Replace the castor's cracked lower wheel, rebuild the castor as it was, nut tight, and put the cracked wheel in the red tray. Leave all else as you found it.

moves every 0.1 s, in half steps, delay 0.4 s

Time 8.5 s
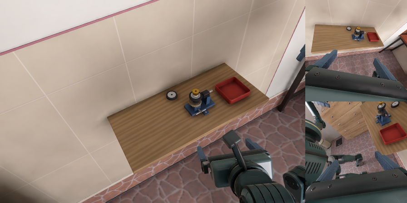C549 R624628387444565449456529585110e712640407 L531623313496561579599494510110e541649226

hold
B501501500
B502505499
B504509499
B506514499
B508518498
B509522497
B511526497
B513529497
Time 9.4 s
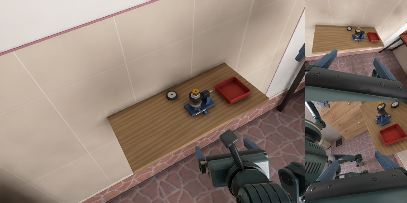C549 R622628386444565449456529585110e710640407 L529623313496561579599494510110e539649226

B514531496
B514534496
B515536496
B516537496
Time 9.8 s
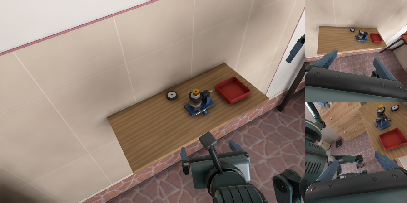C549 R611628385443565449457529586110e698640405 L518623312497561579599494509110e525649225

B517537496
B517537496
B516536496
B515535496
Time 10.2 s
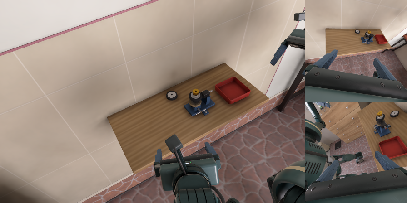C549 R595628383443565450458529586110e682640402 L501623311498561579600494508110e507649224

B514534496
B514532496
B513529497
B511525497
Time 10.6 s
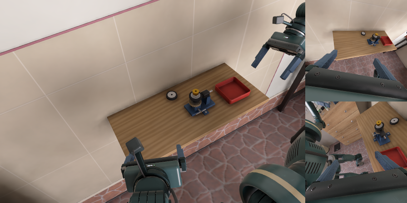C549 R579628382442565451459529587110e666640399 L484623311499562579600494506110e489649224

B509522497
B507517498
B506513499
B504509499
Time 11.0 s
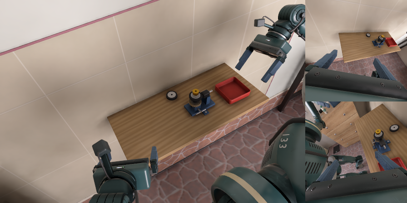C549 R565628381442565451460529587110e653640397 L470623311500562579600494505110e474649224

B502505499
hold
hold
hold
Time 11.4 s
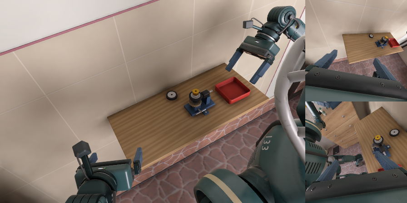C549 R558628380441565452461529587110e647640396 L462623311500561579600494505110e467649224

hold
hold
E490501
E465502
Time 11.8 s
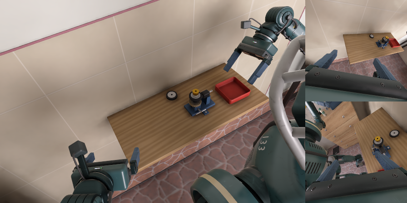C549 R558628380441565452461529587110e647640396 L462623311500561579600494505110e467649224

E436504
E417506
E418506
E442504
hold
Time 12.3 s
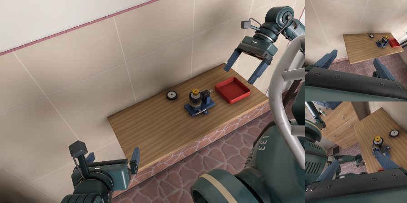C549 R557628380441565452461529587110e647640396 L462623311500561579600494505110e467649224

hold
hold
hold
hold
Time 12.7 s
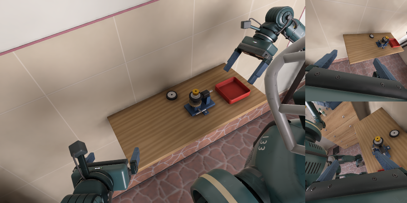C549 R557628380441565452461529587110e647640396 L462623311500561579600494505110e467649224

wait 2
Le496508511
Le490518524
L498500499e487522530
Le486522531
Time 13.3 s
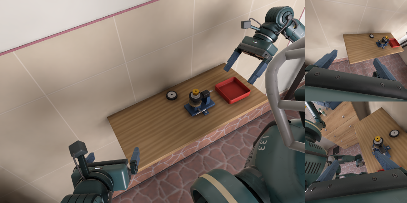C549 R557628380441565452461529587110e647640396 L462623311500561579600494505110e467649224

Le487520534
Le488520537
Le488520540
L501500498e488520540
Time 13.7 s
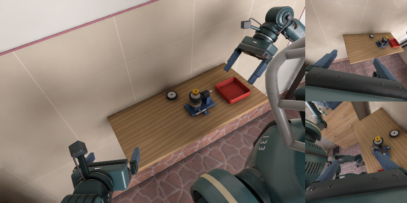C549 R557628380441565452461529587110e647640396 L461623311500561579600494504110e464654230

L499500497500498500500e488518544
Le493512528
hold
hold
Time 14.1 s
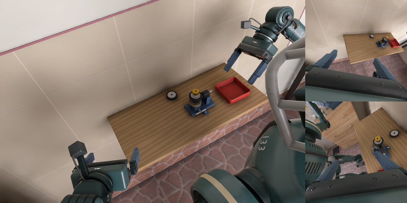C549 R557628380441565452461529587110e647640396 L462623311501561579600494504110e462658238

R505500507502506497460 L510506511498508499460e502496489
R510502515503514490460 L521512524498518499460e504492481
R516502523505522487460 L532520537499526497460e503494488
R520500530507528483460 L539526544498532496460
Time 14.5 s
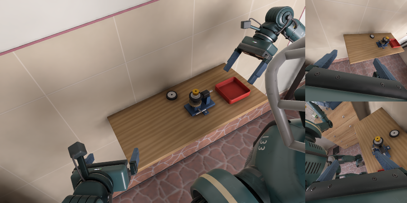C549 R557628380441565452461529587110e647640396 L461623311500561579600494505110e461659242

R522500534508532482460 L543528549498534496461
R524502535508532482461 L543528549498536496500
R524502535507532481500 L544528547498536496500
R524502535507532481500 L544528547499536497500
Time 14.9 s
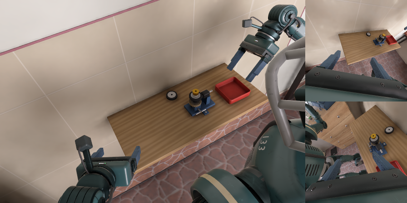C549 R560628384441571461474529592086e651636396 L467627317513562577599492490082e461658239

R524502535508530482500 L542526548499536497500e480478518
R525500533508530482500 L542526548498536496500e474468524
R525500533507532481500 L543524546498536496500e471456522
R525502533507532481500 L541522545499534497500e471454529
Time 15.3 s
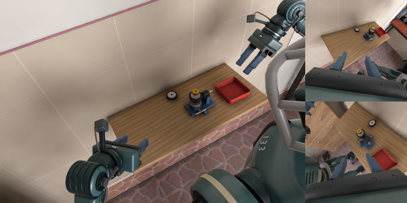C549 R565628391445581480501525597050e654631395 L477633328534563570593489464048e458654241

R524502530508530482500 L536518542498532499500e475480550
R523502528508528482500e507470500 L533516543498528503500e482508575
R522506527508528482500 L536516546496526511500
R523510525508530482500 L536516549494526522500
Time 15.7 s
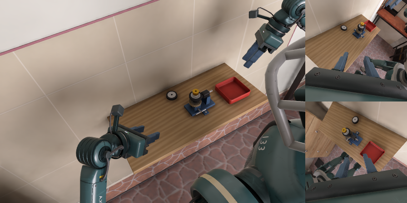C549 R570629399454589497528518594042e655626395 L486638338554563556579486440048e452645246

R521522524505526484500 L534512548494524526500
R523532525505522487500 L536510549494522526500
R518542520502514492500 L535508551494522526500
R508544510e529492487 L535506551494522526500
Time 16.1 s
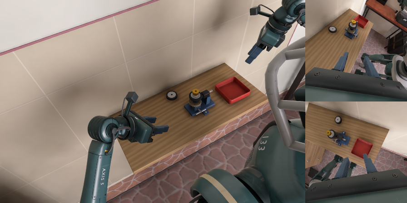C549 R575629405467594511550507587042e655621395 L494642348561568541565488425048e448647267

R502532504 L533506550494522526500e518468596
R502510501502500501500 L534506548494524526500e513448581
L533506550494524526500e516438576
L532504551496522527500e521436570
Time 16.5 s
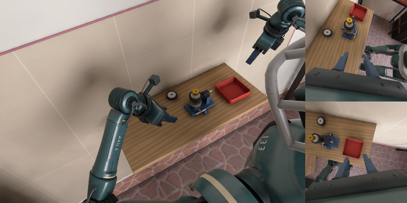C549 R579637409477596518561500579042e658621394 L502644358551581528551497414048e451645291

L532504551496522527500e529430570
L532504551494524526500e535434567
L533504550495524525500e546440568
L535504551494524526500e553434564
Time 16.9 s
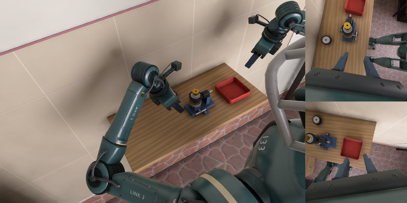C549 R579640410477596518562500579042e659621393 L510646369537592515535501406048e455633309

L532504551494522526500e556436556
L531502550495522525500e562444552
L525502540498518520500e555456541
L518502529498512515500e542466527
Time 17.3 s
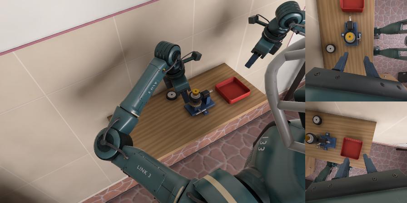C549 R579639410477596518562500579042e659622393 L517647380519598505517502402048e464618323

L510500515499508509500
L504500505
hold
hold
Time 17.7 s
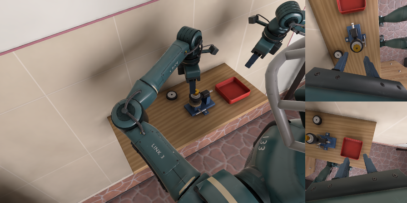C549 R580640410477596518562500579042e659621393 L523647390502600500503500400048e476608333

L511512493501498498490
L521524487
L515532490
L505536496
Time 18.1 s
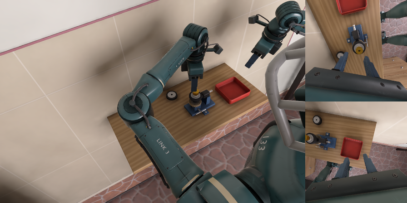C549 R579640410477596518562500579042e659621393 L524647391499600500500500400048e477607333

L500530500
L500520500
hold
hold
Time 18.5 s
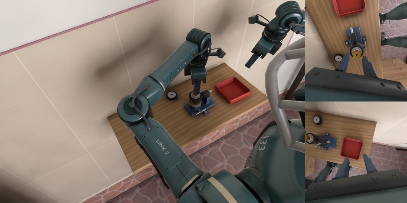C549 R580640410477596518562500579042e659621393 L527653389500600500501500400038e476611333

L500500500500500500477
hold
hold
hold
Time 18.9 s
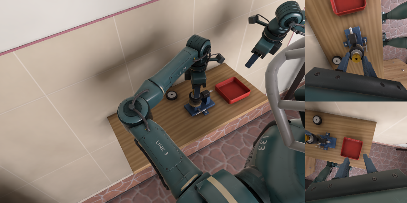C549 R579640410477596518562500579042e659621393 L527656389500600500501500400038e476612333

L499500502500498500500
L499500502500486500500
L499500502500466500500
L501500503500434500500
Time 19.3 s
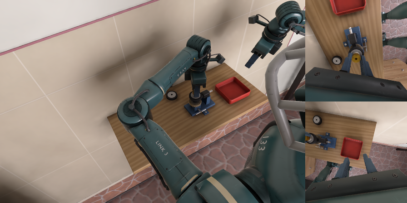C549 R579640410477596518562500579042e659621393 L527656389500600500501500400025e476612333

L501500503500408500500
L501500503500398500500
L499500502500396500500
L499500502500394500500
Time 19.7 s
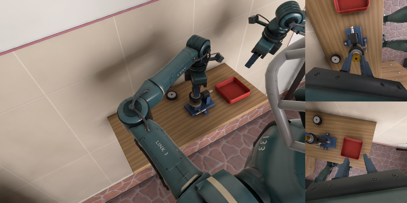C549 R579640410477596518562500579042e659621393 L526656389500600500518500402024e476612333

L499500502500394500500
L499500502498394499500
L499500502498396499500
L499500502500396500500
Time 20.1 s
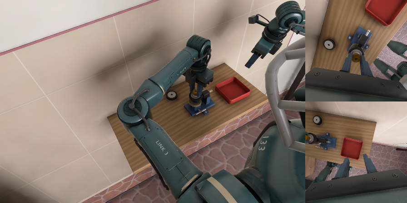C549 R579640410477596518562500579042e659621393 L527656389500600500580500440024e476611333

L499500502500396500500
L499500502500394500500
L499500502500394500500
L499500502499396497500
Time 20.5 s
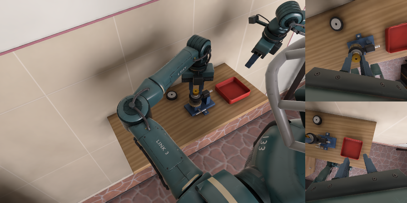C549 R579640410477596518562500579042e659621393 L527656389500600500599500514024e476609333

L499500502499396497500
L499500502500396500500
L499500502500396500500e503484499
L499500502500396500500
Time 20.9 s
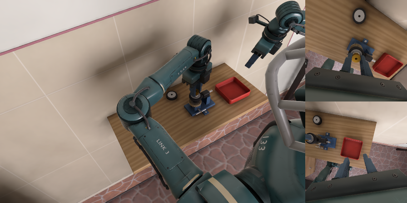C549 R579640410477596518562500579042e659621393 L527656389500600500560500580024e476608333

L499500502498402499500
L499500502498440499500
L499500502500480500500
hold
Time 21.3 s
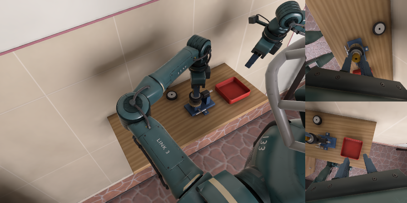C549 R579639410477596518562500579042e659621393 L527656389500600500497500600024e476606332

R500500500
L499500502500500500511
hold
hold
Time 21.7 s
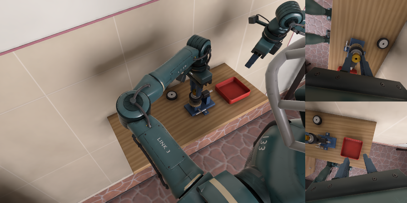C549 R579640410477596518562500579042e659621393 L527656389500600500452500588024e476605332

hold
L500500500500504500500
L500500500500516500500
L500500500500534500500
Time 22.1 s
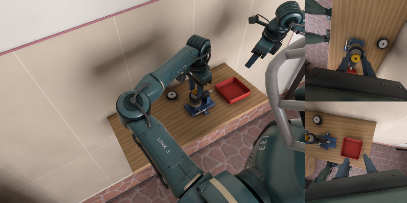C549 R579640410477596518562500579042e659621393 L526656389500600500451500587035e476605332

L500500500500566500500
L500500500502596501500
L501500498502608501500
L500500500502610501500
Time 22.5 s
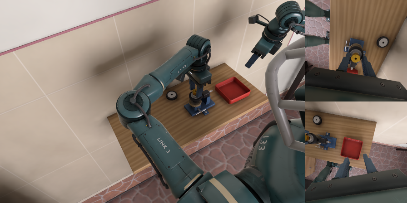C549 R579640410477596518562500579042e659621393 L526656389500600500463500593035e476605332

L500500500502610501500
L500500500500610500500
L500500500500610500500
L500500500502612501500
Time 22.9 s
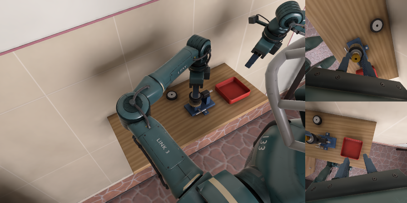C549 R579640410477596518562500579042e659621393 L527656389500600500538500592035e476607333

L500500500502612501500
L500500500502610501500
L500500500500610500500
L500500500500612500500
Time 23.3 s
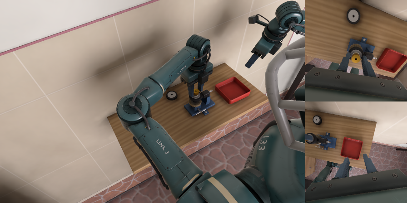C549 R579640410477596518562500579042e659621393 L527656389500600500594500534035e476609333

L500502500502612501500
L500502500502612501500
L500500500500612500500
L500500500500610500500
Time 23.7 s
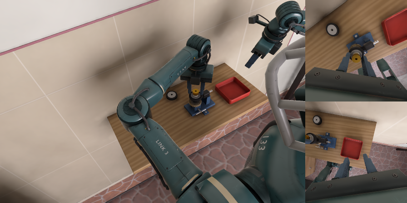C549 R579640410477596518562500579042e659621393 L527656389500600500588500453035e476611333

L500500500500610500500
L500500500500610500500
L500500500502612501500
L500500500502612501500
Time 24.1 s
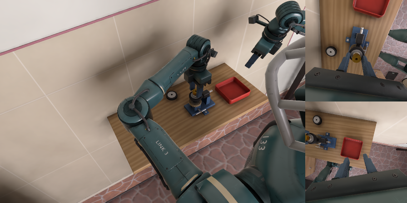C549 R579640410477596518562500579042e659621393 L527656389500600500525500403035e476612333

L500500500500610500500
L500500500500610500500
L500500500500612500500
L500500500500612500500
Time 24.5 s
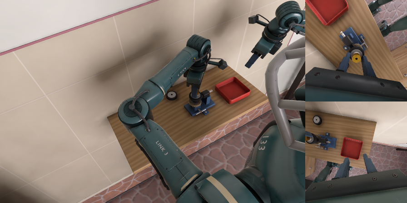C549 R579640410477596518562500579042e659621393 L527656389500600500454500411035e476613334

L500500500500610500500
L500500500502604501500
L500500500502564501500
L500500500500524500500
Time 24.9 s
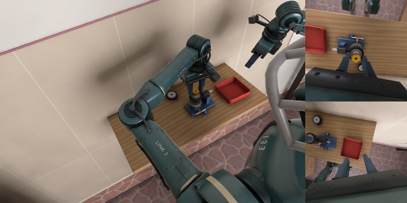C549 R579640410477596518562500579042e659621393 L526656389500600499401500485035e476614334

hold
hold
L500500500500498500480
hold
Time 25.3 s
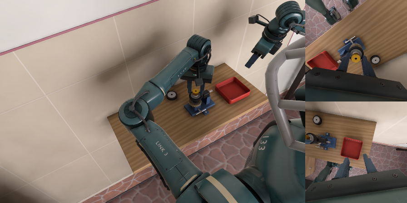C549 R579640410477596518562500579042e659621393 L527656389499600500406499534035e476614334

hold
hold
L497500501500498500500
L497498501500484500500
L497496501500464500500
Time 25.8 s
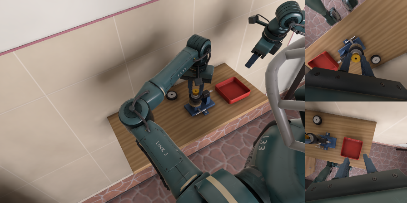C549 R580640410477596518562500579042e659621393 L527656389500600500406500534025e477614334

L497496501500432500500
L498496499500404500500
L500496500500392500500
L500496500498388499500
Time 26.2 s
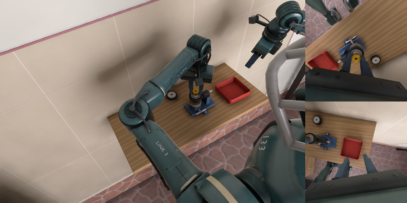C549 R580640410477596518562500579042e659621393 L527656389500600500403500526025e476614334

L500496500498388499500
L500496500500388500500
L500496500500388500500
L500496500498388499500
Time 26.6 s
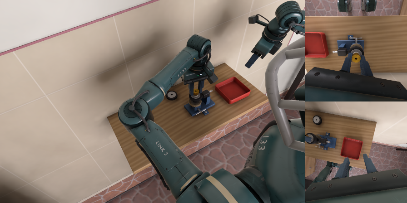C549 R579640410477596518562500579042e659621393 L527656389500600500409500457025e476614334

L500496500500390500500
L499496502500388500500e499486497
L501496503498388499500
L501496503498388499500
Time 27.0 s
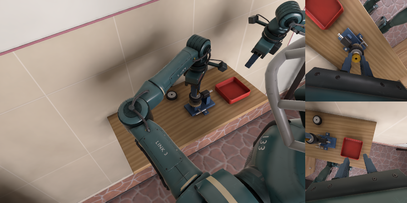C549 R579640410477596518562500579042e659621393 L527656389500600500471500404025e476613333

L501496503500390500500
L501496503500390500500
L501496503500388500500
L501496503500388500500
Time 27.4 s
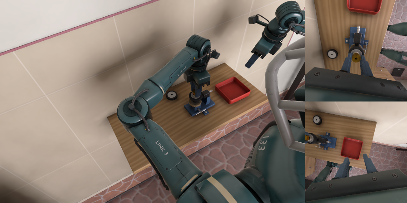C549 R579640410477596518562500579042e659621393 L527656389500600500542500409025e476611333

L501496503500390500500
L500496504500388500500
L500496504500388500500
L498496503500388500500
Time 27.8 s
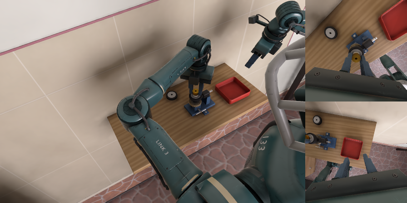C549 R579640410477596518562500579042e659621393 L527656389500600500595500470025e476610333

L498496503500390500500
L498496503500388500500
L498496503500388500500
L499496502500388500500
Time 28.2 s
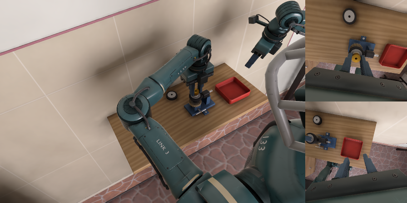C549 R579639410477596518562500579042e659621393 L527656389500600500580500560025e476608333

L499496502500388500500
L499496502500396500500
L499496502500434500500
L499496502500476500500
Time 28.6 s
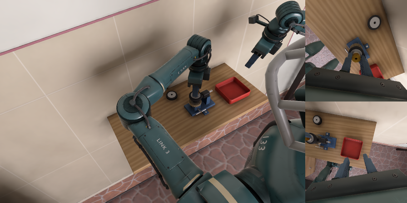C549 R579640410477596518562500579042e659621393 L527656389500600500511500599025e476606332

hold
hold
L500500500500500500500
hold
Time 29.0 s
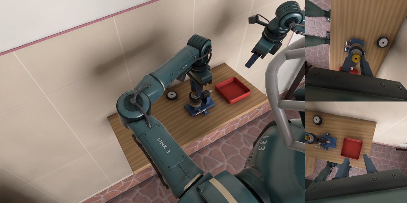C549 R579640410477596518562500579042e659621393 L527656389499600500452500588025e477605332

hold
hold
L500500500500500500510
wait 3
L500500500500502500500
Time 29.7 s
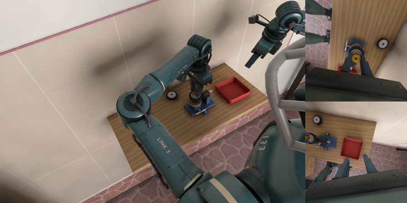C549 R579640410477596518562500579042e659621393 L527656389499600500451499587026e477605332

L500500500500514500500
L499500502500530500500
L499500502500560500500
L500500500500592500500
L500500500500608500500
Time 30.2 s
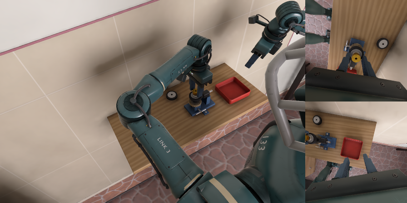C549 R579640410477596518562500579042e659621393 L527656389499600500452499588035e477605332

L500500500500610500500
L500500500502610501500
L500502500502612501500
L500502500500612500500
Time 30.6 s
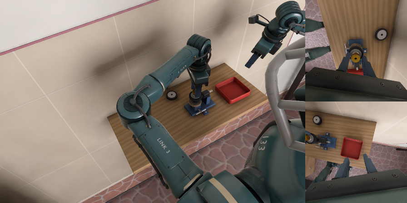C549 R579640410477596518562500579042e659621393 L527656389500600500504500600035e476607333

L500500500500612500500
L500498500502612501500
L500500500502610501500
L500500500500612500500
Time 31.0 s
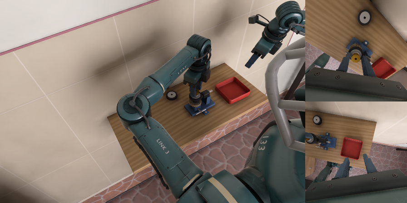C549 R579640410477596518562500579042e659621393 L527656389500600500576500564035e476609333

L500500500500612500500
L500500500501610498500
L501500498503610499500
L500500500502610501500
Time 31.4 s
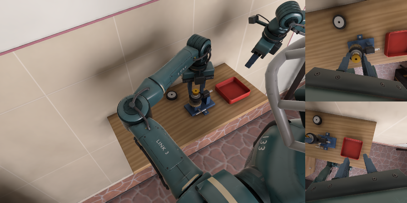C549 R579640410477596518562500579042e659621393 L527656389500600500599500487035e476610333

L500500500502612501500
L500500500500610500500
L498502499500610500500
L500502500500610500500
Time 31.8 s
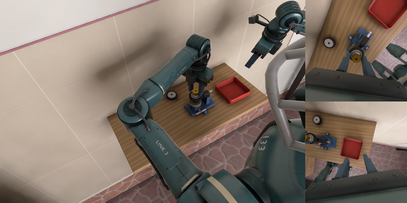C549 R579640410477596518562500579042e659621393 L527656389500600500556500417035e476612333

L500500500502612501500
L500498500502612501500
L500500500500612500500
L500500500500610500500
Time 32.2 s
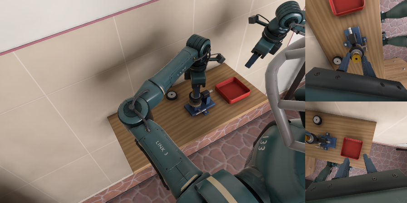C549 R579640410477596518562500579042e659621393 L527656389500600500478500402035e476613334

L500500500502612501500
L500500500502612501500
L500500500500608500500
L500500500500572500500
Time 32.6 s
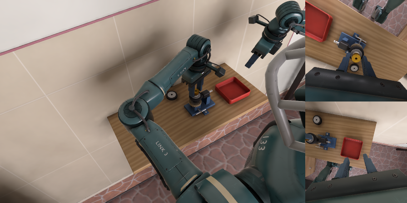C549 R579640410477596518562500579042e659621393 L527656389500600500418500443035e476614334

L500500500500530500500
hold
hold
L500500500500498500480
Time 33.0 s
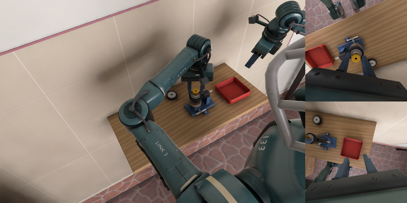C549 R579640410477596518562500579042e659621393 L527656389500600500404500528035e476615334

hold
L500500500500500500500
hold
hold
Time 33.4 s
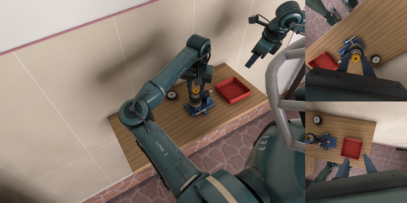C549 R579640410477596518562500579042e659621393 L527656389500600500406500534035e476615334

L499498502500488500500
L499496502500470500500
L499496502500438500500
L500496500500408500500
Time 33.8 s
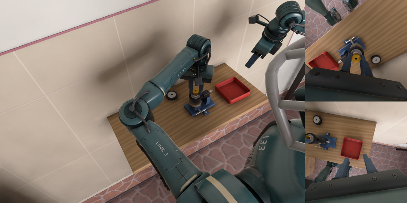C549 R580640410477596518562500579042e659621393 L527656389500600500406500534024e476615334

L500496500500394500500
L500496500500390500500
L500496500498390499500
L500496500498388499500
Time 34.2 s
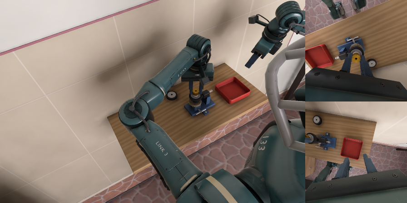C549 R579640410477596518562500579042e659621393 L527656389500600500400500501024e476614334

L500496500500388500500
L500496500500388500500
L500496500498388499500
L501496503498390499500
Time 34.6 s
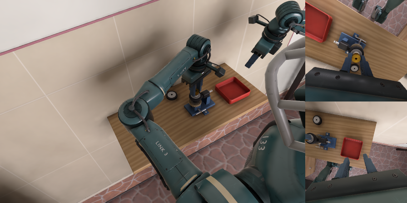C549 R579640410477596518562500579042e659621393 L527656389500600500431500427024e476614334

L501496503500390500500
L501496503500388500500e499486497
L501496503500388500500
L501496503500388500500
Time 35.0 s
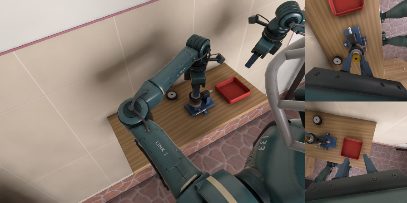C549 R579640410477596518562500579042e659621393 L527656389501600500518500402024e476613333

L501496503498388499500
L501496503498388499500
L501496503500390500500
L501498503500390500500
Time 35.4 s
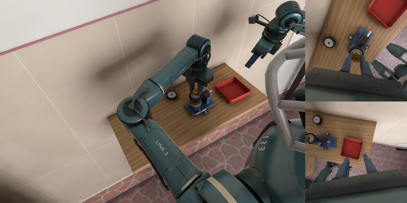C549 R579640410477596518562500579042e659621393 L527656389500600500579500439024e476611333

L501498503500390500500
L501498503500388500500
L501498503500388500500
L499498502500388500500
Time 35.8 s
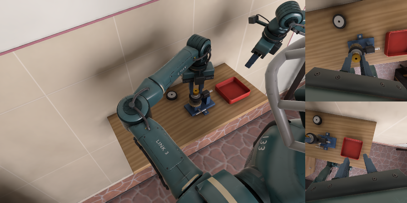C549 R579640410477596518562500579042e659621393 L527656389500600500596500527024e476609333

L499498502500390500500
L499498502498390499500
L499498502498390499500
L499498502500392500500
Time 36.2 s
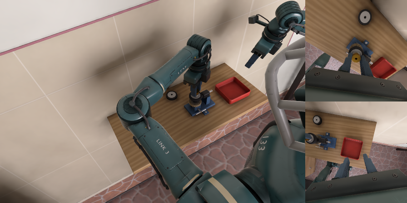C549 R579640410477596518562500579042e659621393 L527656389500600500544500590024e476608333

L499498502500426500500
L499498502500470500500
hold
hold
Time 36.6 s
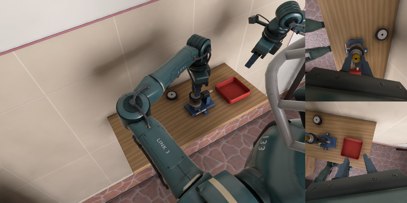C549 R579640410477596518562500579042e659621393 L527656389500600500474500596024e476606332

L500500500
hold
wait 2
L500500500500500500511
hold
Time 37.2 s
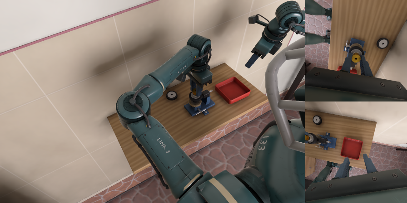C549 R579640410477596518562500579042e659621393 L527656389500600500452500588024e476605332

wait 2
L500500500500504500500
L500500500500516500500
L499500502500536500500
L499500502500570500500
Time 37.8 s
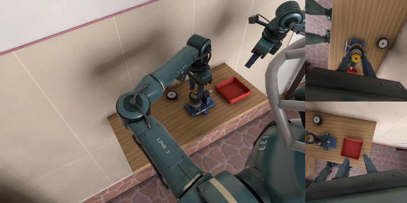C549 R579640410477596518562500579042e659621393 L527656389500600500452500588035e476605332

L500502500500598500500
L500500500502608501500
L500500500502610501500
L500500500502610501500
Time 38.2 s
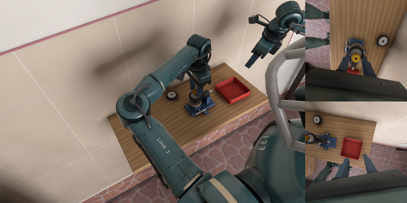C549 R579640410477596518562500579042e659621393 L526656389500600500471500596035e476606332

L500500500502610501500
L500500500502612501500
L500500500500612500500
L500500500500612500500
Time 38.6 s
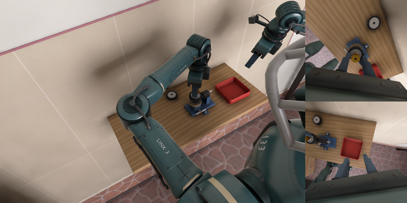C549 R579640410477596518562500579042e659621393 L527656389500600500540500592035e476608333

L500500500502610501500
L500500500502612501500
L500500500500612500500
L500500500500612500500
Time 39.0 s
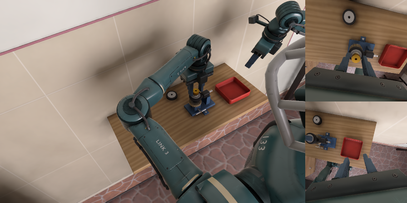C549 R579640410477596518562500579042e659621393 L527656389500600500598500522035e476610333

L500500500502610501500
L500500500502610501500
L500500500500610500500
L500500500500612500500
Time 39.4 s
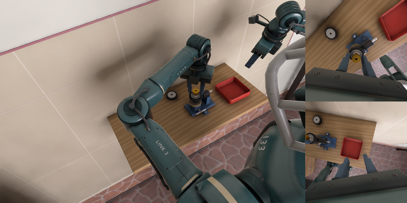C549 R579640410477596518562500579042e659621393 L527656389500600500587500451035e476611333

L500502500500612500500
L501500498500612500500
L500500500502612501500
L500500500503612499500
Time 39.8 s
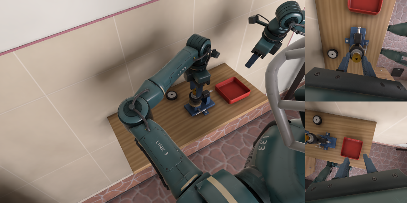C549 R579640410477596518562500579042e659621393 L527656389500600500523500403035e476612334

L500500500500610500500
L500500500500610500500
L500500500500610500500
L500500500502610501500
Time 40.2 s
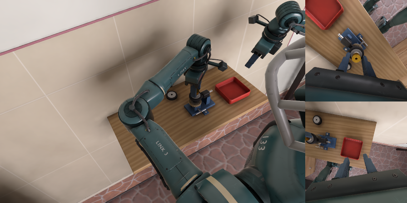C549 R579640410477596518562500579042e659621393 L527656389500600500434500424035e476614334

L500500500502600501500
L500500500500560500500
L500500500500520500500
hold
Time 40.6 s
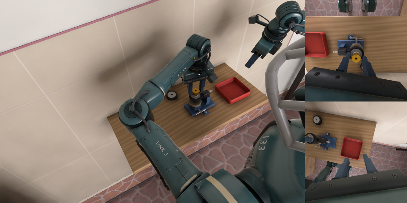C549 R579640410477596518562500579042e659621393 L527656389500600500400500497035e476614334

hold
L500500500500500500480
hold
hold
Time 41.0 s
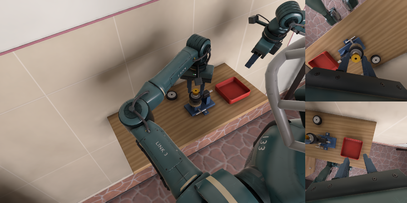C549 R579640410477596518562500579042e659621393 L527656389500600500406500534035e476615334

hold
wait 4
L499500502500496500500
L499498502500482500500
L499496502500462500500
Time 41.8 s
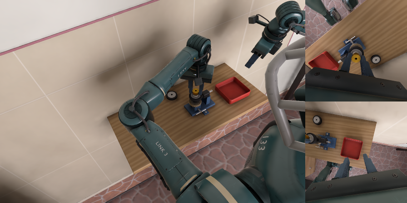C549 R579640410477596518562500579042e659621393 L527656389500600500406500534025e476615334

L500496500500430500500
L500496500500402500500
L500496500498392499500
L500496500498388499500
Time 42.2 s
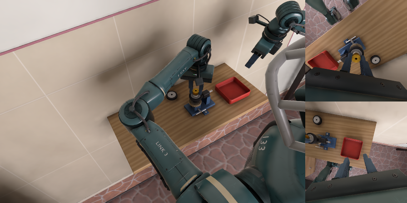C549 R579640410477596518562500579042e659621393 L527656389500600500403500525024e476615334

L500496500500388500500
L500496500500390500500
L500496500500390500500
L500496500500388500500
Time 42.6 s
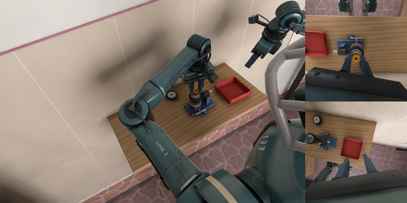C549 R579640410477596518562500579042e659621393 L527656389500600499411500455024e476614334

L502496501498388499500
L502496501498390499500
L501496503500390500500
L501496503500390500500
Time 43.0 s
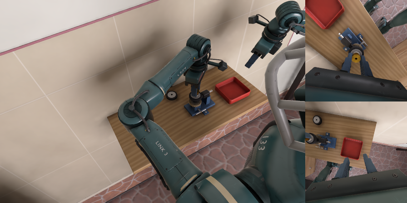C549 R579640410477596518562500579042e659621393 L527656389500600500473500404024e476613334

L501496503500388500500e499486497
L501496503500388500500
L501496503501388498500
L501496503501390498500
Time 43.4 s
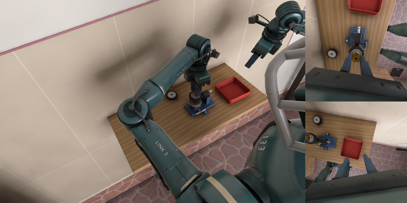C549 R579640410477596518562500579042e659621393 L527656389500600500553500415024e476612333

L501496503500388500500
L501496503498388499500
L501496503501390498500
L500496504500390500500
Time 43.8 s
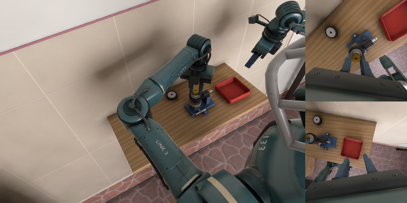C549 R579640410477596518562500579042e659621393 L527656389500600500598500482024e476610333

L498496503500388500500
L499496502500388500500
L499496502500390500500
L499496502500388500500
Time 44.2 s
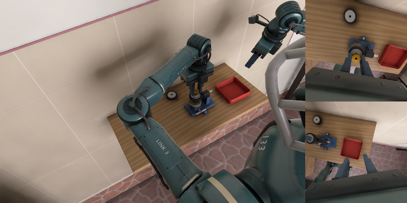C549 R579640410477596518562500579042e659621393 L527656389500600500580500561024e476609333

L499496502500388500500
L499496502500400500500
L499496502500440500500
L499496502500478500500
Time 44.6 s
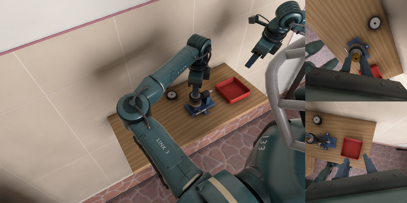C549 R579640410477596518562500579042e659621393 L527656389500600500508500600024e476607333

hold
hold
L500500500
hold
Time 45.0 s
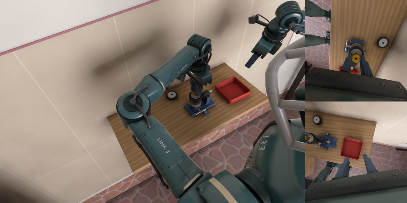C549 R579640410477596518562500579042e659621393 L527656389499600500452500588024e476606332

hold
hold
L500500500500500500511
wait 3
L500500500500502500500
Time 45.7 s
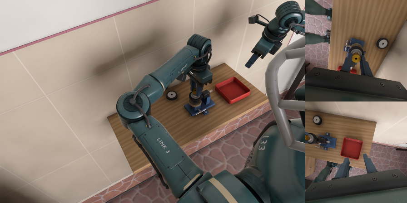C549 R579640410477596518562500579042e659621393 L527656389499600500451500587026e476606332

L500500500500516500500
L499500502500532500500
L499500502500564500500
L500500500500594500500
L500500500500606500500
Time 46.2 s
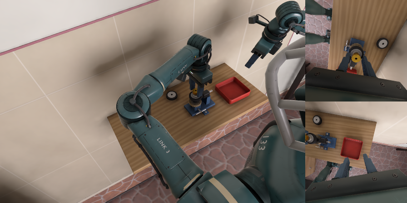C549 R579640410477596518562500579042e659621393 L527656389499600500453499588035e476606332

L500500500502610501500
L500500500502610501500
L500500500500610500500
L500500500500610500500
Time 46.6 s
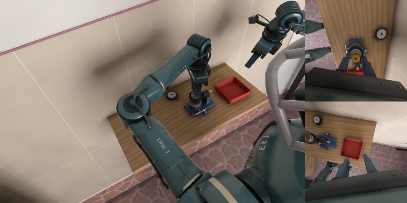C549 R579640410477596518562500579042e659621393 L527656389500600500496500600035e476607333

L500500500502612501500
L500500500502612501500
L500500500500610500500
L500500500500610500500
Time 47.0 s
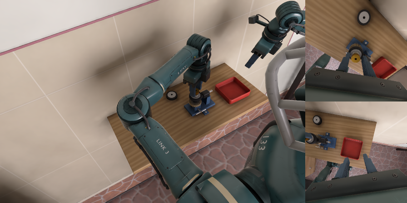C549 R579640410477596518562500579042e659621393 L527656389500600500570500571035e476609333

L500500500500610500500
L500500500502612501500
L500500500503612499500
L501500498501610498500
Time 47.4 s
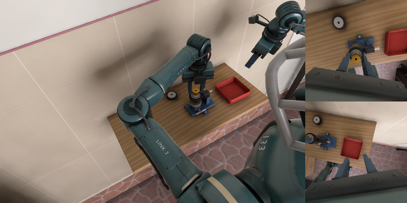C549 R579640410477596518562500579042e659621393 L527656390500600500600500495035e476610333

L500502500500610500500
L500502500502612501500
L500500500502610501500
L498498499500610500500
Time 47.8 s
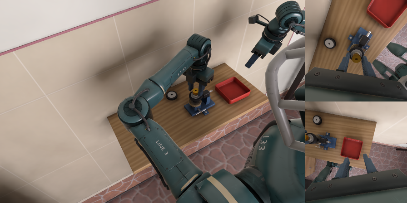C549 R579640410477596518562500579042e659621393 L527655389500600500563500422035e476612333

L500500500500612500500
L500500500502610501500
L500500500502610501500
L500500500500612500500
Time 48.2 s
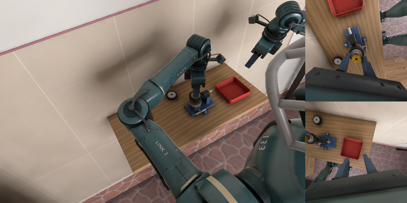C549 R579640410477596518562500579042e659621393 L527656389500600500475500403035e476613334

L500500500500612500500
L500500500502612501500
L500500500502606501500
L500500500500568500500
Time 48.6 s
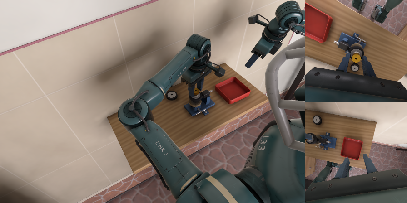C549 R579640410477596518562500579042e659621393 L527656389500600500412500453035e476614334

L500500500500524500500
hold
L500500500500500500500
hold
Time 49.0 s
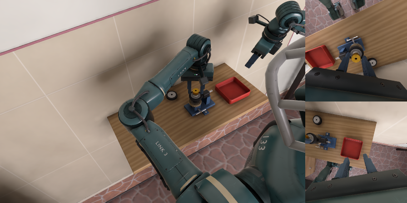C549 R579640410477596518562500579042e659621393 L527656389500600500404500529035e476615334

L500500500500500500480
hold
hold
hold
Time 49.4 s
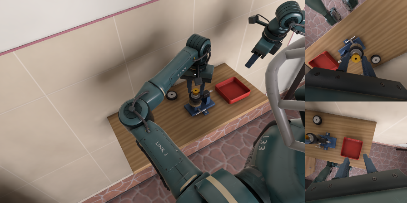C549 R579640410477596518562500579042e659621393 L527656389500600500406500534035e476615334

L499500502500498500500
L499496502500486500500
L499494502500468500500
L499494502500436500500
L499492502500406500500
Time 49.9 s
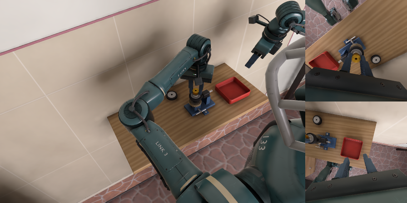C549 R579640410477596518562500579042e659621393 L527656389500600500406500534025e476615334

L499492502500392500500
L500492500500388500500
L500494500500388500500
L500494500498388499500
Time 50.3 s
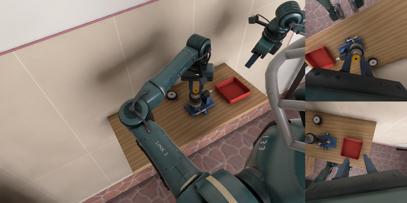C549 R579640410477596518562500579042e659621393 L527656389500600500400500499025e476614334

L500494500498390499500
L499494502500388500500
L499494502500388500500
L501494503500390500500
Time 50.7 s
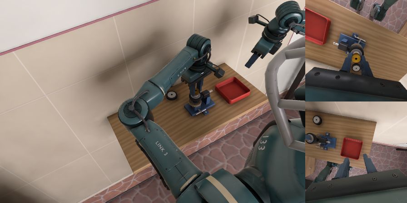C549 R579640410477596518562500579042e659621393 L527656389500600500426500433025e476614334

L501494503498390499500
L501494503498388499500
L501494503500388500500
L501494503500388500500
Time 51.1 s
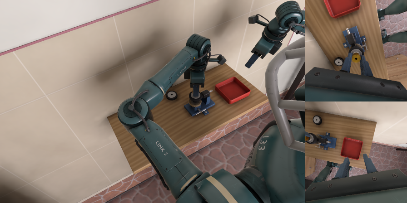C549 R579640410477596518562500579042e659621393 L527656389500600500510500401025e476613333

L501494503500390500500e501484498
L501494503500390500500
L501494503500390500500
L501494503500388500500
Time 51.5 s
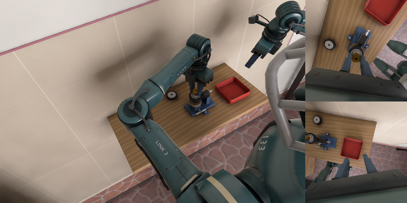C549 R579640410477596518562500579042e659621393 L527655389500600500581500441025e476612333

L501494503500388500500
L501494503500388500500
L499494502500388500500
L499494502500388500500
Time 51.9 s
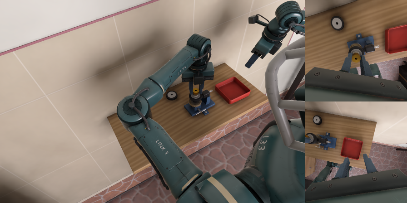C549 R579640410477596518562500579042e659621393 L527655389500600500600500509025e476610333

L499494502500388500500
L499494502500388500500
L499494502498390499500
L499494502498394499500
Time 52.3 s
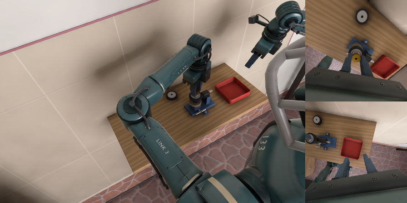C549 R579640410477596518562500579042e659621393 L527655389500600500560500580025e476608333

L500500500500430500500
L501502498500474500500
hold
hold
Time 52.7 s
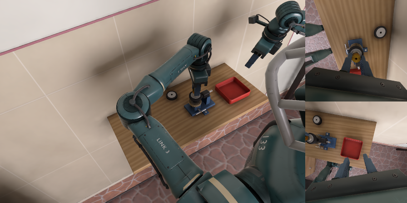C549 R579639410477596518562500579042e659621393 L526655389500600500471500596025e477606333

L498476499
L498454496500502500500
L492454490500510500500
L482470483500520500500
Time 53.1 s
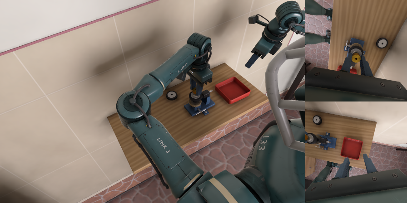C549 R579640410477596518562500579042e659621393 L527655389500600500452500588025e476605332

L480490479500530500500
L481506477500536500500
L479520476500538500500
L476526474500538500500
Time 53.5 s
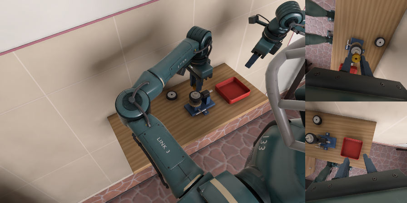C549 R580640410477596518562500579042e659621393 L525647388500600500456500590025e475602330

L474530473500538500500
R497500498 L474532473500538500500
R479500492500494500500 L477532472500538500500
R456500484500486500500 L475532471500538500500
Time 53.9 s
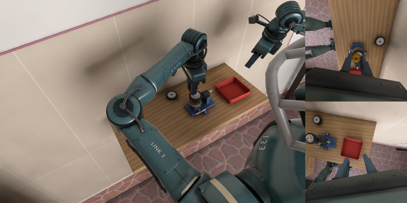C549 R579640410477596518562500579042e659621393 L521648384500600500478500598025e471603327

R429498475502478501500 L474532473500538500500
R408498467501470503500 L474532473499538502500
R400498465501468503500 L474532473499538502500
R398500464501468503500 L475532471500538500500
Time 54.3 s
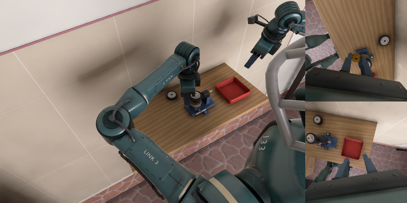C549 R578640409476596518560500580042e658621394 L516655378500600500508500600025e464608322

R397500463501468503500 L475530471500538500500
R398498464501468503500 L475532471500538500500
R401502463501468503500 L475532471500536500500
R406510463502468504500 L474532473500538500500
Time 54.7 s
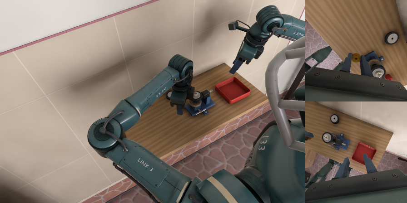C549 R557639402472595512540500592042e637621401 L509663371500600500539500592025e457614314

R424536472501476503500 L476530474500538500500e481510466
R448558481501484503500 L480530479502532501500e487508474
R475560492 L487534486500520500500
R492546498 L493536491500510500500
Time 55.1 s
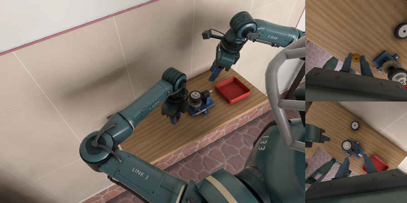C549 R535640393468595505516500599042e617621402 L504670365500600500564500577025e453618307

R500524500 L496528495
L498520499
R502500501
L502502501
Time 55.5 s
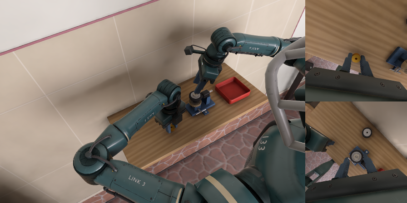C549 R525649390467594502506500600042e612626402 L500676361500600500578500563025e451620303

hold
hold
R500500500500500500492
R498504499
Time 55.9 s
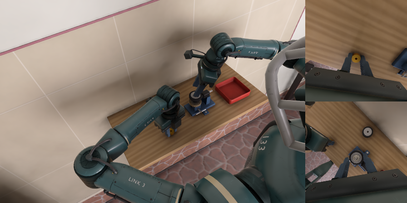C549 R525653390466594502506500600042e613627402 L500681360500600500578500562025e450622302

R495508497
R495510497
R497510498
R500510500
R500510500
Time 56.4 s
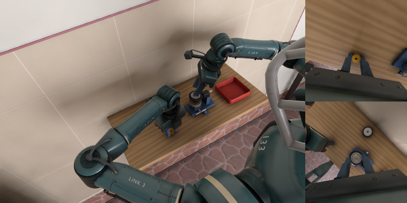C549 R525653389466594503506500600034e612628402 L500681360500600500578500562025e450622302

R500508500
R500508500
R500510500
R500510500
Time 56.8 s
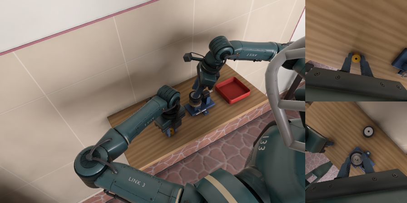C549 R524656389466594502507500600034e612629401 L500681360500600500578500562025e450622302

R500510500
R500500500 L500500500
hold
hold
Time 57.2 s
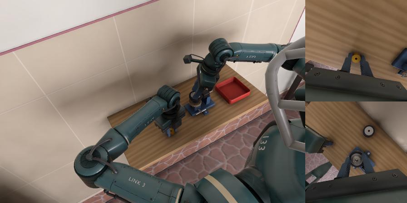C549 R524657389466594502506500600034e613630401 L500681360500600500578500562025e450622302

hold
hold
hold
R500500500500500500480 L500500500500500500511
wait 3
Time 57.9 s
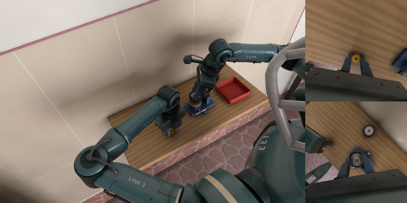C549 R524657389466594502507500600034e613630401 L500681360500600500578500562025e450622302

hold
R500484500 L500482500
R500460500500500500492 L502460501500500500538
R504438505 L508446507502506501500
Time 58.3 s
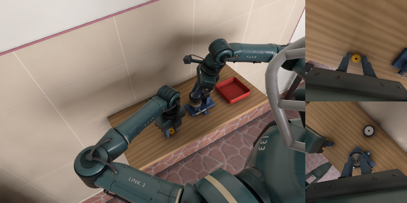C549 R524657389466594502506500600021e613630401 L500681360500600500578500562036e450622302

R511426513 L513446514504514500500
R520444526500510500500 L517452522507524500500
R528476535500524500500 L522464527509532501500
R537510547498532499500 L526470531511536502500
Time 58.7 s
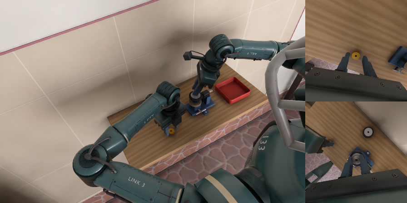C549 R524650390466594503506500600020e612626402 L500673361500600501579500561047e451619303

R544534556500536500500 L527472532513536501500
R548552561500538500500 L529472533513536501500
R550558562500538500500 L529472533511536502500
R551560563500538500500 L529472533511536502500
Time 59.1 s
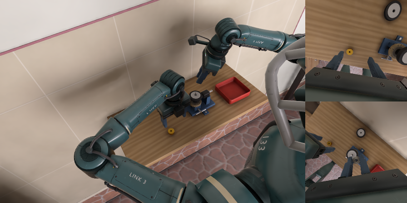C549 R530643397467594507521500598020e617622402 L505665366500600507591497542074e453615307

R553560564501538498500 L529472533512536500500
R551558563501538498500 L527472532512536500500
R551558563500538500500 L528472531512536500500
R551560560500536500500 L530472532513536501500
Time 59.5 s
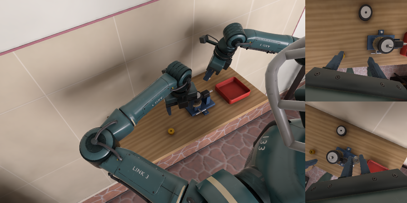C549 R541655411470594516548500588020e629628402 L511658374503599516599495515074e456613312

R548556556500534500500 L530472532512536503500
R534550541501526498500 L529472533511536502500
R516544521503512499500 L530472532512536500500
R507534509502504501500 L526480527512534500500
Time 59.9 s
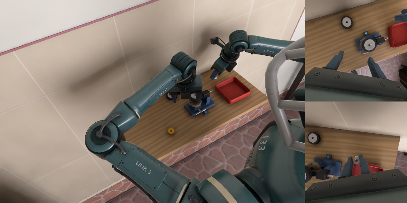C549 R552668424476594523571500571020e638633400 L518652381508597523599495487074e459612316

R503524502 L522490522512534500500
R501514498 L518510517509524501500
L511528513504510500500
L505526507e502506504
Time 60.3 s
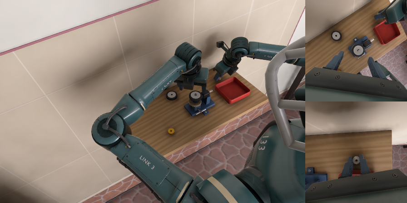C549 R557678430479594527579500561020e641637398 L524647387514595528592498460074e463611321

hold
L500500500
hold
L500502500500500500492
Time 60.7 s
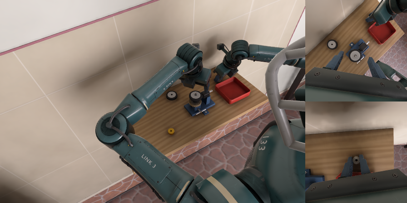C549 R557679430479594527579500561020e641638398 L527651390517594530587500450074e463613322

L500516500
L500534500
L500542500
L500540500
L500530500
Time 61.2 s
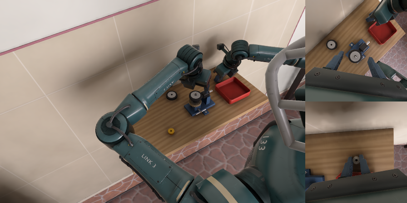C549 R557679430479594527579500561020e641638398 L527651390517594530587500450067e463613322

L500520500
L500512500
hold
hold
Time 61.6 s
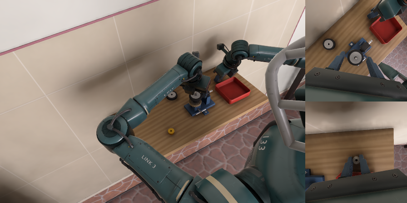C549 R557679430479594527579500561020e641638398 L527659390517594530587500450066e463618322

R498502499498500499512 L500500500499500502477
hold
hold
hold
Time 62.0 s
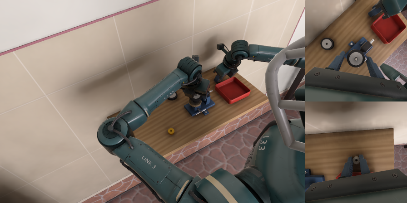C549 R557679430479594527579500561020e641638398 L527662390517594530587500450066e463618322

hold
hold
R498494499 L500492500
R498474499 L500474500500500500490
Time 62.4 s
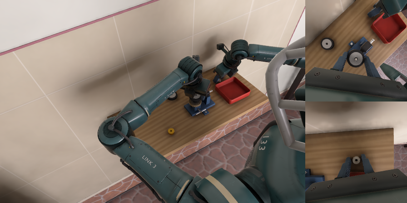C549 R557679430480594526579500561032e641638398 L527662390517594529587500450050e463618322

R497450498502498501513 L500452500
R492438490502496501500 L498434499
R487438483500490500500 L491428495500498500500
R486452480500478500500 L473442487500492500500
R485466478500468500500 L454468480501486498500
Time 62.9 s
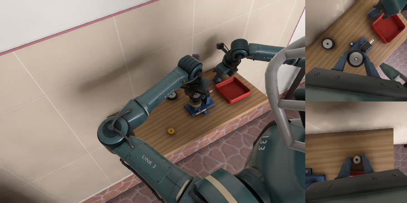C549 R557676430479594526579500561033e641636399 L527658390517594530587500450050e463616322

R482472476498462499500 L437512473498480499500
R479474472498462499500 L427550467498478499500
R479478469500462500500 L425566466500476500500
R477478468500462500500 L428570465500476500500
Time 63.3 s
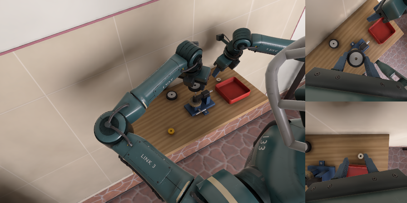C549 R555665427477594525573500568045e639632400 L525645389516594530588501453049e463610321

R479478469500464500500 L433572468499478502500
R480478467500464500500 L438576471499480502500e476528446
R478478466500462500500 L456578481500486500500e483524458
R478478466500462500500 L472576488500492500500e489530471
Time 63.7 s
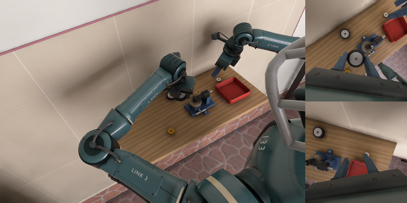C549 R551659420471594517551500586045e637630400 L510653382511594532595500468049e454615308

R480478467500464500500 L485560494
R480478467499464502500 L495542497
R480478467497462501500 L500526500
R480478467498462499500 L502516501
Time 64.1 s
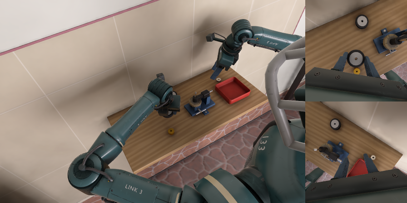C549 R545654412468594508521499598045e633628401 L496671376506594533598500482049e448624296

R481480468500464500500 L500506500
R481482468500464500500
R482488471500462500500
R484496472500464500500
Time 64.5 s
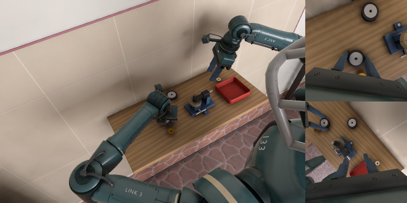C549 R541649405467594497493500600045e627626402 L495680376506594534598500483049e448627295

R486510473500468500500
R488524477500476500500
R492536486
R497536494
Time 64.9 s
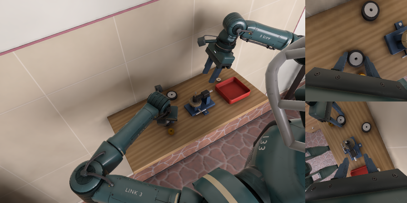C549 R538646399469594490469500595045e623625402 L495680375506594534598500483049e448627295

R499520497500500500500
R500506500
hold
hold
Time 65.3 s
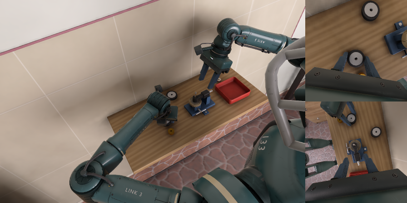C549 R535651394471594484453500588045e620629402 L495680375506594534598500483049e448627295

R500518500500500500492
R500538500
R500542500
R502536501
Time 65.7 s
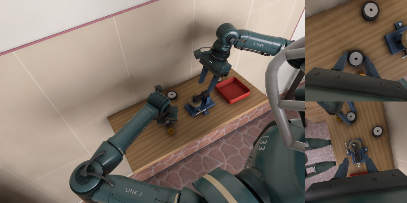C549 R535653394471594484452500588045e620629402 L495680376506594534598500483049e448627295

R500526500
R500518500
hold
R500502500
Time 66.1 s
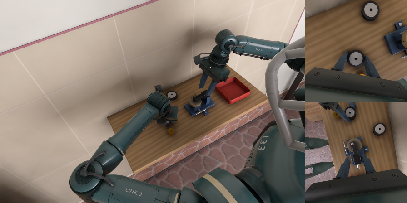C549 R535660394471594484452500588037e622632402 L495680376506594533598500483049e448627295

R500500500499500502474 L500500500500500500514
hold
hold
hold
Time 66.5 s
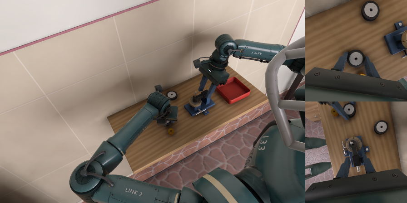C549 R535663394471594484452500588037e622635401 L495680376506594534598500483049e448627295

R500496500 L500498500
R500476500 L500478500
R500450500 L498454503500500500510
R500430500 L492436518507496500500
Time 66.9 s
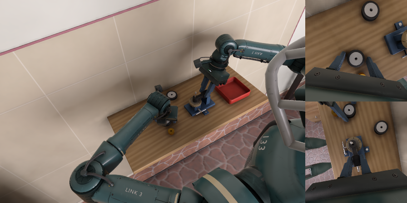C549 R535663394470594484452500588023e623635401 L495680376506594534598500483063e448627295

R499420502 L483430537514494499500
R499416509 L473430558523490497500
R503426523500504500500 L464440574527486497500
R505458542500516500500 L465470572527484497500e501498505
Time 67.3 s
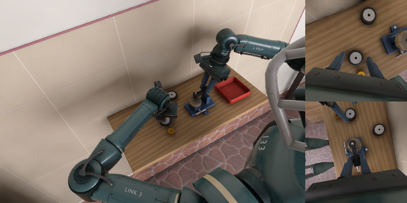C549 R535654394470594484452500588023e621630402 L494672377506593536599500484073e448624295

R507496560500528500500 L470502559523486497500
R508536574501534498500 L483526534514492499500
R507564578501536498500 L492536514
R506584569500530500500 L499524502
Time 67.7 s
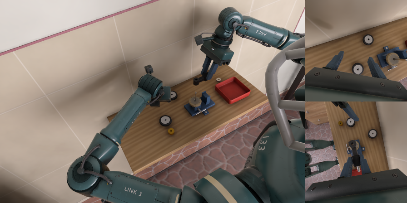C549 R535640398470594485455500589023e619623402 L488660390504586550600500492073e448622297

R506594552500520500500 L500508500
R506598534502512501500
R503596515502504501500
R501576503
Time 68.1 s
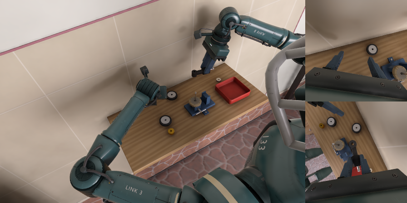C549 R537651415468594493480501598023e623627402 L485665396502582558600500497073e448625297

R502554501
R500534500
R500520500
hold
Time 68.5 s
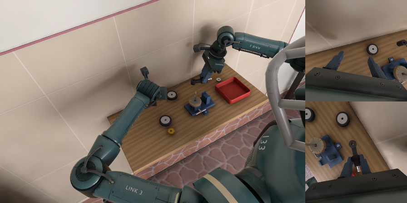C549 R537671420467594495485500599023e626636401 L485666396502582558600500496073e448625297

R500502500
hold
hold
R500500500500500500513
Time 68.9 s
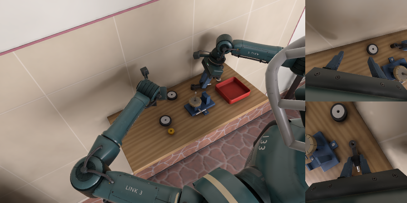C549 R537676420467594495485500599023e626638400 L485666396502582558600500496073e448625297

hold
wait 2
R500488500
R501464498
R494440490500502500530
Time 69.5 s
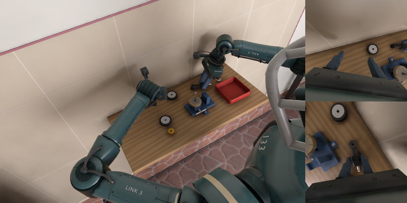C549 R537676420467594495485500599036e626638400 L485666396502582558600500496073e448625297

R487426474500506500500
R478420455500510500500
R472424437500512500500
R467428425500514500500
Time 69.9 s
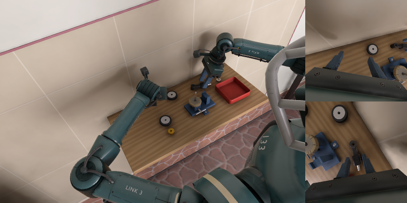C549 R537673420467594495485500599036e626637401 L485666396502582557600500496073e448625297

R466432420500516500500
R466460420498516499500
R467506423498516499500
R476552442500512500500
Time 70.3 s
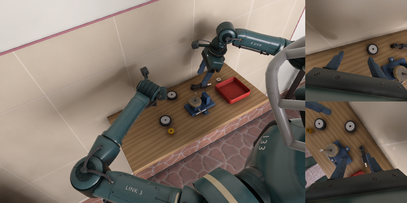C549 R533656410467594497492500600063e622630402 L485666396502582557600500496073e448625297

R488582470
R496584491
R501566498
R500544500
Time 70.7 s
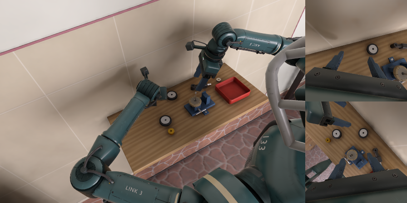C549 R525650391467594502505500600066e613627402 L485666396502582558600500496073e448625297

R500526500
R500516500
hold
hold
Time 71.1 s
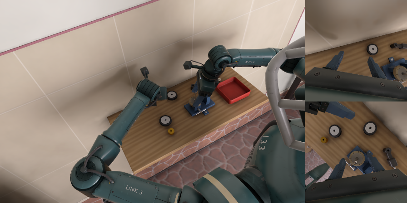C549 R525666389467594502506500600066e614635401 L485666396502582558600500496073e448625297

hold
R500498500500500500477
hold
R500500500
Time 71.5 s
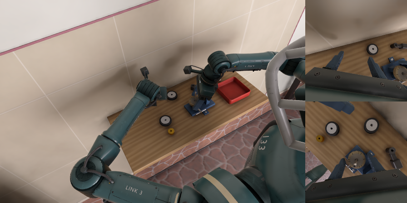C549 R524669389467594502506500600066e615636401 L485666396502582558600500496073e448625297

hold
hold
hold
R500488500500500500492
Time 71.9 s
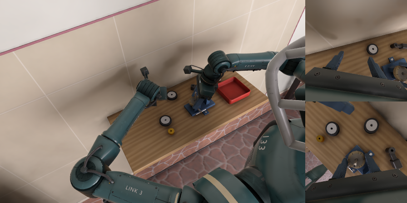C549 R524669389467594502506500600050e615636401 L485666396502582557600500496073e448625297

R500468500
R498444499
R498428499
R500420500
R502416501
R509420505 L503488502
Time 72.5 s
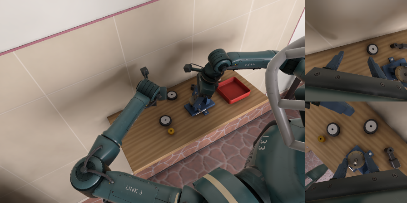C549 R525666389467594502506500600049e614634401 L485666396502582557600500496073e448625297

R522424510 L509466508
R542440520500504500500 L528460523
R568466530500514500500 L559470546
R584498538498520499500 L574498560
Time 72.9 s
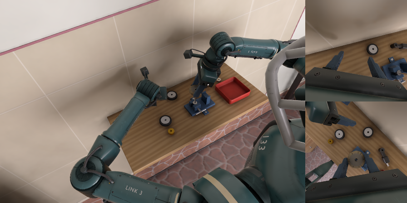C549 R525647389467594502506500600049e611623402 L485665396502582557600500497073e449625297

R590522541498518499500 L571530558
R588538540500518500500 L551550539e532514549
R586544539500516500500 L524550519
R585550536500516500500 L506534506
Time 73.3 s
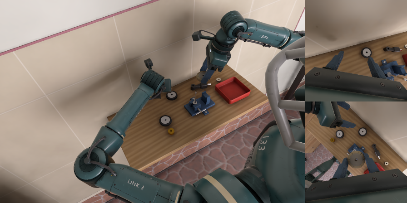C549 R536636394467594505513500599049e623620402 L494659403502582557600500496073e454622309

R579560535501518498500 L500516500
R563572527501514498500
R544584519
R528578512500502500500
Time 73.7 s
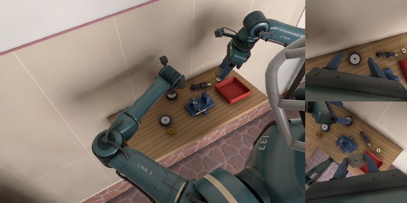C549 R555645403467594508526500597049e644626399 L503668410502582557600500497073e459626316

R513558505
R504534500
R500514500
hold
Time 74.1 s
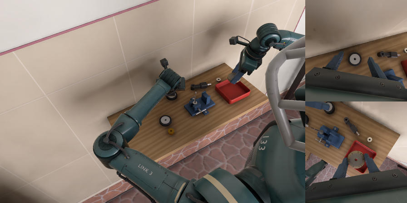C549 R567659408469594511533500594049e655631394 L503669410502582558600500497073e458626316

R498500499
hold
R498510499 L500512500500500500492
R497528501 L502530501
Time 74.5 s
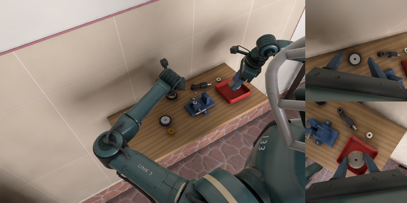C549 R569668409468594511534500594049e658634392 L503669410502582558600500496073e458626316

R497538501 L503542502
R498538499 L501540503
R500532500e504502498 L500532500
R500524500 L500522500
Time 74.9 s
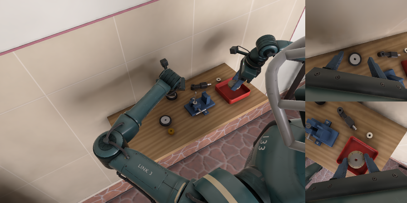C549 R568668409468594512534500594049e658634392 L503670410502582558600500496073e458626316

R502512501 L500512500
hold
hold
R500500500500500500512 L500500500498500499477
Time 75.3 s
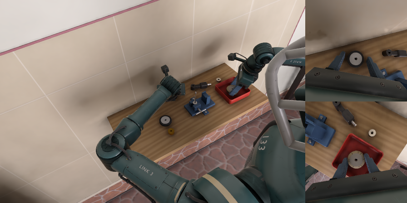C549 R568676409468594511534500594049e659637392 L504678410502582558600500496065e459631316

hold
hold
hold
hold
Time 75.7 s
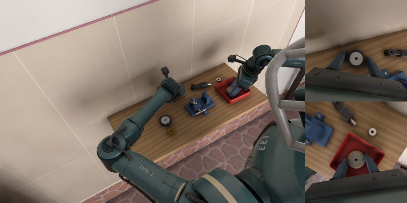C549 R568678409468594512534500594050e659637391 L504680410502582558600500496065e459631316

hold
R500496500 L501496498500500500491
R500476500 L504478498500502500500
R496454500500498500485 L507454495502504501500
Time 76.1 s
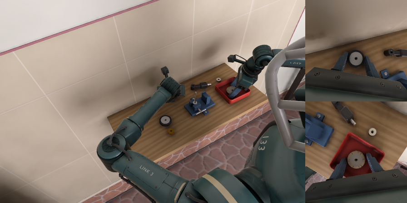C549 R568678409468594512534500594061e659637391 L504680410502582557600500496049e459631316

R481444505500492500500 L526434480502514501500
R464446514500484500500 L545420463500526500500
R441458521499474502500 L554416455498532499500
R424472527499466502500 L558416453498534499500
R417478530500462500500 L558416453500534500500
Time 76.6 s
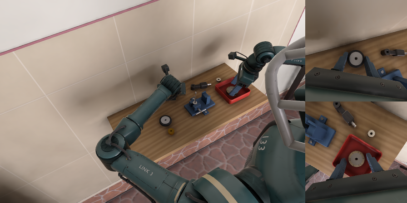C549 R567671409468594511533500595052e657634393 L505673409504582558600500494049e458628316

R418480529502462501500 L555424453500534500500e497458494
R425488526501464503500 L550454458500530500500
R439500522501468503500 L544490465500526500500
R461520514502482501500 L526520480
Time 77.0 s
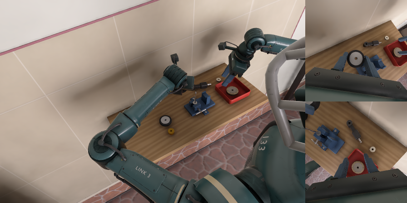C549 R554663414466594503512501599046e641633399 L517655399517582555595500470049e456620313

R480532507502494501500 L510534492
R494524503 L501526498
R499510502 L500510500500502500500
L500500500
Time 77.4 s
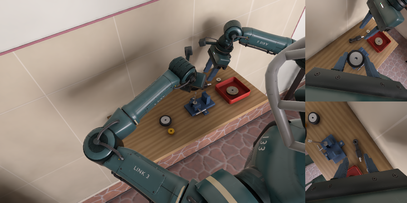C549 R539661419465594495486501599046e626633401 L527648391528582550587500451049e456617313

hold
hold
L500502500
L499506502
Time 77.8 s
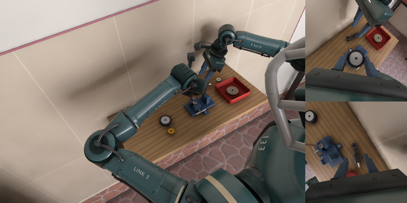C549 R537666420465594495485500599046e626634401 L527652390528582550587500450049e456619312

L499512502
L500518500
L500530500
L498540499
L498548499
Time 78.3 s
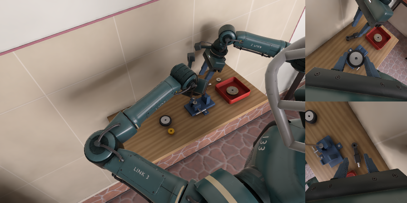C549 R537666420465594495486500599046e626634401 L527653390528582550587500450049e456620313

L500552500
L499546502
L497532501
L498520499
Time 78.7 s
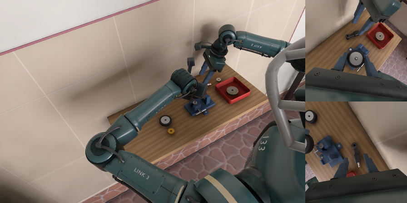C549 R537666420465594495486500599046e626634401 L527660390529582550587500450049e456624312

L498514499500498500500
L497510501
hold
hold
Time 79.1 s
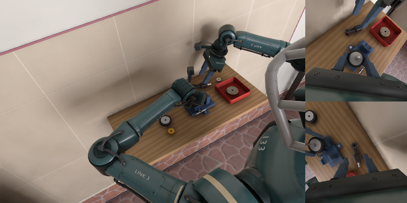C549 R537666420465594495486500599046e626634401 L527668390529582550587500450049e456628311

hold
R500520500500500500492
R500538500
R501542498
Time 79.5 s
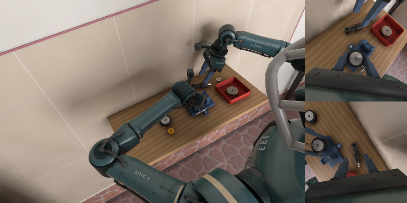C549 R537666420465594495486500599046e626634401 L527670390529582550587500450049e456629311

R499536497
R500528500
R500518500
R500508500
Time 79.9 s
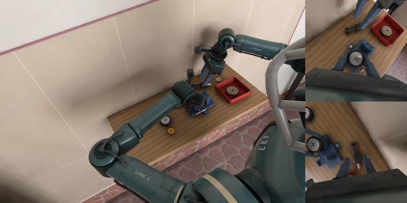C549 R537672420465594495486500599038e627637401 L527670390529582550587500450049e456629311

hold
hold
R500500500500500500474 L498500499500500500515
hold
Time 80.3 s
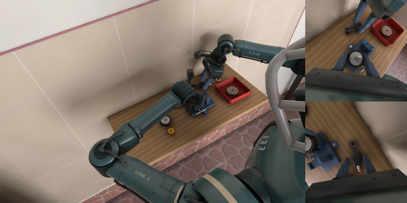C549 R537676419465594495486500599038e627639400 L527670390529582550587500450049e456629311

hold
L502498501
hold
hold
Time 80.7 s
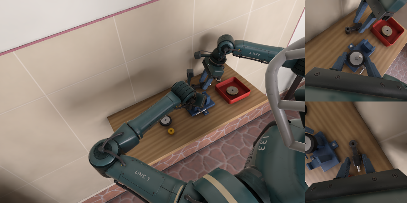C549 R537676419465594495486500599032e627639400 L527670390529582550587500451059e456629311

R498488499 L500488500
R499466497 L498464499
R497442485500494500500 L483456493496496502510
R495426465500486500500 L460464481491488504500
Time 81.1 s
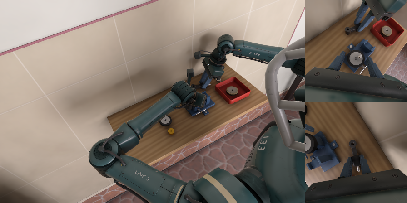C549 R537676419465594495486500599023e627639400 L527670390529582550587500451064e456629311

R493422445500478500500 L435490469484480504500e480472467
R491420428500470500500 L415514459480474507500
R491424421498468499500 L407528457477472507500
R492428423498468499500 L407532457477472507500
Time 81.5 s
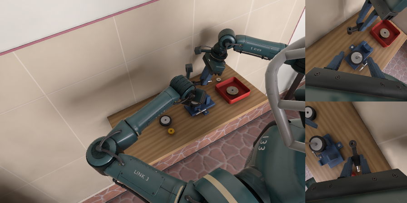C549 R537667417465594494483500598023e627636401 L525663389526583549588500453074e455625311

R492452438498474499500 L418528461480474507500
R496494463500486500500 L443520471485482505500
R497514485499494502500 L466512483491490504500
L485506494
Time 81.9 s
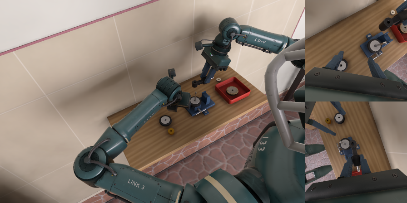C549 R535650401468594487462500592023e623629402 L506666381513591540596499471074e450622302

R500502500
hold
hold
hold
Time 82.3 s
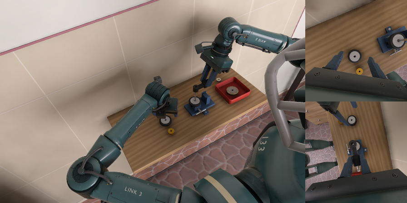C549 R535648394469594483452500588023e620628402 L495670375506595532598500482074e448622296

R502504501 L502518501500500500492
R502508501 L502538501
R500514500 L500544500
R500520500 L498536499
R500534500 L498526499
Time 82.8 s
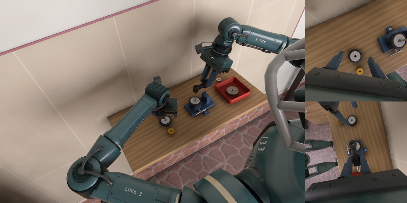C549 R535648394469594483453500588023e620628402 L495670376506595532598500482073e448622296

R500548500 L500518500
R500548500
R500540500
R501528498 L500500500
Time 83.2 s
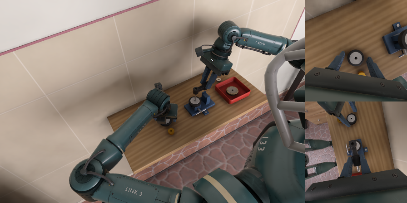C549 R535653394469594483453500588023e622631402 L495679375506595532598500482066e448626296

R500518500
R500508500
hold
hold
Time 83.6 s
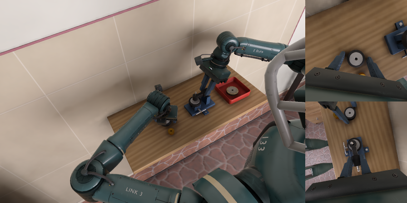C549 R535662394469594483453500588023e623635401 L495680376506595532598500482066e448627296

R500500500500500500513 L500500500500500500477
hold
hold
hold
hold
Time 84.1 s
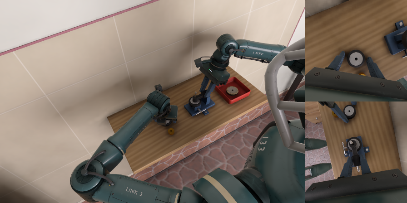C549 R535663394469594483453500588023e624635401 L495680376506595532598500482066e448627296

hold
hold
L500500500500500500490
R500488500
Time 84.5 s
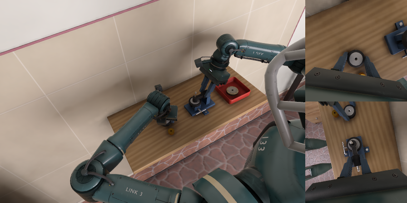C549 R535663394469594483453500588032e624635401 L495680376506595532598500482050e448627296

R502466501
R503450506500504500506
R509450517500510500500
R515462522500518500500 L502486501
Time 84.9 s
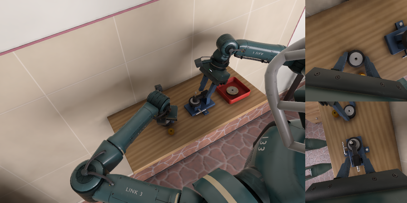C549 R535663394469594483453500588036e624635401 L495680376506595532598500482050e448627296

R515482525500530500500 L502464501e499476502
R513498526501536498500 L511442504502502501500
R516508528501538498500 L524428510500506500500
R518514529500538500500 L543424521500512500500
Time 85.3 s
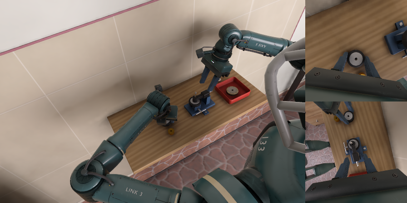C549 R537652397468594486459500591042e624630402 L495679376506595532598500482049e448626296

R520518533498538499500 L565426531500520500500
R519520534500536500500 L580432538500526500500
R521520535500538500500 L586436539500526500500
R522520534500538500500 L586444539500526500500
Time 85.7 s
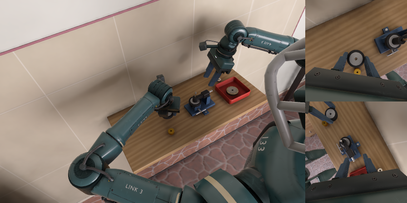C549 R540653403465594495487500599042e629630402 L500665378507594532597500478049e450619301

R522518534501538498500 L583456537501528498500
R520518533501536498500 L564484528501522498500
R520520533500536500500 L532516516
R522520534500538500500 L510528506
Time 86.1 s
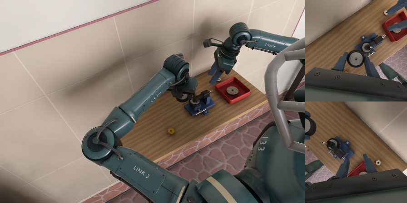C549 R544657410465594504512501599042e633631401 L516652385512595530592500462049e456614312

R522520534500538500500 L502518501
R523518532500538500500
R523518532501538498500
R522518534501538498500
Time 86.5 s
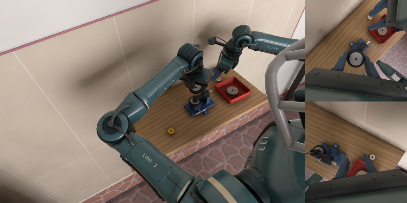C549 R549662418469594514543501590042e638633400 L527652390516594529587500451049e464613323

R521518531500536500500
R520516526500530500500
R514512520501522498500
R509508512501514498500
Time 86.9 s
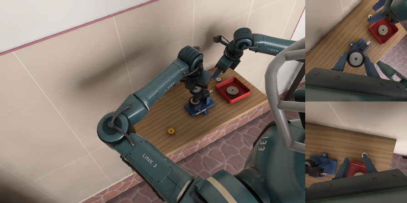C549 R554666426474594523567500574042e640634400 L527653390516594529587500451049e464614323

hold
hold
hold
R498518499500500500492 L500502500
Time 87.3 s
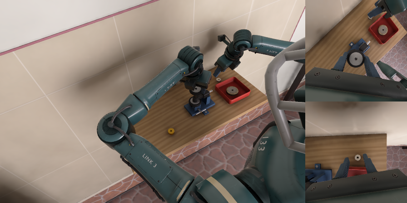C549 R557669430479594527579500561042e640635399 L527653390516594529587500451049e464614323

R498536499 L498506499
R499542497 L498514499
R501536498 L500522500
R500528500 L500530500
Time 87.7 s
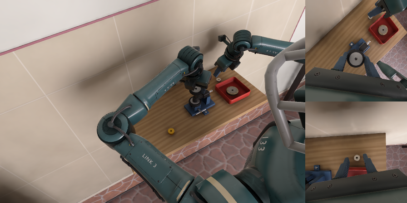C549 R557670430480594527579500561041e640635399 L527653390516594529587500451049e464614323

R500518500e506502497 L499534502
R500508500e505496499 L498530499
L500520500
L500510500
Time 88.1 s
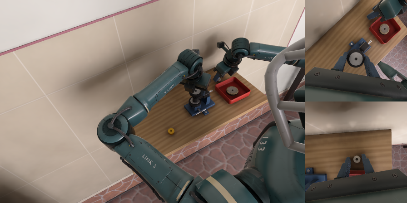C549 R557678430480594527579500561034e641638398 L527657390517594529587500451050e463616322

hold
hold
R500500500500500500480 L500500500500500500514
hold
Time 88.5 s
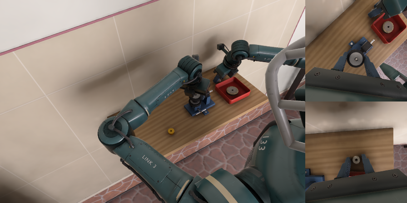C549 R557679430480594527579500561034e641638398 L527662390517594529587500451049e463618322

hold
hold
hold
hold
R500500500500500500491 L500486500
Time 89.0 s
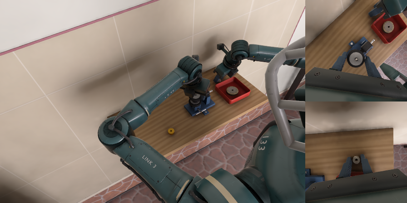C549 R557679430480594527579500561021e641638398 L527662390517594529587500451063e463618322

L498464499
L494444494500500500482
L486436485499498502500
L482448480496490500500
L482474480492476498500
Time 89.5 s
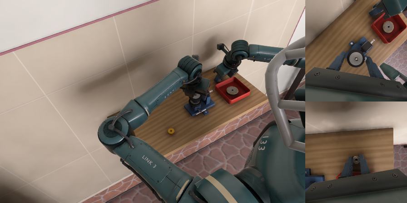C549 R557679430480594527579500561020e641638398 L527661390516594529587500451063e463618322

L480496479489466498500
L479508476488464500500
R499488497500498500500 L476516474488464500500
R494468494 L472522472488464500500e489496484
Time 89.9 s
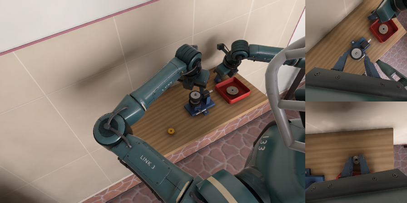C549 R557679430479594527579500561020e641638398 L524648387515595528590499456045e462611320

R483452481500490500500 L472528469489462498500e486498480
R465450461500476500500 L471530467489462498500
R452450447500466500500 L471532467487464499500
R449452440499462502500 L470532468487464499500
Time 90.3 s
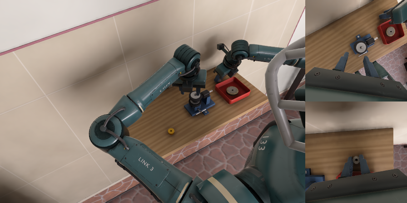C549 R557677430479594527579500562020e641637398 L519650382508597523598496482045e460610317

R449454437499462502500 L470532468488464500500
R449454437500462500500 L473530468489464498500
R448452439500462500500 L471530467489464498500
R446452438500462500500 L471532467488464500500
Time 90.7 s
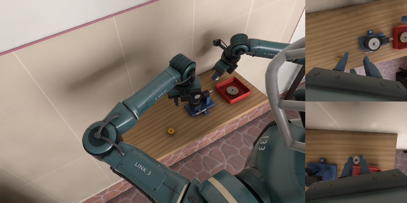C549 R549666421475594523566500575020e635633400 L513657375503599516599495510045e456612312

R449454437498462499500 L473532468488464500500
R449454437499462502500 L473530468489466498500
R451462441499464502500 L477524472491470499500
R457476447500466500500 L483518481493478500500
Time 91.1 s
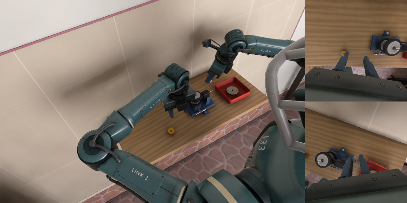C549 R538656407469594514541500591020e625629402 L506663367501600509593496538045e453614307

R469500461500476500500 L491512488496488500500
R483526478500488500500
R493530491
R499516497 L501498503500500500500
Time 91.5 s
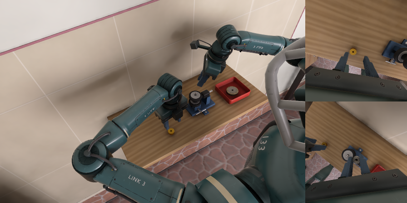C549 R527647393466594505514500599020e613625402 L501669361500600501581499559045e451617303

hold
L500500500
hold
L500510500500500500492
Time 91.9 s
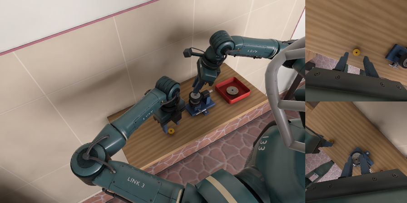C549 R524651389466594502506500600020e611627401 L500670360500600500578500562045e450617302

R501504503 L500528500
R501510503 L499540502
R500514500 L499542502
R500516500 L500532500
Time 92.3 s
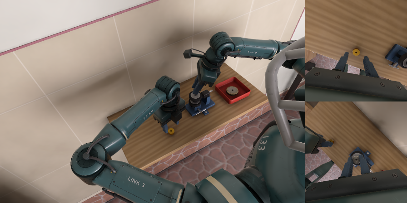C549 R524651389466594502506500600020e612627401 L500671360500600500578500562045e450617302

R500518500 L501522498
R500518500 L500512500
R500514500
R500510500
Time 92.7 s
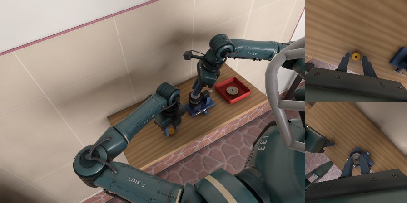C549 R524654389466594502506500600020e612629401 L500679360500600500578500562037e450621302

L500500500
hold
hold
R500500500500500500512 L500500500500500500477
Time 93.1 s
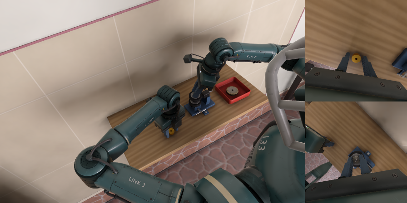C549 R524657389466594502506500600020e613630401 L500681360500600500578500562037e450622302

hold
hold
hold
hold
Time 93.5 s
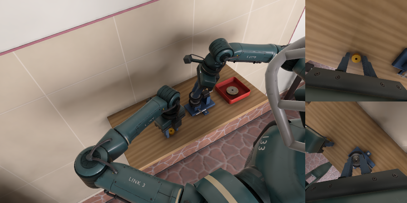C549 R524657389466594502506500600025e613631401 L500681360500600500578500562036e450622302

hold
R500488500
R502466501
R510444503500502500500
R525432508498506499500
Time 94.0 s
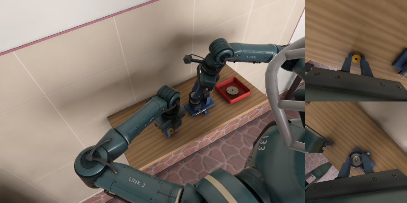C549 R524657389466594502506500600032e613631401 L500681360500600500578500562025e450622302

R550436518498514499500 L502488501
R575446526498524499500 L504466505
R594458529499532497500 L518446520
R602466532499532497500 L538436543e526464550
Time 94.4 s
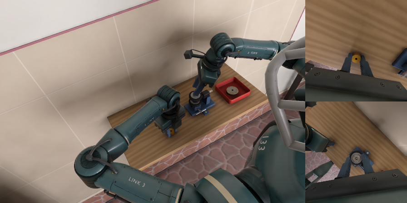C549 R525650390466594502507500600032e612627402 L500681360500600500578500562025e450622302

R604470533499532497500e596466491 L552432558e543458569
R602470532498532496500e595464484 L559432562
R602470532498532496500 L560430563
R602470532499530497500e583478472 L559430565
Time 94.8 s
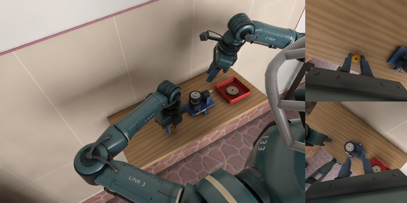C549 R543638395468594508526500597032e629621402 L503673363500600500578500562025e453617308

R596486530499528497500e582480467 L559438565
R584512526499526497500e576496466 L558448564
R561532519499520497500e557516473 L547476551
R529542510e530520485 L524514526
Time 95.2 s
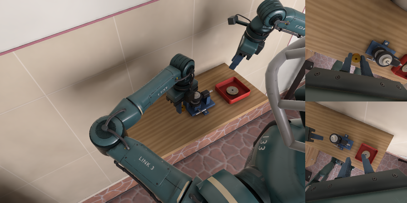C549 R565631402472595514548501588032e649614398 L515657377500600500578501562025e465609323

R508534502e514512492 L507528509501500498500
R500516500 L499516502
hold
hold
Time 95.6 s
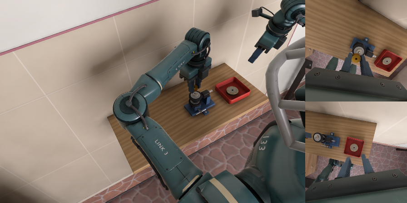C549 R580633407476595518562501579032e660615392 L526649388499600500578501562025e476605332

hold
L498502499
L498504499
L498506499
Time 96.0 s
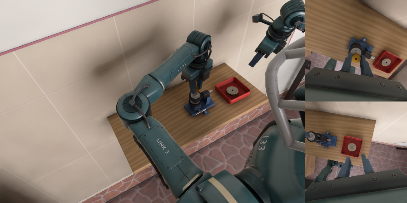C549 R581638408477596518562500578032e662617391 L527653389500600500578500562025e476607333

L498510499
L498512499
L500512500
L500510500
L498514499
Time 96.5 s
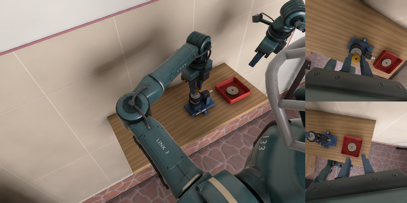C549 R581638408477596518562500578032e662617391 L526654389500600500578500562025e476607332

L497512501
L497500501
hold
hold
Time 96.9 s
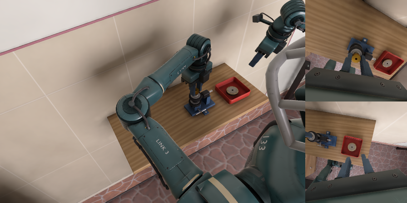C549 R581637408477596518562500578032e662617391 L527656389501600500578499562025e476608333

hold
hold
hold
hold
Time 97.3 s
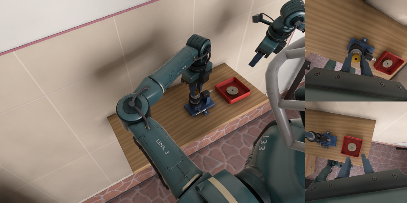C549 R581638408477596518562500578032e662617391 L527656389500600500578500562025e476608333

L496502500499502502500
L496502500499516502500
L496502500499534502500
L496502500500566500500
L496502500502594501500
L496502500501608503500
L497502501502612501500
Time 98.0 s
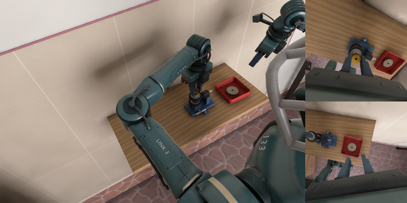C549 R581637408477596518562500578032e662617391 L527656389500600500583500555025e476609333

L497502501502612501500
L497502501502612501500
L497502501502612501500
L497502501502610501500
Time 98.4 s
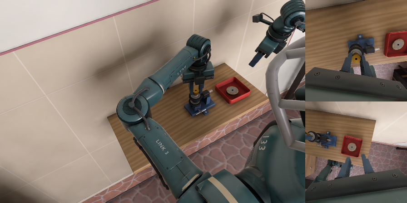C549 R581638408477596518562500578032e662617391 L527656389500600500599500489025e476610333

L497502501502612501500
L497502501502610501500
L497502501502610501500
L498502499502612501500
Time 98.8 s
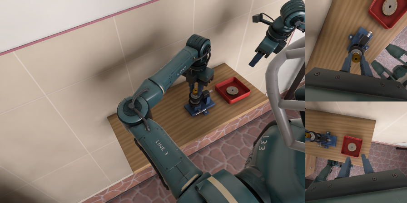C549 R581637408477596518562500578032e662617391 L527656389500600500559500419025e476612333

L498502499502612501500
L498502499502612501500
L498502499502612501500
L498502499502612501500
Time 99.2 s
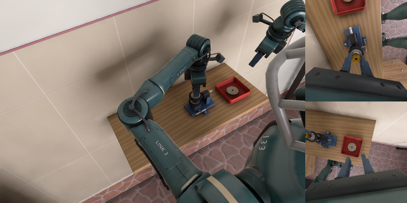C549 R581638408477596518562500578032e662617391 L527656389500600500481500402025e476613333

L497502498503610499500
L497502498501610498500
L497502498500610500500
L497502498500604500500
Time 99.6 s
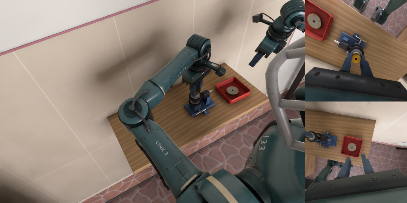C549 R581638408477596518562500578032e662617391 L527656389500600500414500449025e476614334

L497502498500564500500
L497502498500524500500
hold
hold
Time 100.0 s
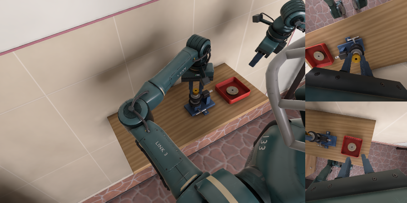C549 R582638408477596518562500578032e662617391 L527656389501600500404500527025e476614334

L500500500500500500500
hold
hold
hold
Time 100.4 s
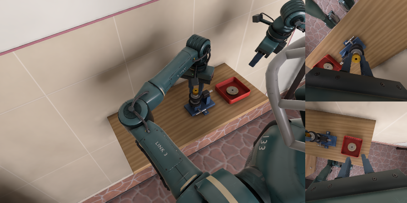C549 R581638408477596518562500578032e662617391 L527656389501600500411500545025e476615334

L498500499500500500510
hold
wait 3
L499500502500488500500
L497500501500470500500
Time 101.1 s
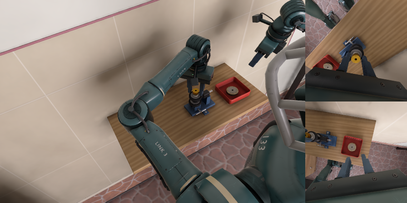C549 R581637408477596518562500578032e662617391 L527656389501600500411500545035e476615334

L497500501500442500500
L500500500500414500500
L500500500498400499500
L500500500498396499500
L500500500497394501500
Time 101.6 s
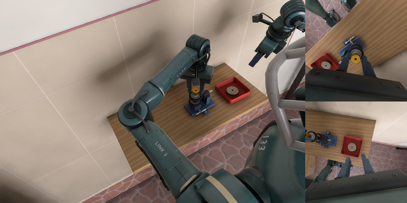C549 R581637408477596518562500578032e662617391 L526656389501600500405500530035e476614333

L500500500498396499500
L500500500500396500500
L500500500500396500500
L500500500500396500500
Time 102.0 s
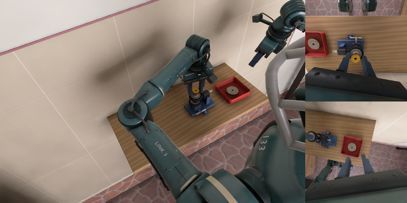C549 R581637408477596518562500578032e662617391 L526656389500600500409500458035e476614334

L500500500498394499500
L500500500498394499500
L500500500500396500500
L500500500500396500500
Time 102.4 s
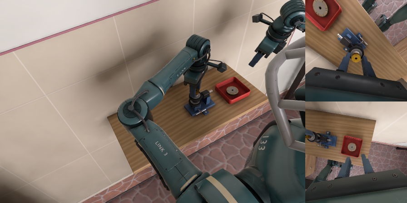C549 R581637408477596518562500578032e662617391 L526656389500600500465500406035e476613333

L500500500498396499500
L500500500498394499500
L500500500500396500500
L500500500500398500500
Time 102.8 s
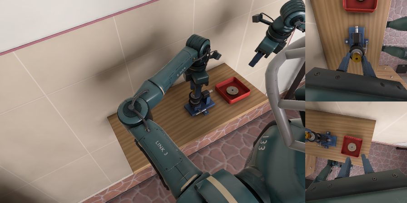C549 R581638408477596518562500578032e662617391 L526656389500600500533500406035e476612333

L500500500498396499500
L500500500498396499500
L500500500500396500500
L500500500499396502500
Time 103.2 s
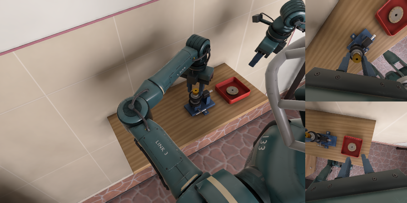C549 R581638408477596518562500578032e662617391 L526656389500600500594500465035e476611333

L500500500498394499500
L500500500498396499500
L500500500500396500500
L500500500500396500500
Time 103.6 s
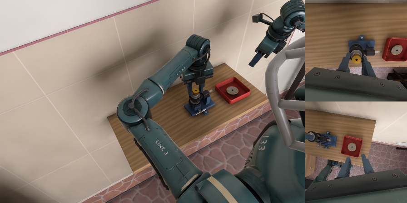C549 R581638408477596518562500578032e662617391 L526656389500600500591500541035e476610333

L501500498498396499500
L500500500498396499500
L500498500498398499500e503484499
L500498500500432500500
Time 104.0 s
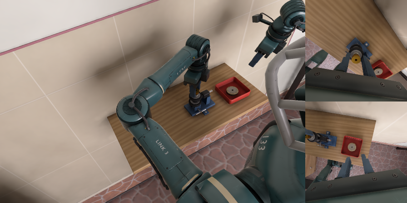C549 R581637408477596518562500578032e662617391 L526656389500600500535500594035e476609333

L500500500500472500500
hold
hold
L500500500500500500480
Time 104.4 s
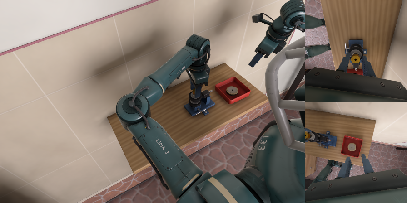C549 R581638408477596518562500578032e662617391 L526656389500600500462500593035e476607332

hold
hold
hold
L499500502500502500500
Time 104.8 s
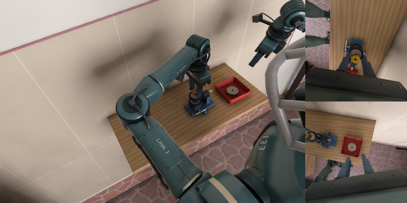C549 R581637408477596518562500578032e662617391 L526656389500600500457500590034e476607332

L499500502500514500500
L499500502500530500500
L499500502502560501500
L499500502502590501500
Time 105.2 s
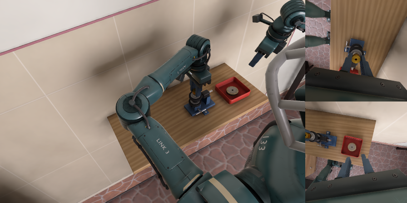C549 R581637407477596518562500578032e662617391 L526656389500600500457500590024e476607332

L499500502502606501500
L499500502502610501500
L499500502502610501500
L498500499502610501500
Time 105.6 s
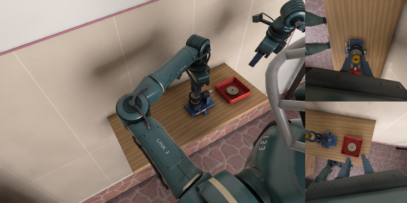C549 R581637408477596518562500578032e662617391 L526656389500600500480500598024e476607332

L498500499502610501500
L498500499500612500500
L498500499500612500500
L498500499503610499500
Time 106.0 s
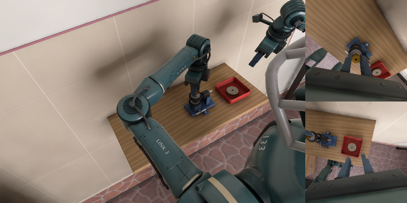C549 R581638408477596518562500578032e662617391 L526656389500600499565500576024e476609333

L497500498503612499500
L497500498500612500500
L496500500499610502500
L496500500502610501500
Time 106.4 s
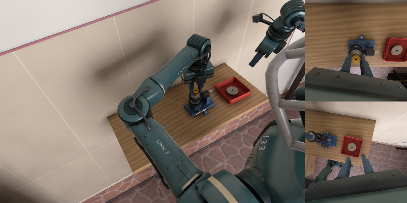C549 R581638408477596518562500578032e662617391 L527656389500600500600500503024e476611333

L494500499502610501500
L494500499501612503500
L494500499501610503500
L495500501502610501500
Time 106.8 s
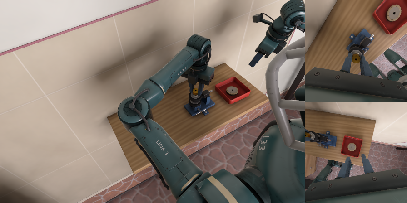C549 R582638408477596518562500578032e662617391 L527656389500600500576500436024e476612333

L495500501502608501500
L495500501502610501500
L495500501502610501500
L495500501503610502500
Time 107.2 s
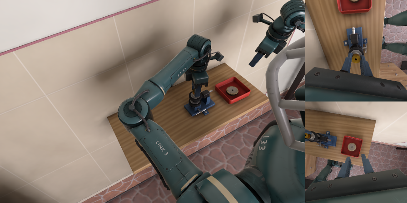C549 R582638408477596518562500578032e662617391 L527656389500600500493500400024e476613334

L495500501503610502500
L495500501502610501500
L496500502502610501500
L496500502503606499500
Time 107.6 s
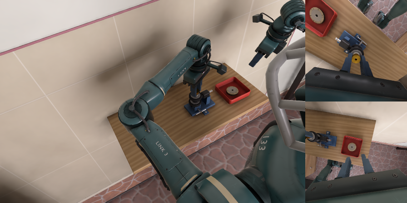C549 R581637408477596518562500578032e662617391 L527656389500600499422500437024e476614334

L496500502503572499500
L496500502500530500500
hold
hold
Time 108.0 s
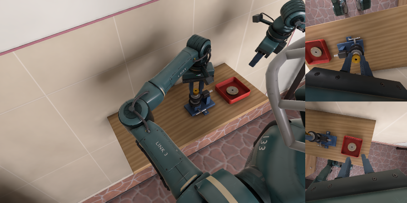C549 R581637407477596518562500578032e662617391 L527656389500600500401500515024e476615334

L500500500500500500500
hold
hold
hold
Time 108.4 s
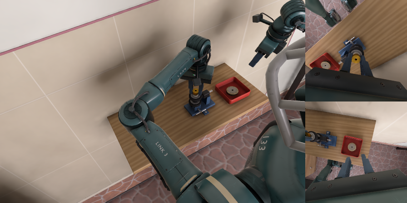C549 R581637408477596518562500578032e662617391 L527656389500600500407500538024e476615334

L499500502500500500511
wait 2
L501500498
hold
L500500500500488500500
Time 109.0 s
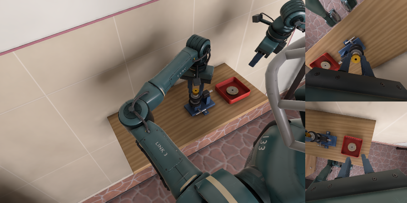C549 R581638408477596518562500578032e662617391 L526656389500600500407500538035e476615334

L499500502500472500500
L496500502500446500500
L499500502500416500500
L500500500500396500500
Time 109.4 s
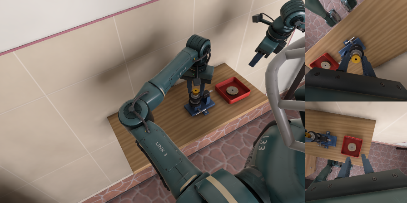C549 R581637408477596518562500578032e662617391 L527656389500600500406500535035e476615334

L500500500500390500500
L500502500500388500500
L500502500498390499500
L500500500498390499500
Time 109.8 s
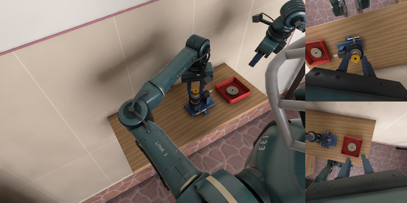C549 R581638408477596518562500578032e662617391 L526656389500600500402500479035e476614334

L500500500500390500500
L500500500500390500500
L500498500500390500500
L500498500498390499500
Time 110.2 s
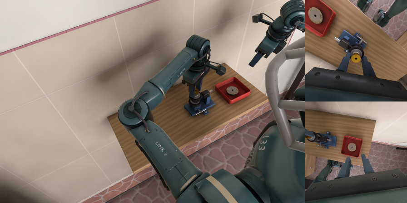C549 R581638408477596518562500578032e662617391 L526656389500600500451500413035e476614334

L500500500498390499500
L500500500500390500500
L500500500500390500500
L500500500500390500500
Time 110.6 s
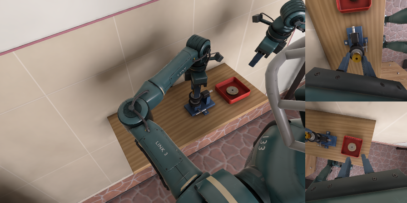C549 R581637408477596518562500578032e662617391 L526656389500600500531500405035e476613334

L500500500500390500500
L500500500498388499500
L500500500498390499500
L500500500500390500500
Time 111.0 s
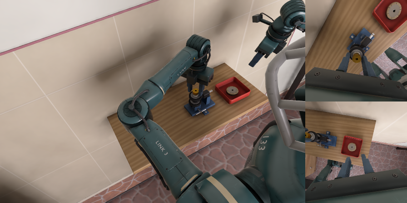C549 R581637408477596518562500578032e662617391 L526656389500600500591500458035e476612333

L501500498500388500500
L500500500498388499500
L500500500498390499500
L500500500500390500500
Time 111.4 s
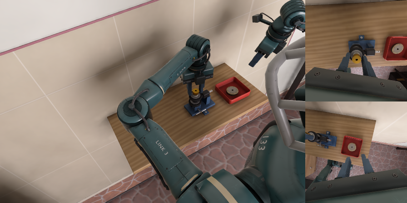C549 R581638408477596518562500578032e662617391 L526656389500600500592500539035e476611333

L500500500500390500500
L500500500498390499500
L500500500498390499500
L500500500498418499500
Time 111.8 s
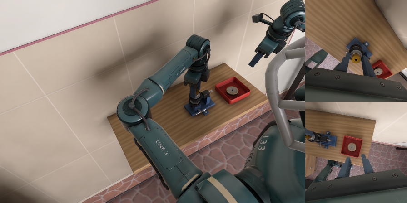C549 R581638408477596518562500578032e662617391 L526656389500600500542500591035e476610333

L500500500500464500500
L500500500500490500500
hold
L500500500500500500480
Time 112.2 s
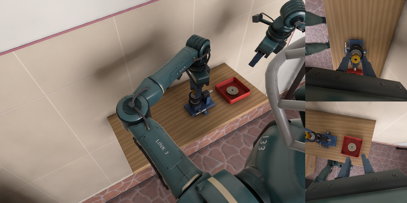C549 R581638408477596518562500578032e662617391 L526656389500600500460500592035e476609333

hold
hold
hold
hold
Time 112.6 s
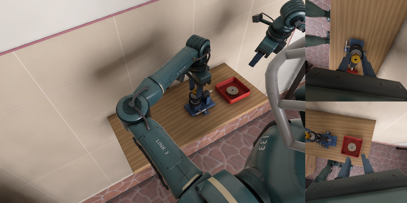C549 R581638408477596518562500578032e662617391 L526656389500600500456500590033e476609333

L499500502500510500500
L499500502500526500500
L499500502502554501500
L499500502502586501500
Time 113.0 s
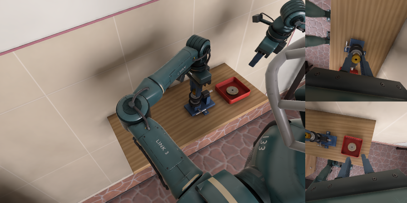C549 R581637407477596518562500578032e662617391 L526656389500600500456500590025e476609333

L499500502502606501500
L499500502502610501500
L499500502502610501500
L497500501503612499500
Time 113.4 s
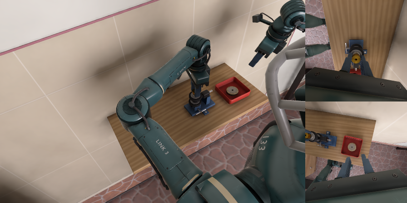C549 R581637408477596518562500578032e662617391 L526656389500600500494500600025e476610333

L497500501503610499500
L498500499502610501500
L498500499502610501500
L498500499502612501500
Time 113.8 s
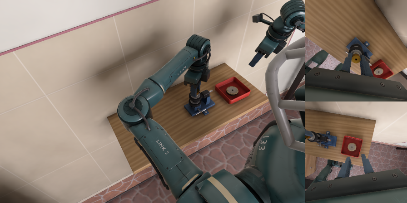C549 R581638408477596518562500578032e662617391 L526656389500600499570500572025e476611333

L497500498502612501500
L496500500500612500500
L496500500500610500500
L496500500502610501500
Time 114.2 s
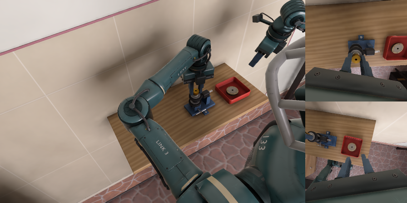C549 R581638408477596518562500578032e662617391 L527656389500600500600500497025e476612334

L496500500502610501500
L496500500502610501500
L496500500502610501500
L495498501502610501500
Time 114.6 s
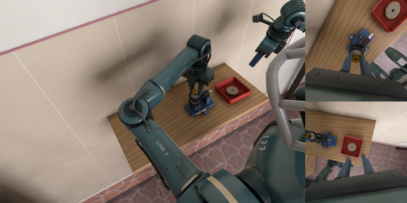C549 R582637408477596518562500578032e662617391 L527656389500600500565500424025e476613334

L495498501502610501500
L495498501502610501500
L495498501502610501500
L495498501504610500500
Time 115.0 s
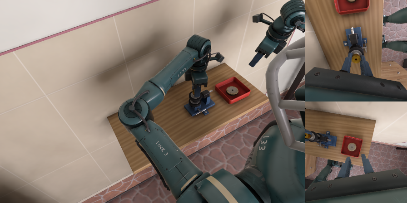C549 R581638408477596518562500578032e662617391 L527656389500600500498500400025e476614334

L495498501504610500500
L495498501502610501500
L496498502502610501500
L496498502502610501500
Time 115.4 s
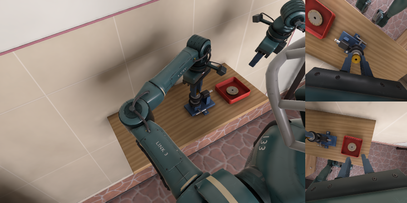C549 R581637408477596518562500578032e662617391 L527656389500600500419500442025e476615334

L496498502502582501500
L496498502502536501500
hold
hold
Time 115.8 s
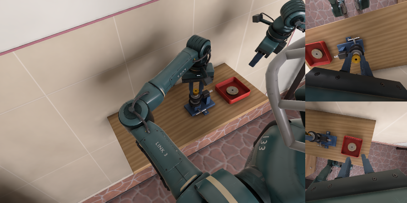C549 R581637407477596518562500578032e662617391 L527656389500600500402500521024e476615334

L500500500500500500500
hold
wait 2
L500500500500500500510
hold
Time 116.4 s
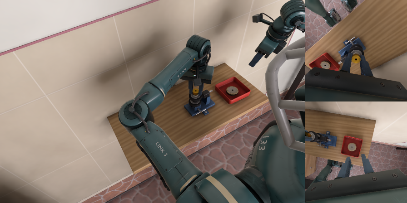C549 R581637408477596518562500578032e662617391 L527656389500600500407500537024e476615334

hold
hold
L500500500500498500500
L499500502500484500500
L496500502500466500500
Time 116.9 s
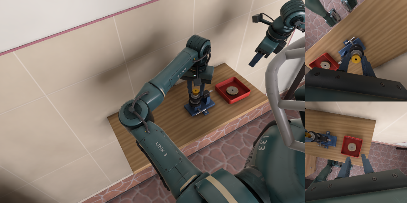C549 R581638408477596518562500578032e662617391 L527656389500600500407500537034e476615334

L497500501500436500500
L500500500500408500500
L500500500500394500500
L500500500500390500500
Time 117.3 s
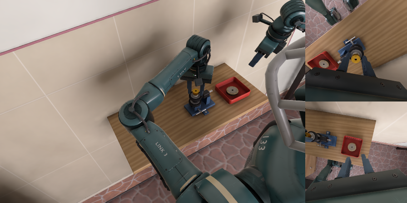C549 R581638408477596518562500578032e662617391 L526656389500600500403500525034e476615334

L500500500500388500500
L500500500498388499500
L500500500498390499500
L500500500500390500500
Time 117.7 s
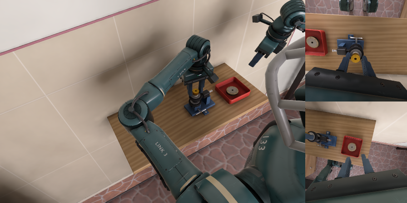C549 R581638408477596518562500578032e662617391 L526656389500600500412500453034e476615334

L500500500500390500500
L500500500500390500500
L500500500500390500500
L500500500498390499500
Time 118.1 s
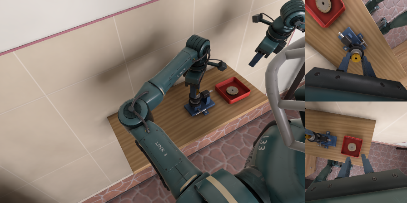C549 R581638408477596518562500578032e662617391 L526656389500600500476500403034e476614334

L500500500498388499500
L500500500500388500500
L500500500500390500500
L500500500500390500500
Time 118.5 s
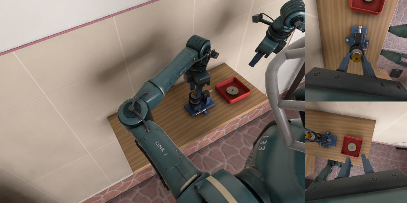C549 R581638408477596518562500578032e662617391 L526656389500600500555500416034e476614333

L500500500498388499500
L500500500498390499500
L500500500500390500500
L500500500500390500500
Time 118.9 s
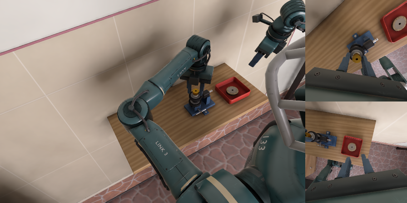C549 R581637408477596518562500578032e662617391 L526656389500600500599500485034e476613333

L500500500498390499500
L500500500498390499500
L500500500498390499500
L500500500500388500500
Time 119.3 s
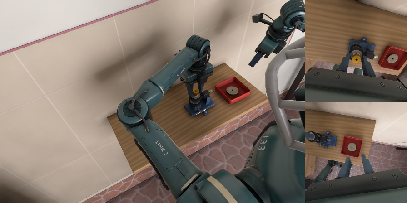C549 R581637408477596518562500578032e662617391 L526656389500600500578500563034e476612333

L500500500499390502500
L500500500498396499500
L500500500498432499500
L500500500500474500500
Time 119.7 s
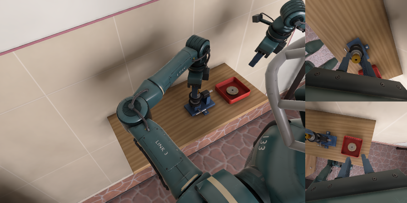C549 R581638408477596518562500578032e662617391 L526656389500600500506500600034e476611333

hold
hold
L500500500500500500480
hold
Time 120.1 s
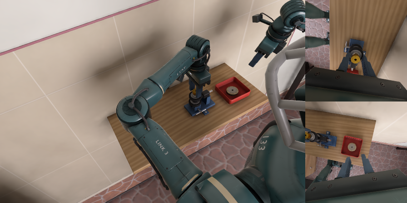C549 R581638408477596518562500578032e662617391 L526656389500600500456500590034e476610333

hold
hold
L499500502500502500500
L499500502500514500500
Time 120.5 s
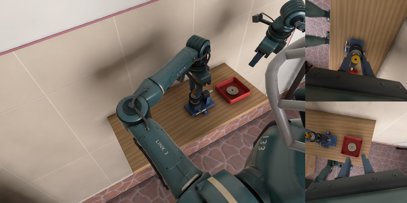C549 R581637408477596518562500578032e662617391 L526656389500600500456500590026e476610333

L499500502500532500500
L499500502500564500500
L499500502502594501500
L499500502502608501500
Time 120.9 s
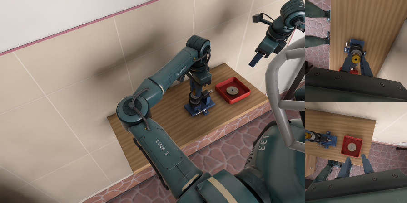C549 R581637407477596518562500578032e662617391 L526656389500600500458500591024e476610333

L499500502502610501500
L497500501502610501500
L497500501502610501500
L498500499502612501500
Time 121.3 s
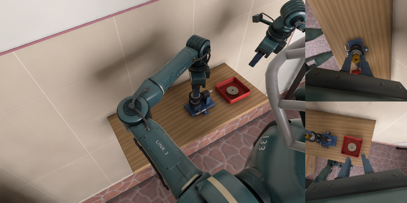C549 R581638408477596518562500578032e662617391 L526656389500600499521500598024e476611333

L498500499503610499500
L498500499501610498500
L498500499500610500500
L497500498502610501500
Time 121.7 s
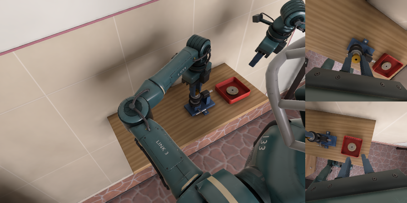C549 R582638408477596518562500578032e662617391 L527656389500600499586501550024e476612334

L496500500502610501500
L496500500500610500500
L496500500500610500500
L496500500502612501500
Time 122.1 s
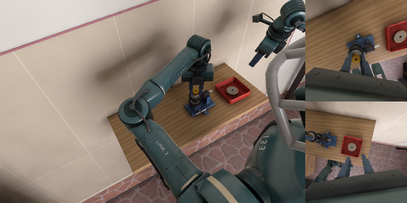C549 R581638408477596518562500578032e662617391 L527657389500600500598500481024e476613334

L496500500502610501500
L493500500502610501500
L493500500502610501500
L495498501502610501500
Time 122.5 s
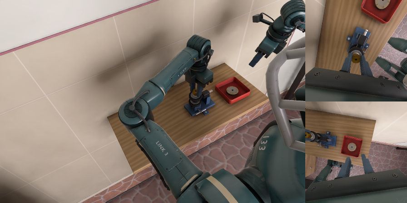C549 R581638408477596518562500578032e662617391 L527657389500600500542500409024e476614334

L495498501502610501500
L495498501502610501500
L495498501503610502500
L496498502503610502500
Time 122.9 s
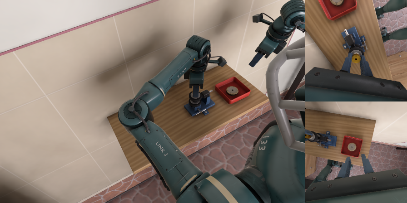C549 R581637408477596518562500578032e662617391 L527657389501600500472500404024e476615334

L496498502502610501500
L497498501502610501500
L497498501503606499500
L496498500500570500500
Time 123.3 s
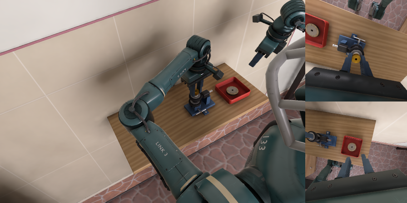C549 R581637408477596518562500578032e662617391 L527657389500600500406500465024e476615334

L496498500500526500500
hold
hold
L500500500500500500500
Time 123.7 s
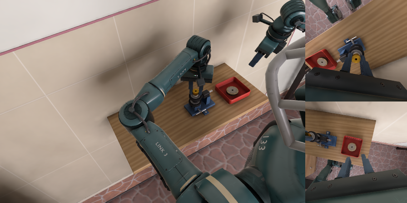C549 R581638408477596518562500578032e662617391 L527657389500600500406500535024e476616334

hold
hold
hold
L498500499500500500511
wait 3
L502500501500494500500
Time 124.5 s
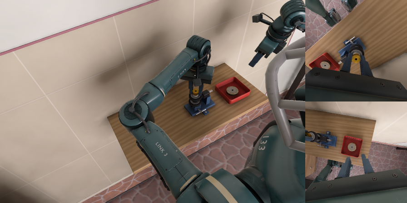C549 R581638408477596518562500578032e662617391 L527657389500600500407500537024e476616334

L499500502500480500500
L497500501500458500500
L497500501500426500500
L500500500500402500500
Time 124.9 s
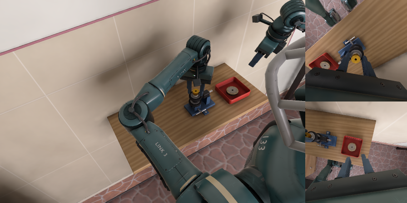C549 R581638408477596518562500578032e662617391 L526657389500600500407500537035e476616334

L500500500500392500500
L500500500500390500500
L500500500498390499500
L500500500498390499500
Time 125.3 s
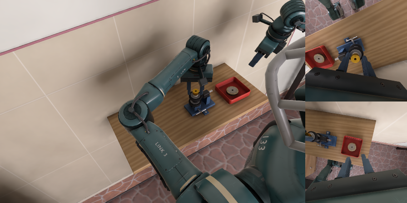C549 R581638408477596518562500578032e662617391 L526657389500600500400500495035e476615334

L500500500500390500500
L500500500500392500500
L500500500500390500500
L500500500500388500500
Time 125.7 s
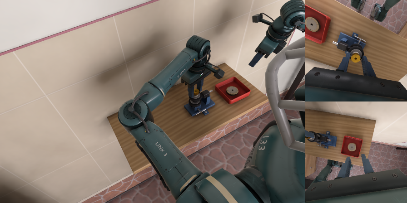C549 R581638408477596518562500578032e662617391 L526657389500600500436500423035e476615334

L500500500500390500500
L500500500498390499500
L500500500498388499500
L500500500500390500500
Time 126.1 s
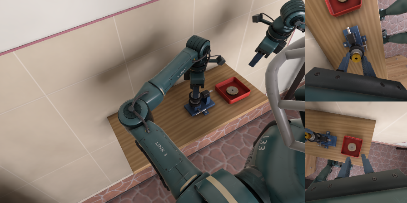C549 R581638408477596518562500578032e662617391 L526657389500600500513500401035e476614334

L500500500500390500500
L500500500500390500500
L500500500500390500500
L500500500498390499500
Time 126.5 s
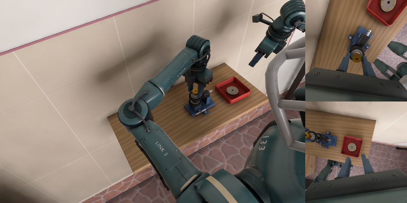C549 R581638408477596518562500578032e662617391 L526657389500600500576500435035e476614334

L500500500498390499500
L500500500500390500500
L500500500500390500500
L500500500498388499500
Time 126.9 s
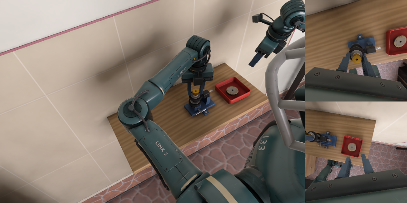C549 R581638408477596518562500578032e662617391 L526657389500600500598500522035e476613333

L500500500498390499500
L500500500498390499500
L500500500498390499500
L500500500500404500500
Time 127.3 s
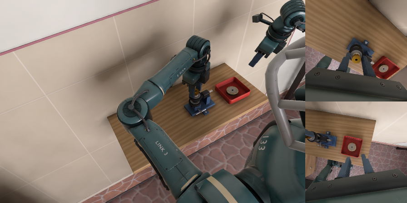C549 R581637408477596518562500578032e662617391 L526657389500600500559500581035e476612333

L500498500500444500500
hold
hold
hold
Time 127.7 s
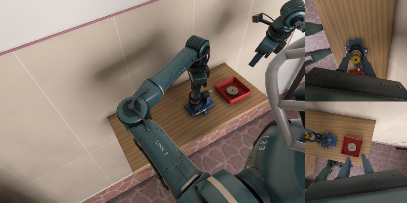C549 R581637408477596518562500578032e662617391 L526657389501600500471500596035e476611333

L500500500500500500480
hold
hold
hold
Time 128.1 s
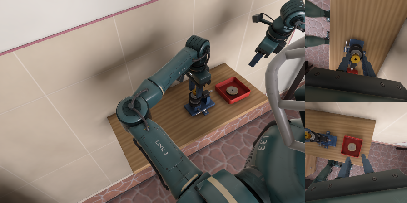C549 R581638408477596518562500578032e662617391 L526657389501600500457500590035e476611333

L499502502500504500500
L499502502500518500500
L499502502502540501500
L499502502502574501500
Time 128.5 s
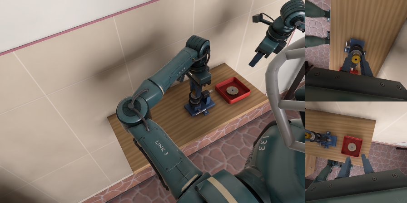C549 R581637407477596518562500578032e662617391 L526657389501600500456500590025e476611333

L499502502502600501500
L499502502502608501500
L499502502502610501500
L500500500502610501500
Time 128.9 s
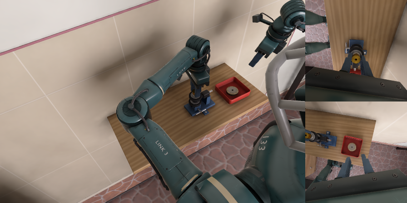C549 R581637408477596518562500578032e662617391 L526657389501600500487500599025e476611333

L498500499502602501500
L498500499502574501500
L498500499502548501500
L498500499500538500500
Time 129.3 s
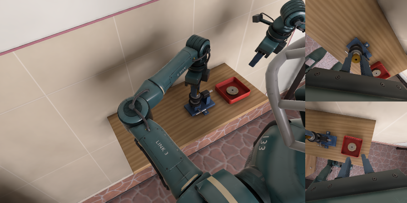C549 R581638408477596518562500578032e662617391 L526657389500600499563501578025e476612333

L498500499500536500500
L497500498500536500500
L497500498500546500500
L497500498500574500500
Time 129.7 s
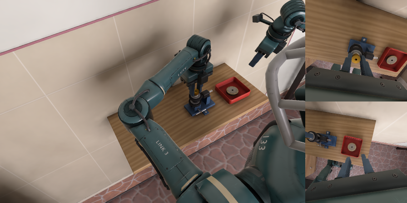C549 R581638408477596518562500578032e662617391 L526657390500600500589501546025e476613334

L497500498500598500500
L497500498503608499500
L497500498503612499500
L495500497500610500500
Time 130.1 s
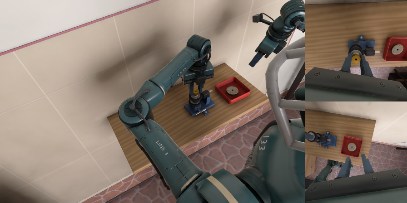C549 R582638408477596518562500578032e662617391 L527657390500600500599500514025e476613334

L494500499499610502500
L494500499501610503500
L494500499501608503500
L493500500502608501500
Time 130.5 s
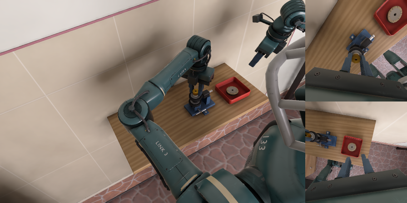C549 R582638408477596518562500578032e662617391 L527657389501600500571500430025e476614334

L493500500502610501500
L493500500502610501500
L493500500503610502500
L494500503503612502500
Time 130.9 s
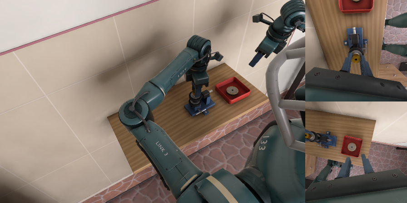C549 R582637408477596518562500578032e662617391 L527657389501600500497500400025e476615334

L500500500500496500500
L501500498
hold
hold
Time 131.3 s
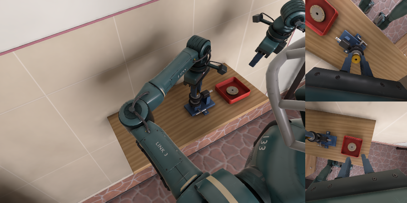C549 R581637407477596518562500578032e662617391 L527657389500600500424500435025e476615334

hold
L500500500500528500500
L500500500500556500500
L500500500500566500500
L500500500500564500500
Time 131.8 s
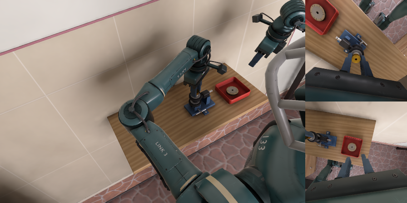C549 R581638408477596518562500578032e662617391 L527657389500600500441500420025e476615334

L501500498500556500500
L501500498500546500500
L500500500500528500500
L500500500
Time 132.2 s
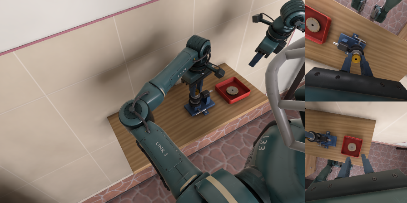C549 R581638408477596518562500578032e662617391 L527657389500600499415500447025e476615334

hold
hold
L500500500500502500520
hold
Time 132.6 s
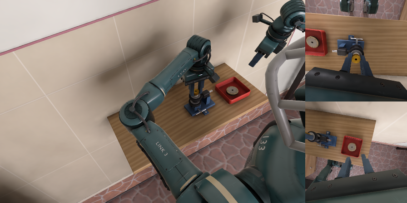C549 R581637408477596518562500578032e662617391 L527657389500600499404500471024e477616334

hold
hold
hold
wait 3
L500488500
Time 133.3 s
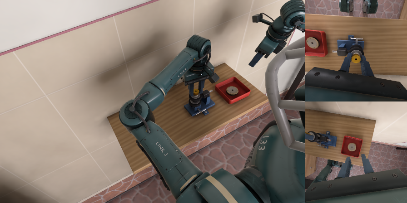C549 R581638408477596518562500578032e662617391 L527657389500600499404500472037e477616334

L498466499
L490452489504494500500e483456481
L473450470510484499500e461456463
L456450456514474499500e443468446
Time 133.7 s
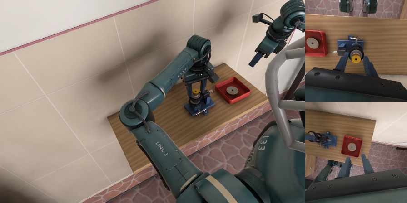C549 R581638408477596518562500578032e662617391 L527657389500600499404500472044e477616334

L447452448517470498500
L445454447517468498500
L445456447516468500500
L445458447516468500500
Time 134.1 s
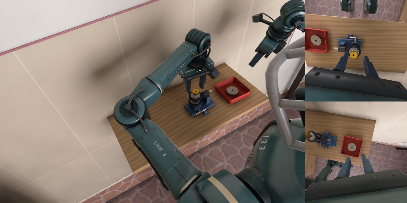C549 R581638408477596518562500578032e662617391 L523647385500600504407501464044e470607327

L445460447516468500500
L450476450514470499500
L459502460512476500500
L470524473507484500500
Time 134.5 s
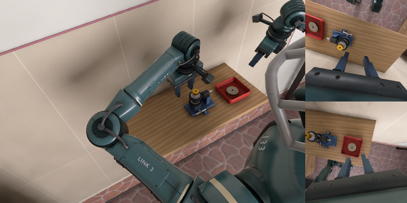C549 R581637408477596518562500578032e662617391 L511637373498598517418508444044e457604312

L485538486503492499500
L494532494
L498516499
L500504500
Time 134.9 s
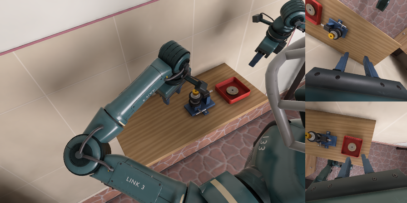C549 R581637408477596518562500578032e662617391 L501634364494596527431516430044e450605299

hold
hold
hold
hold
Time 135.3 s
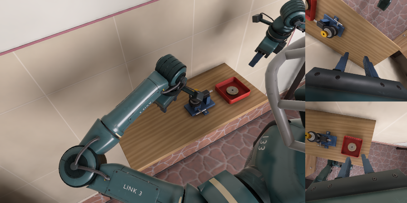C549 R581637408477596518562500578032e662617391 L499639362494596528432516428044e449608297

hold
hold
hold
hold
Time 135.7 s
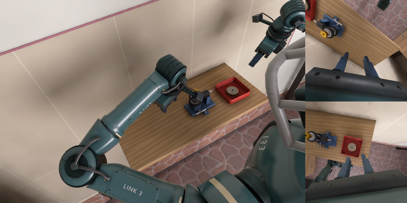C549 R581638408477596518562500578032e662617391 L499639362494596528432516428044e449608297

hold
hold
hold
hold
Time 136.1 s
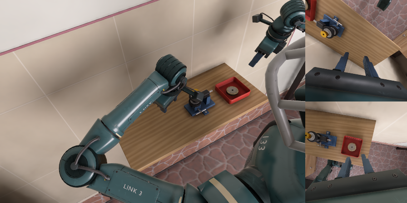C549 R581637408477596518562500578032e662617391 L499639362494596528432516428044e450608297

done
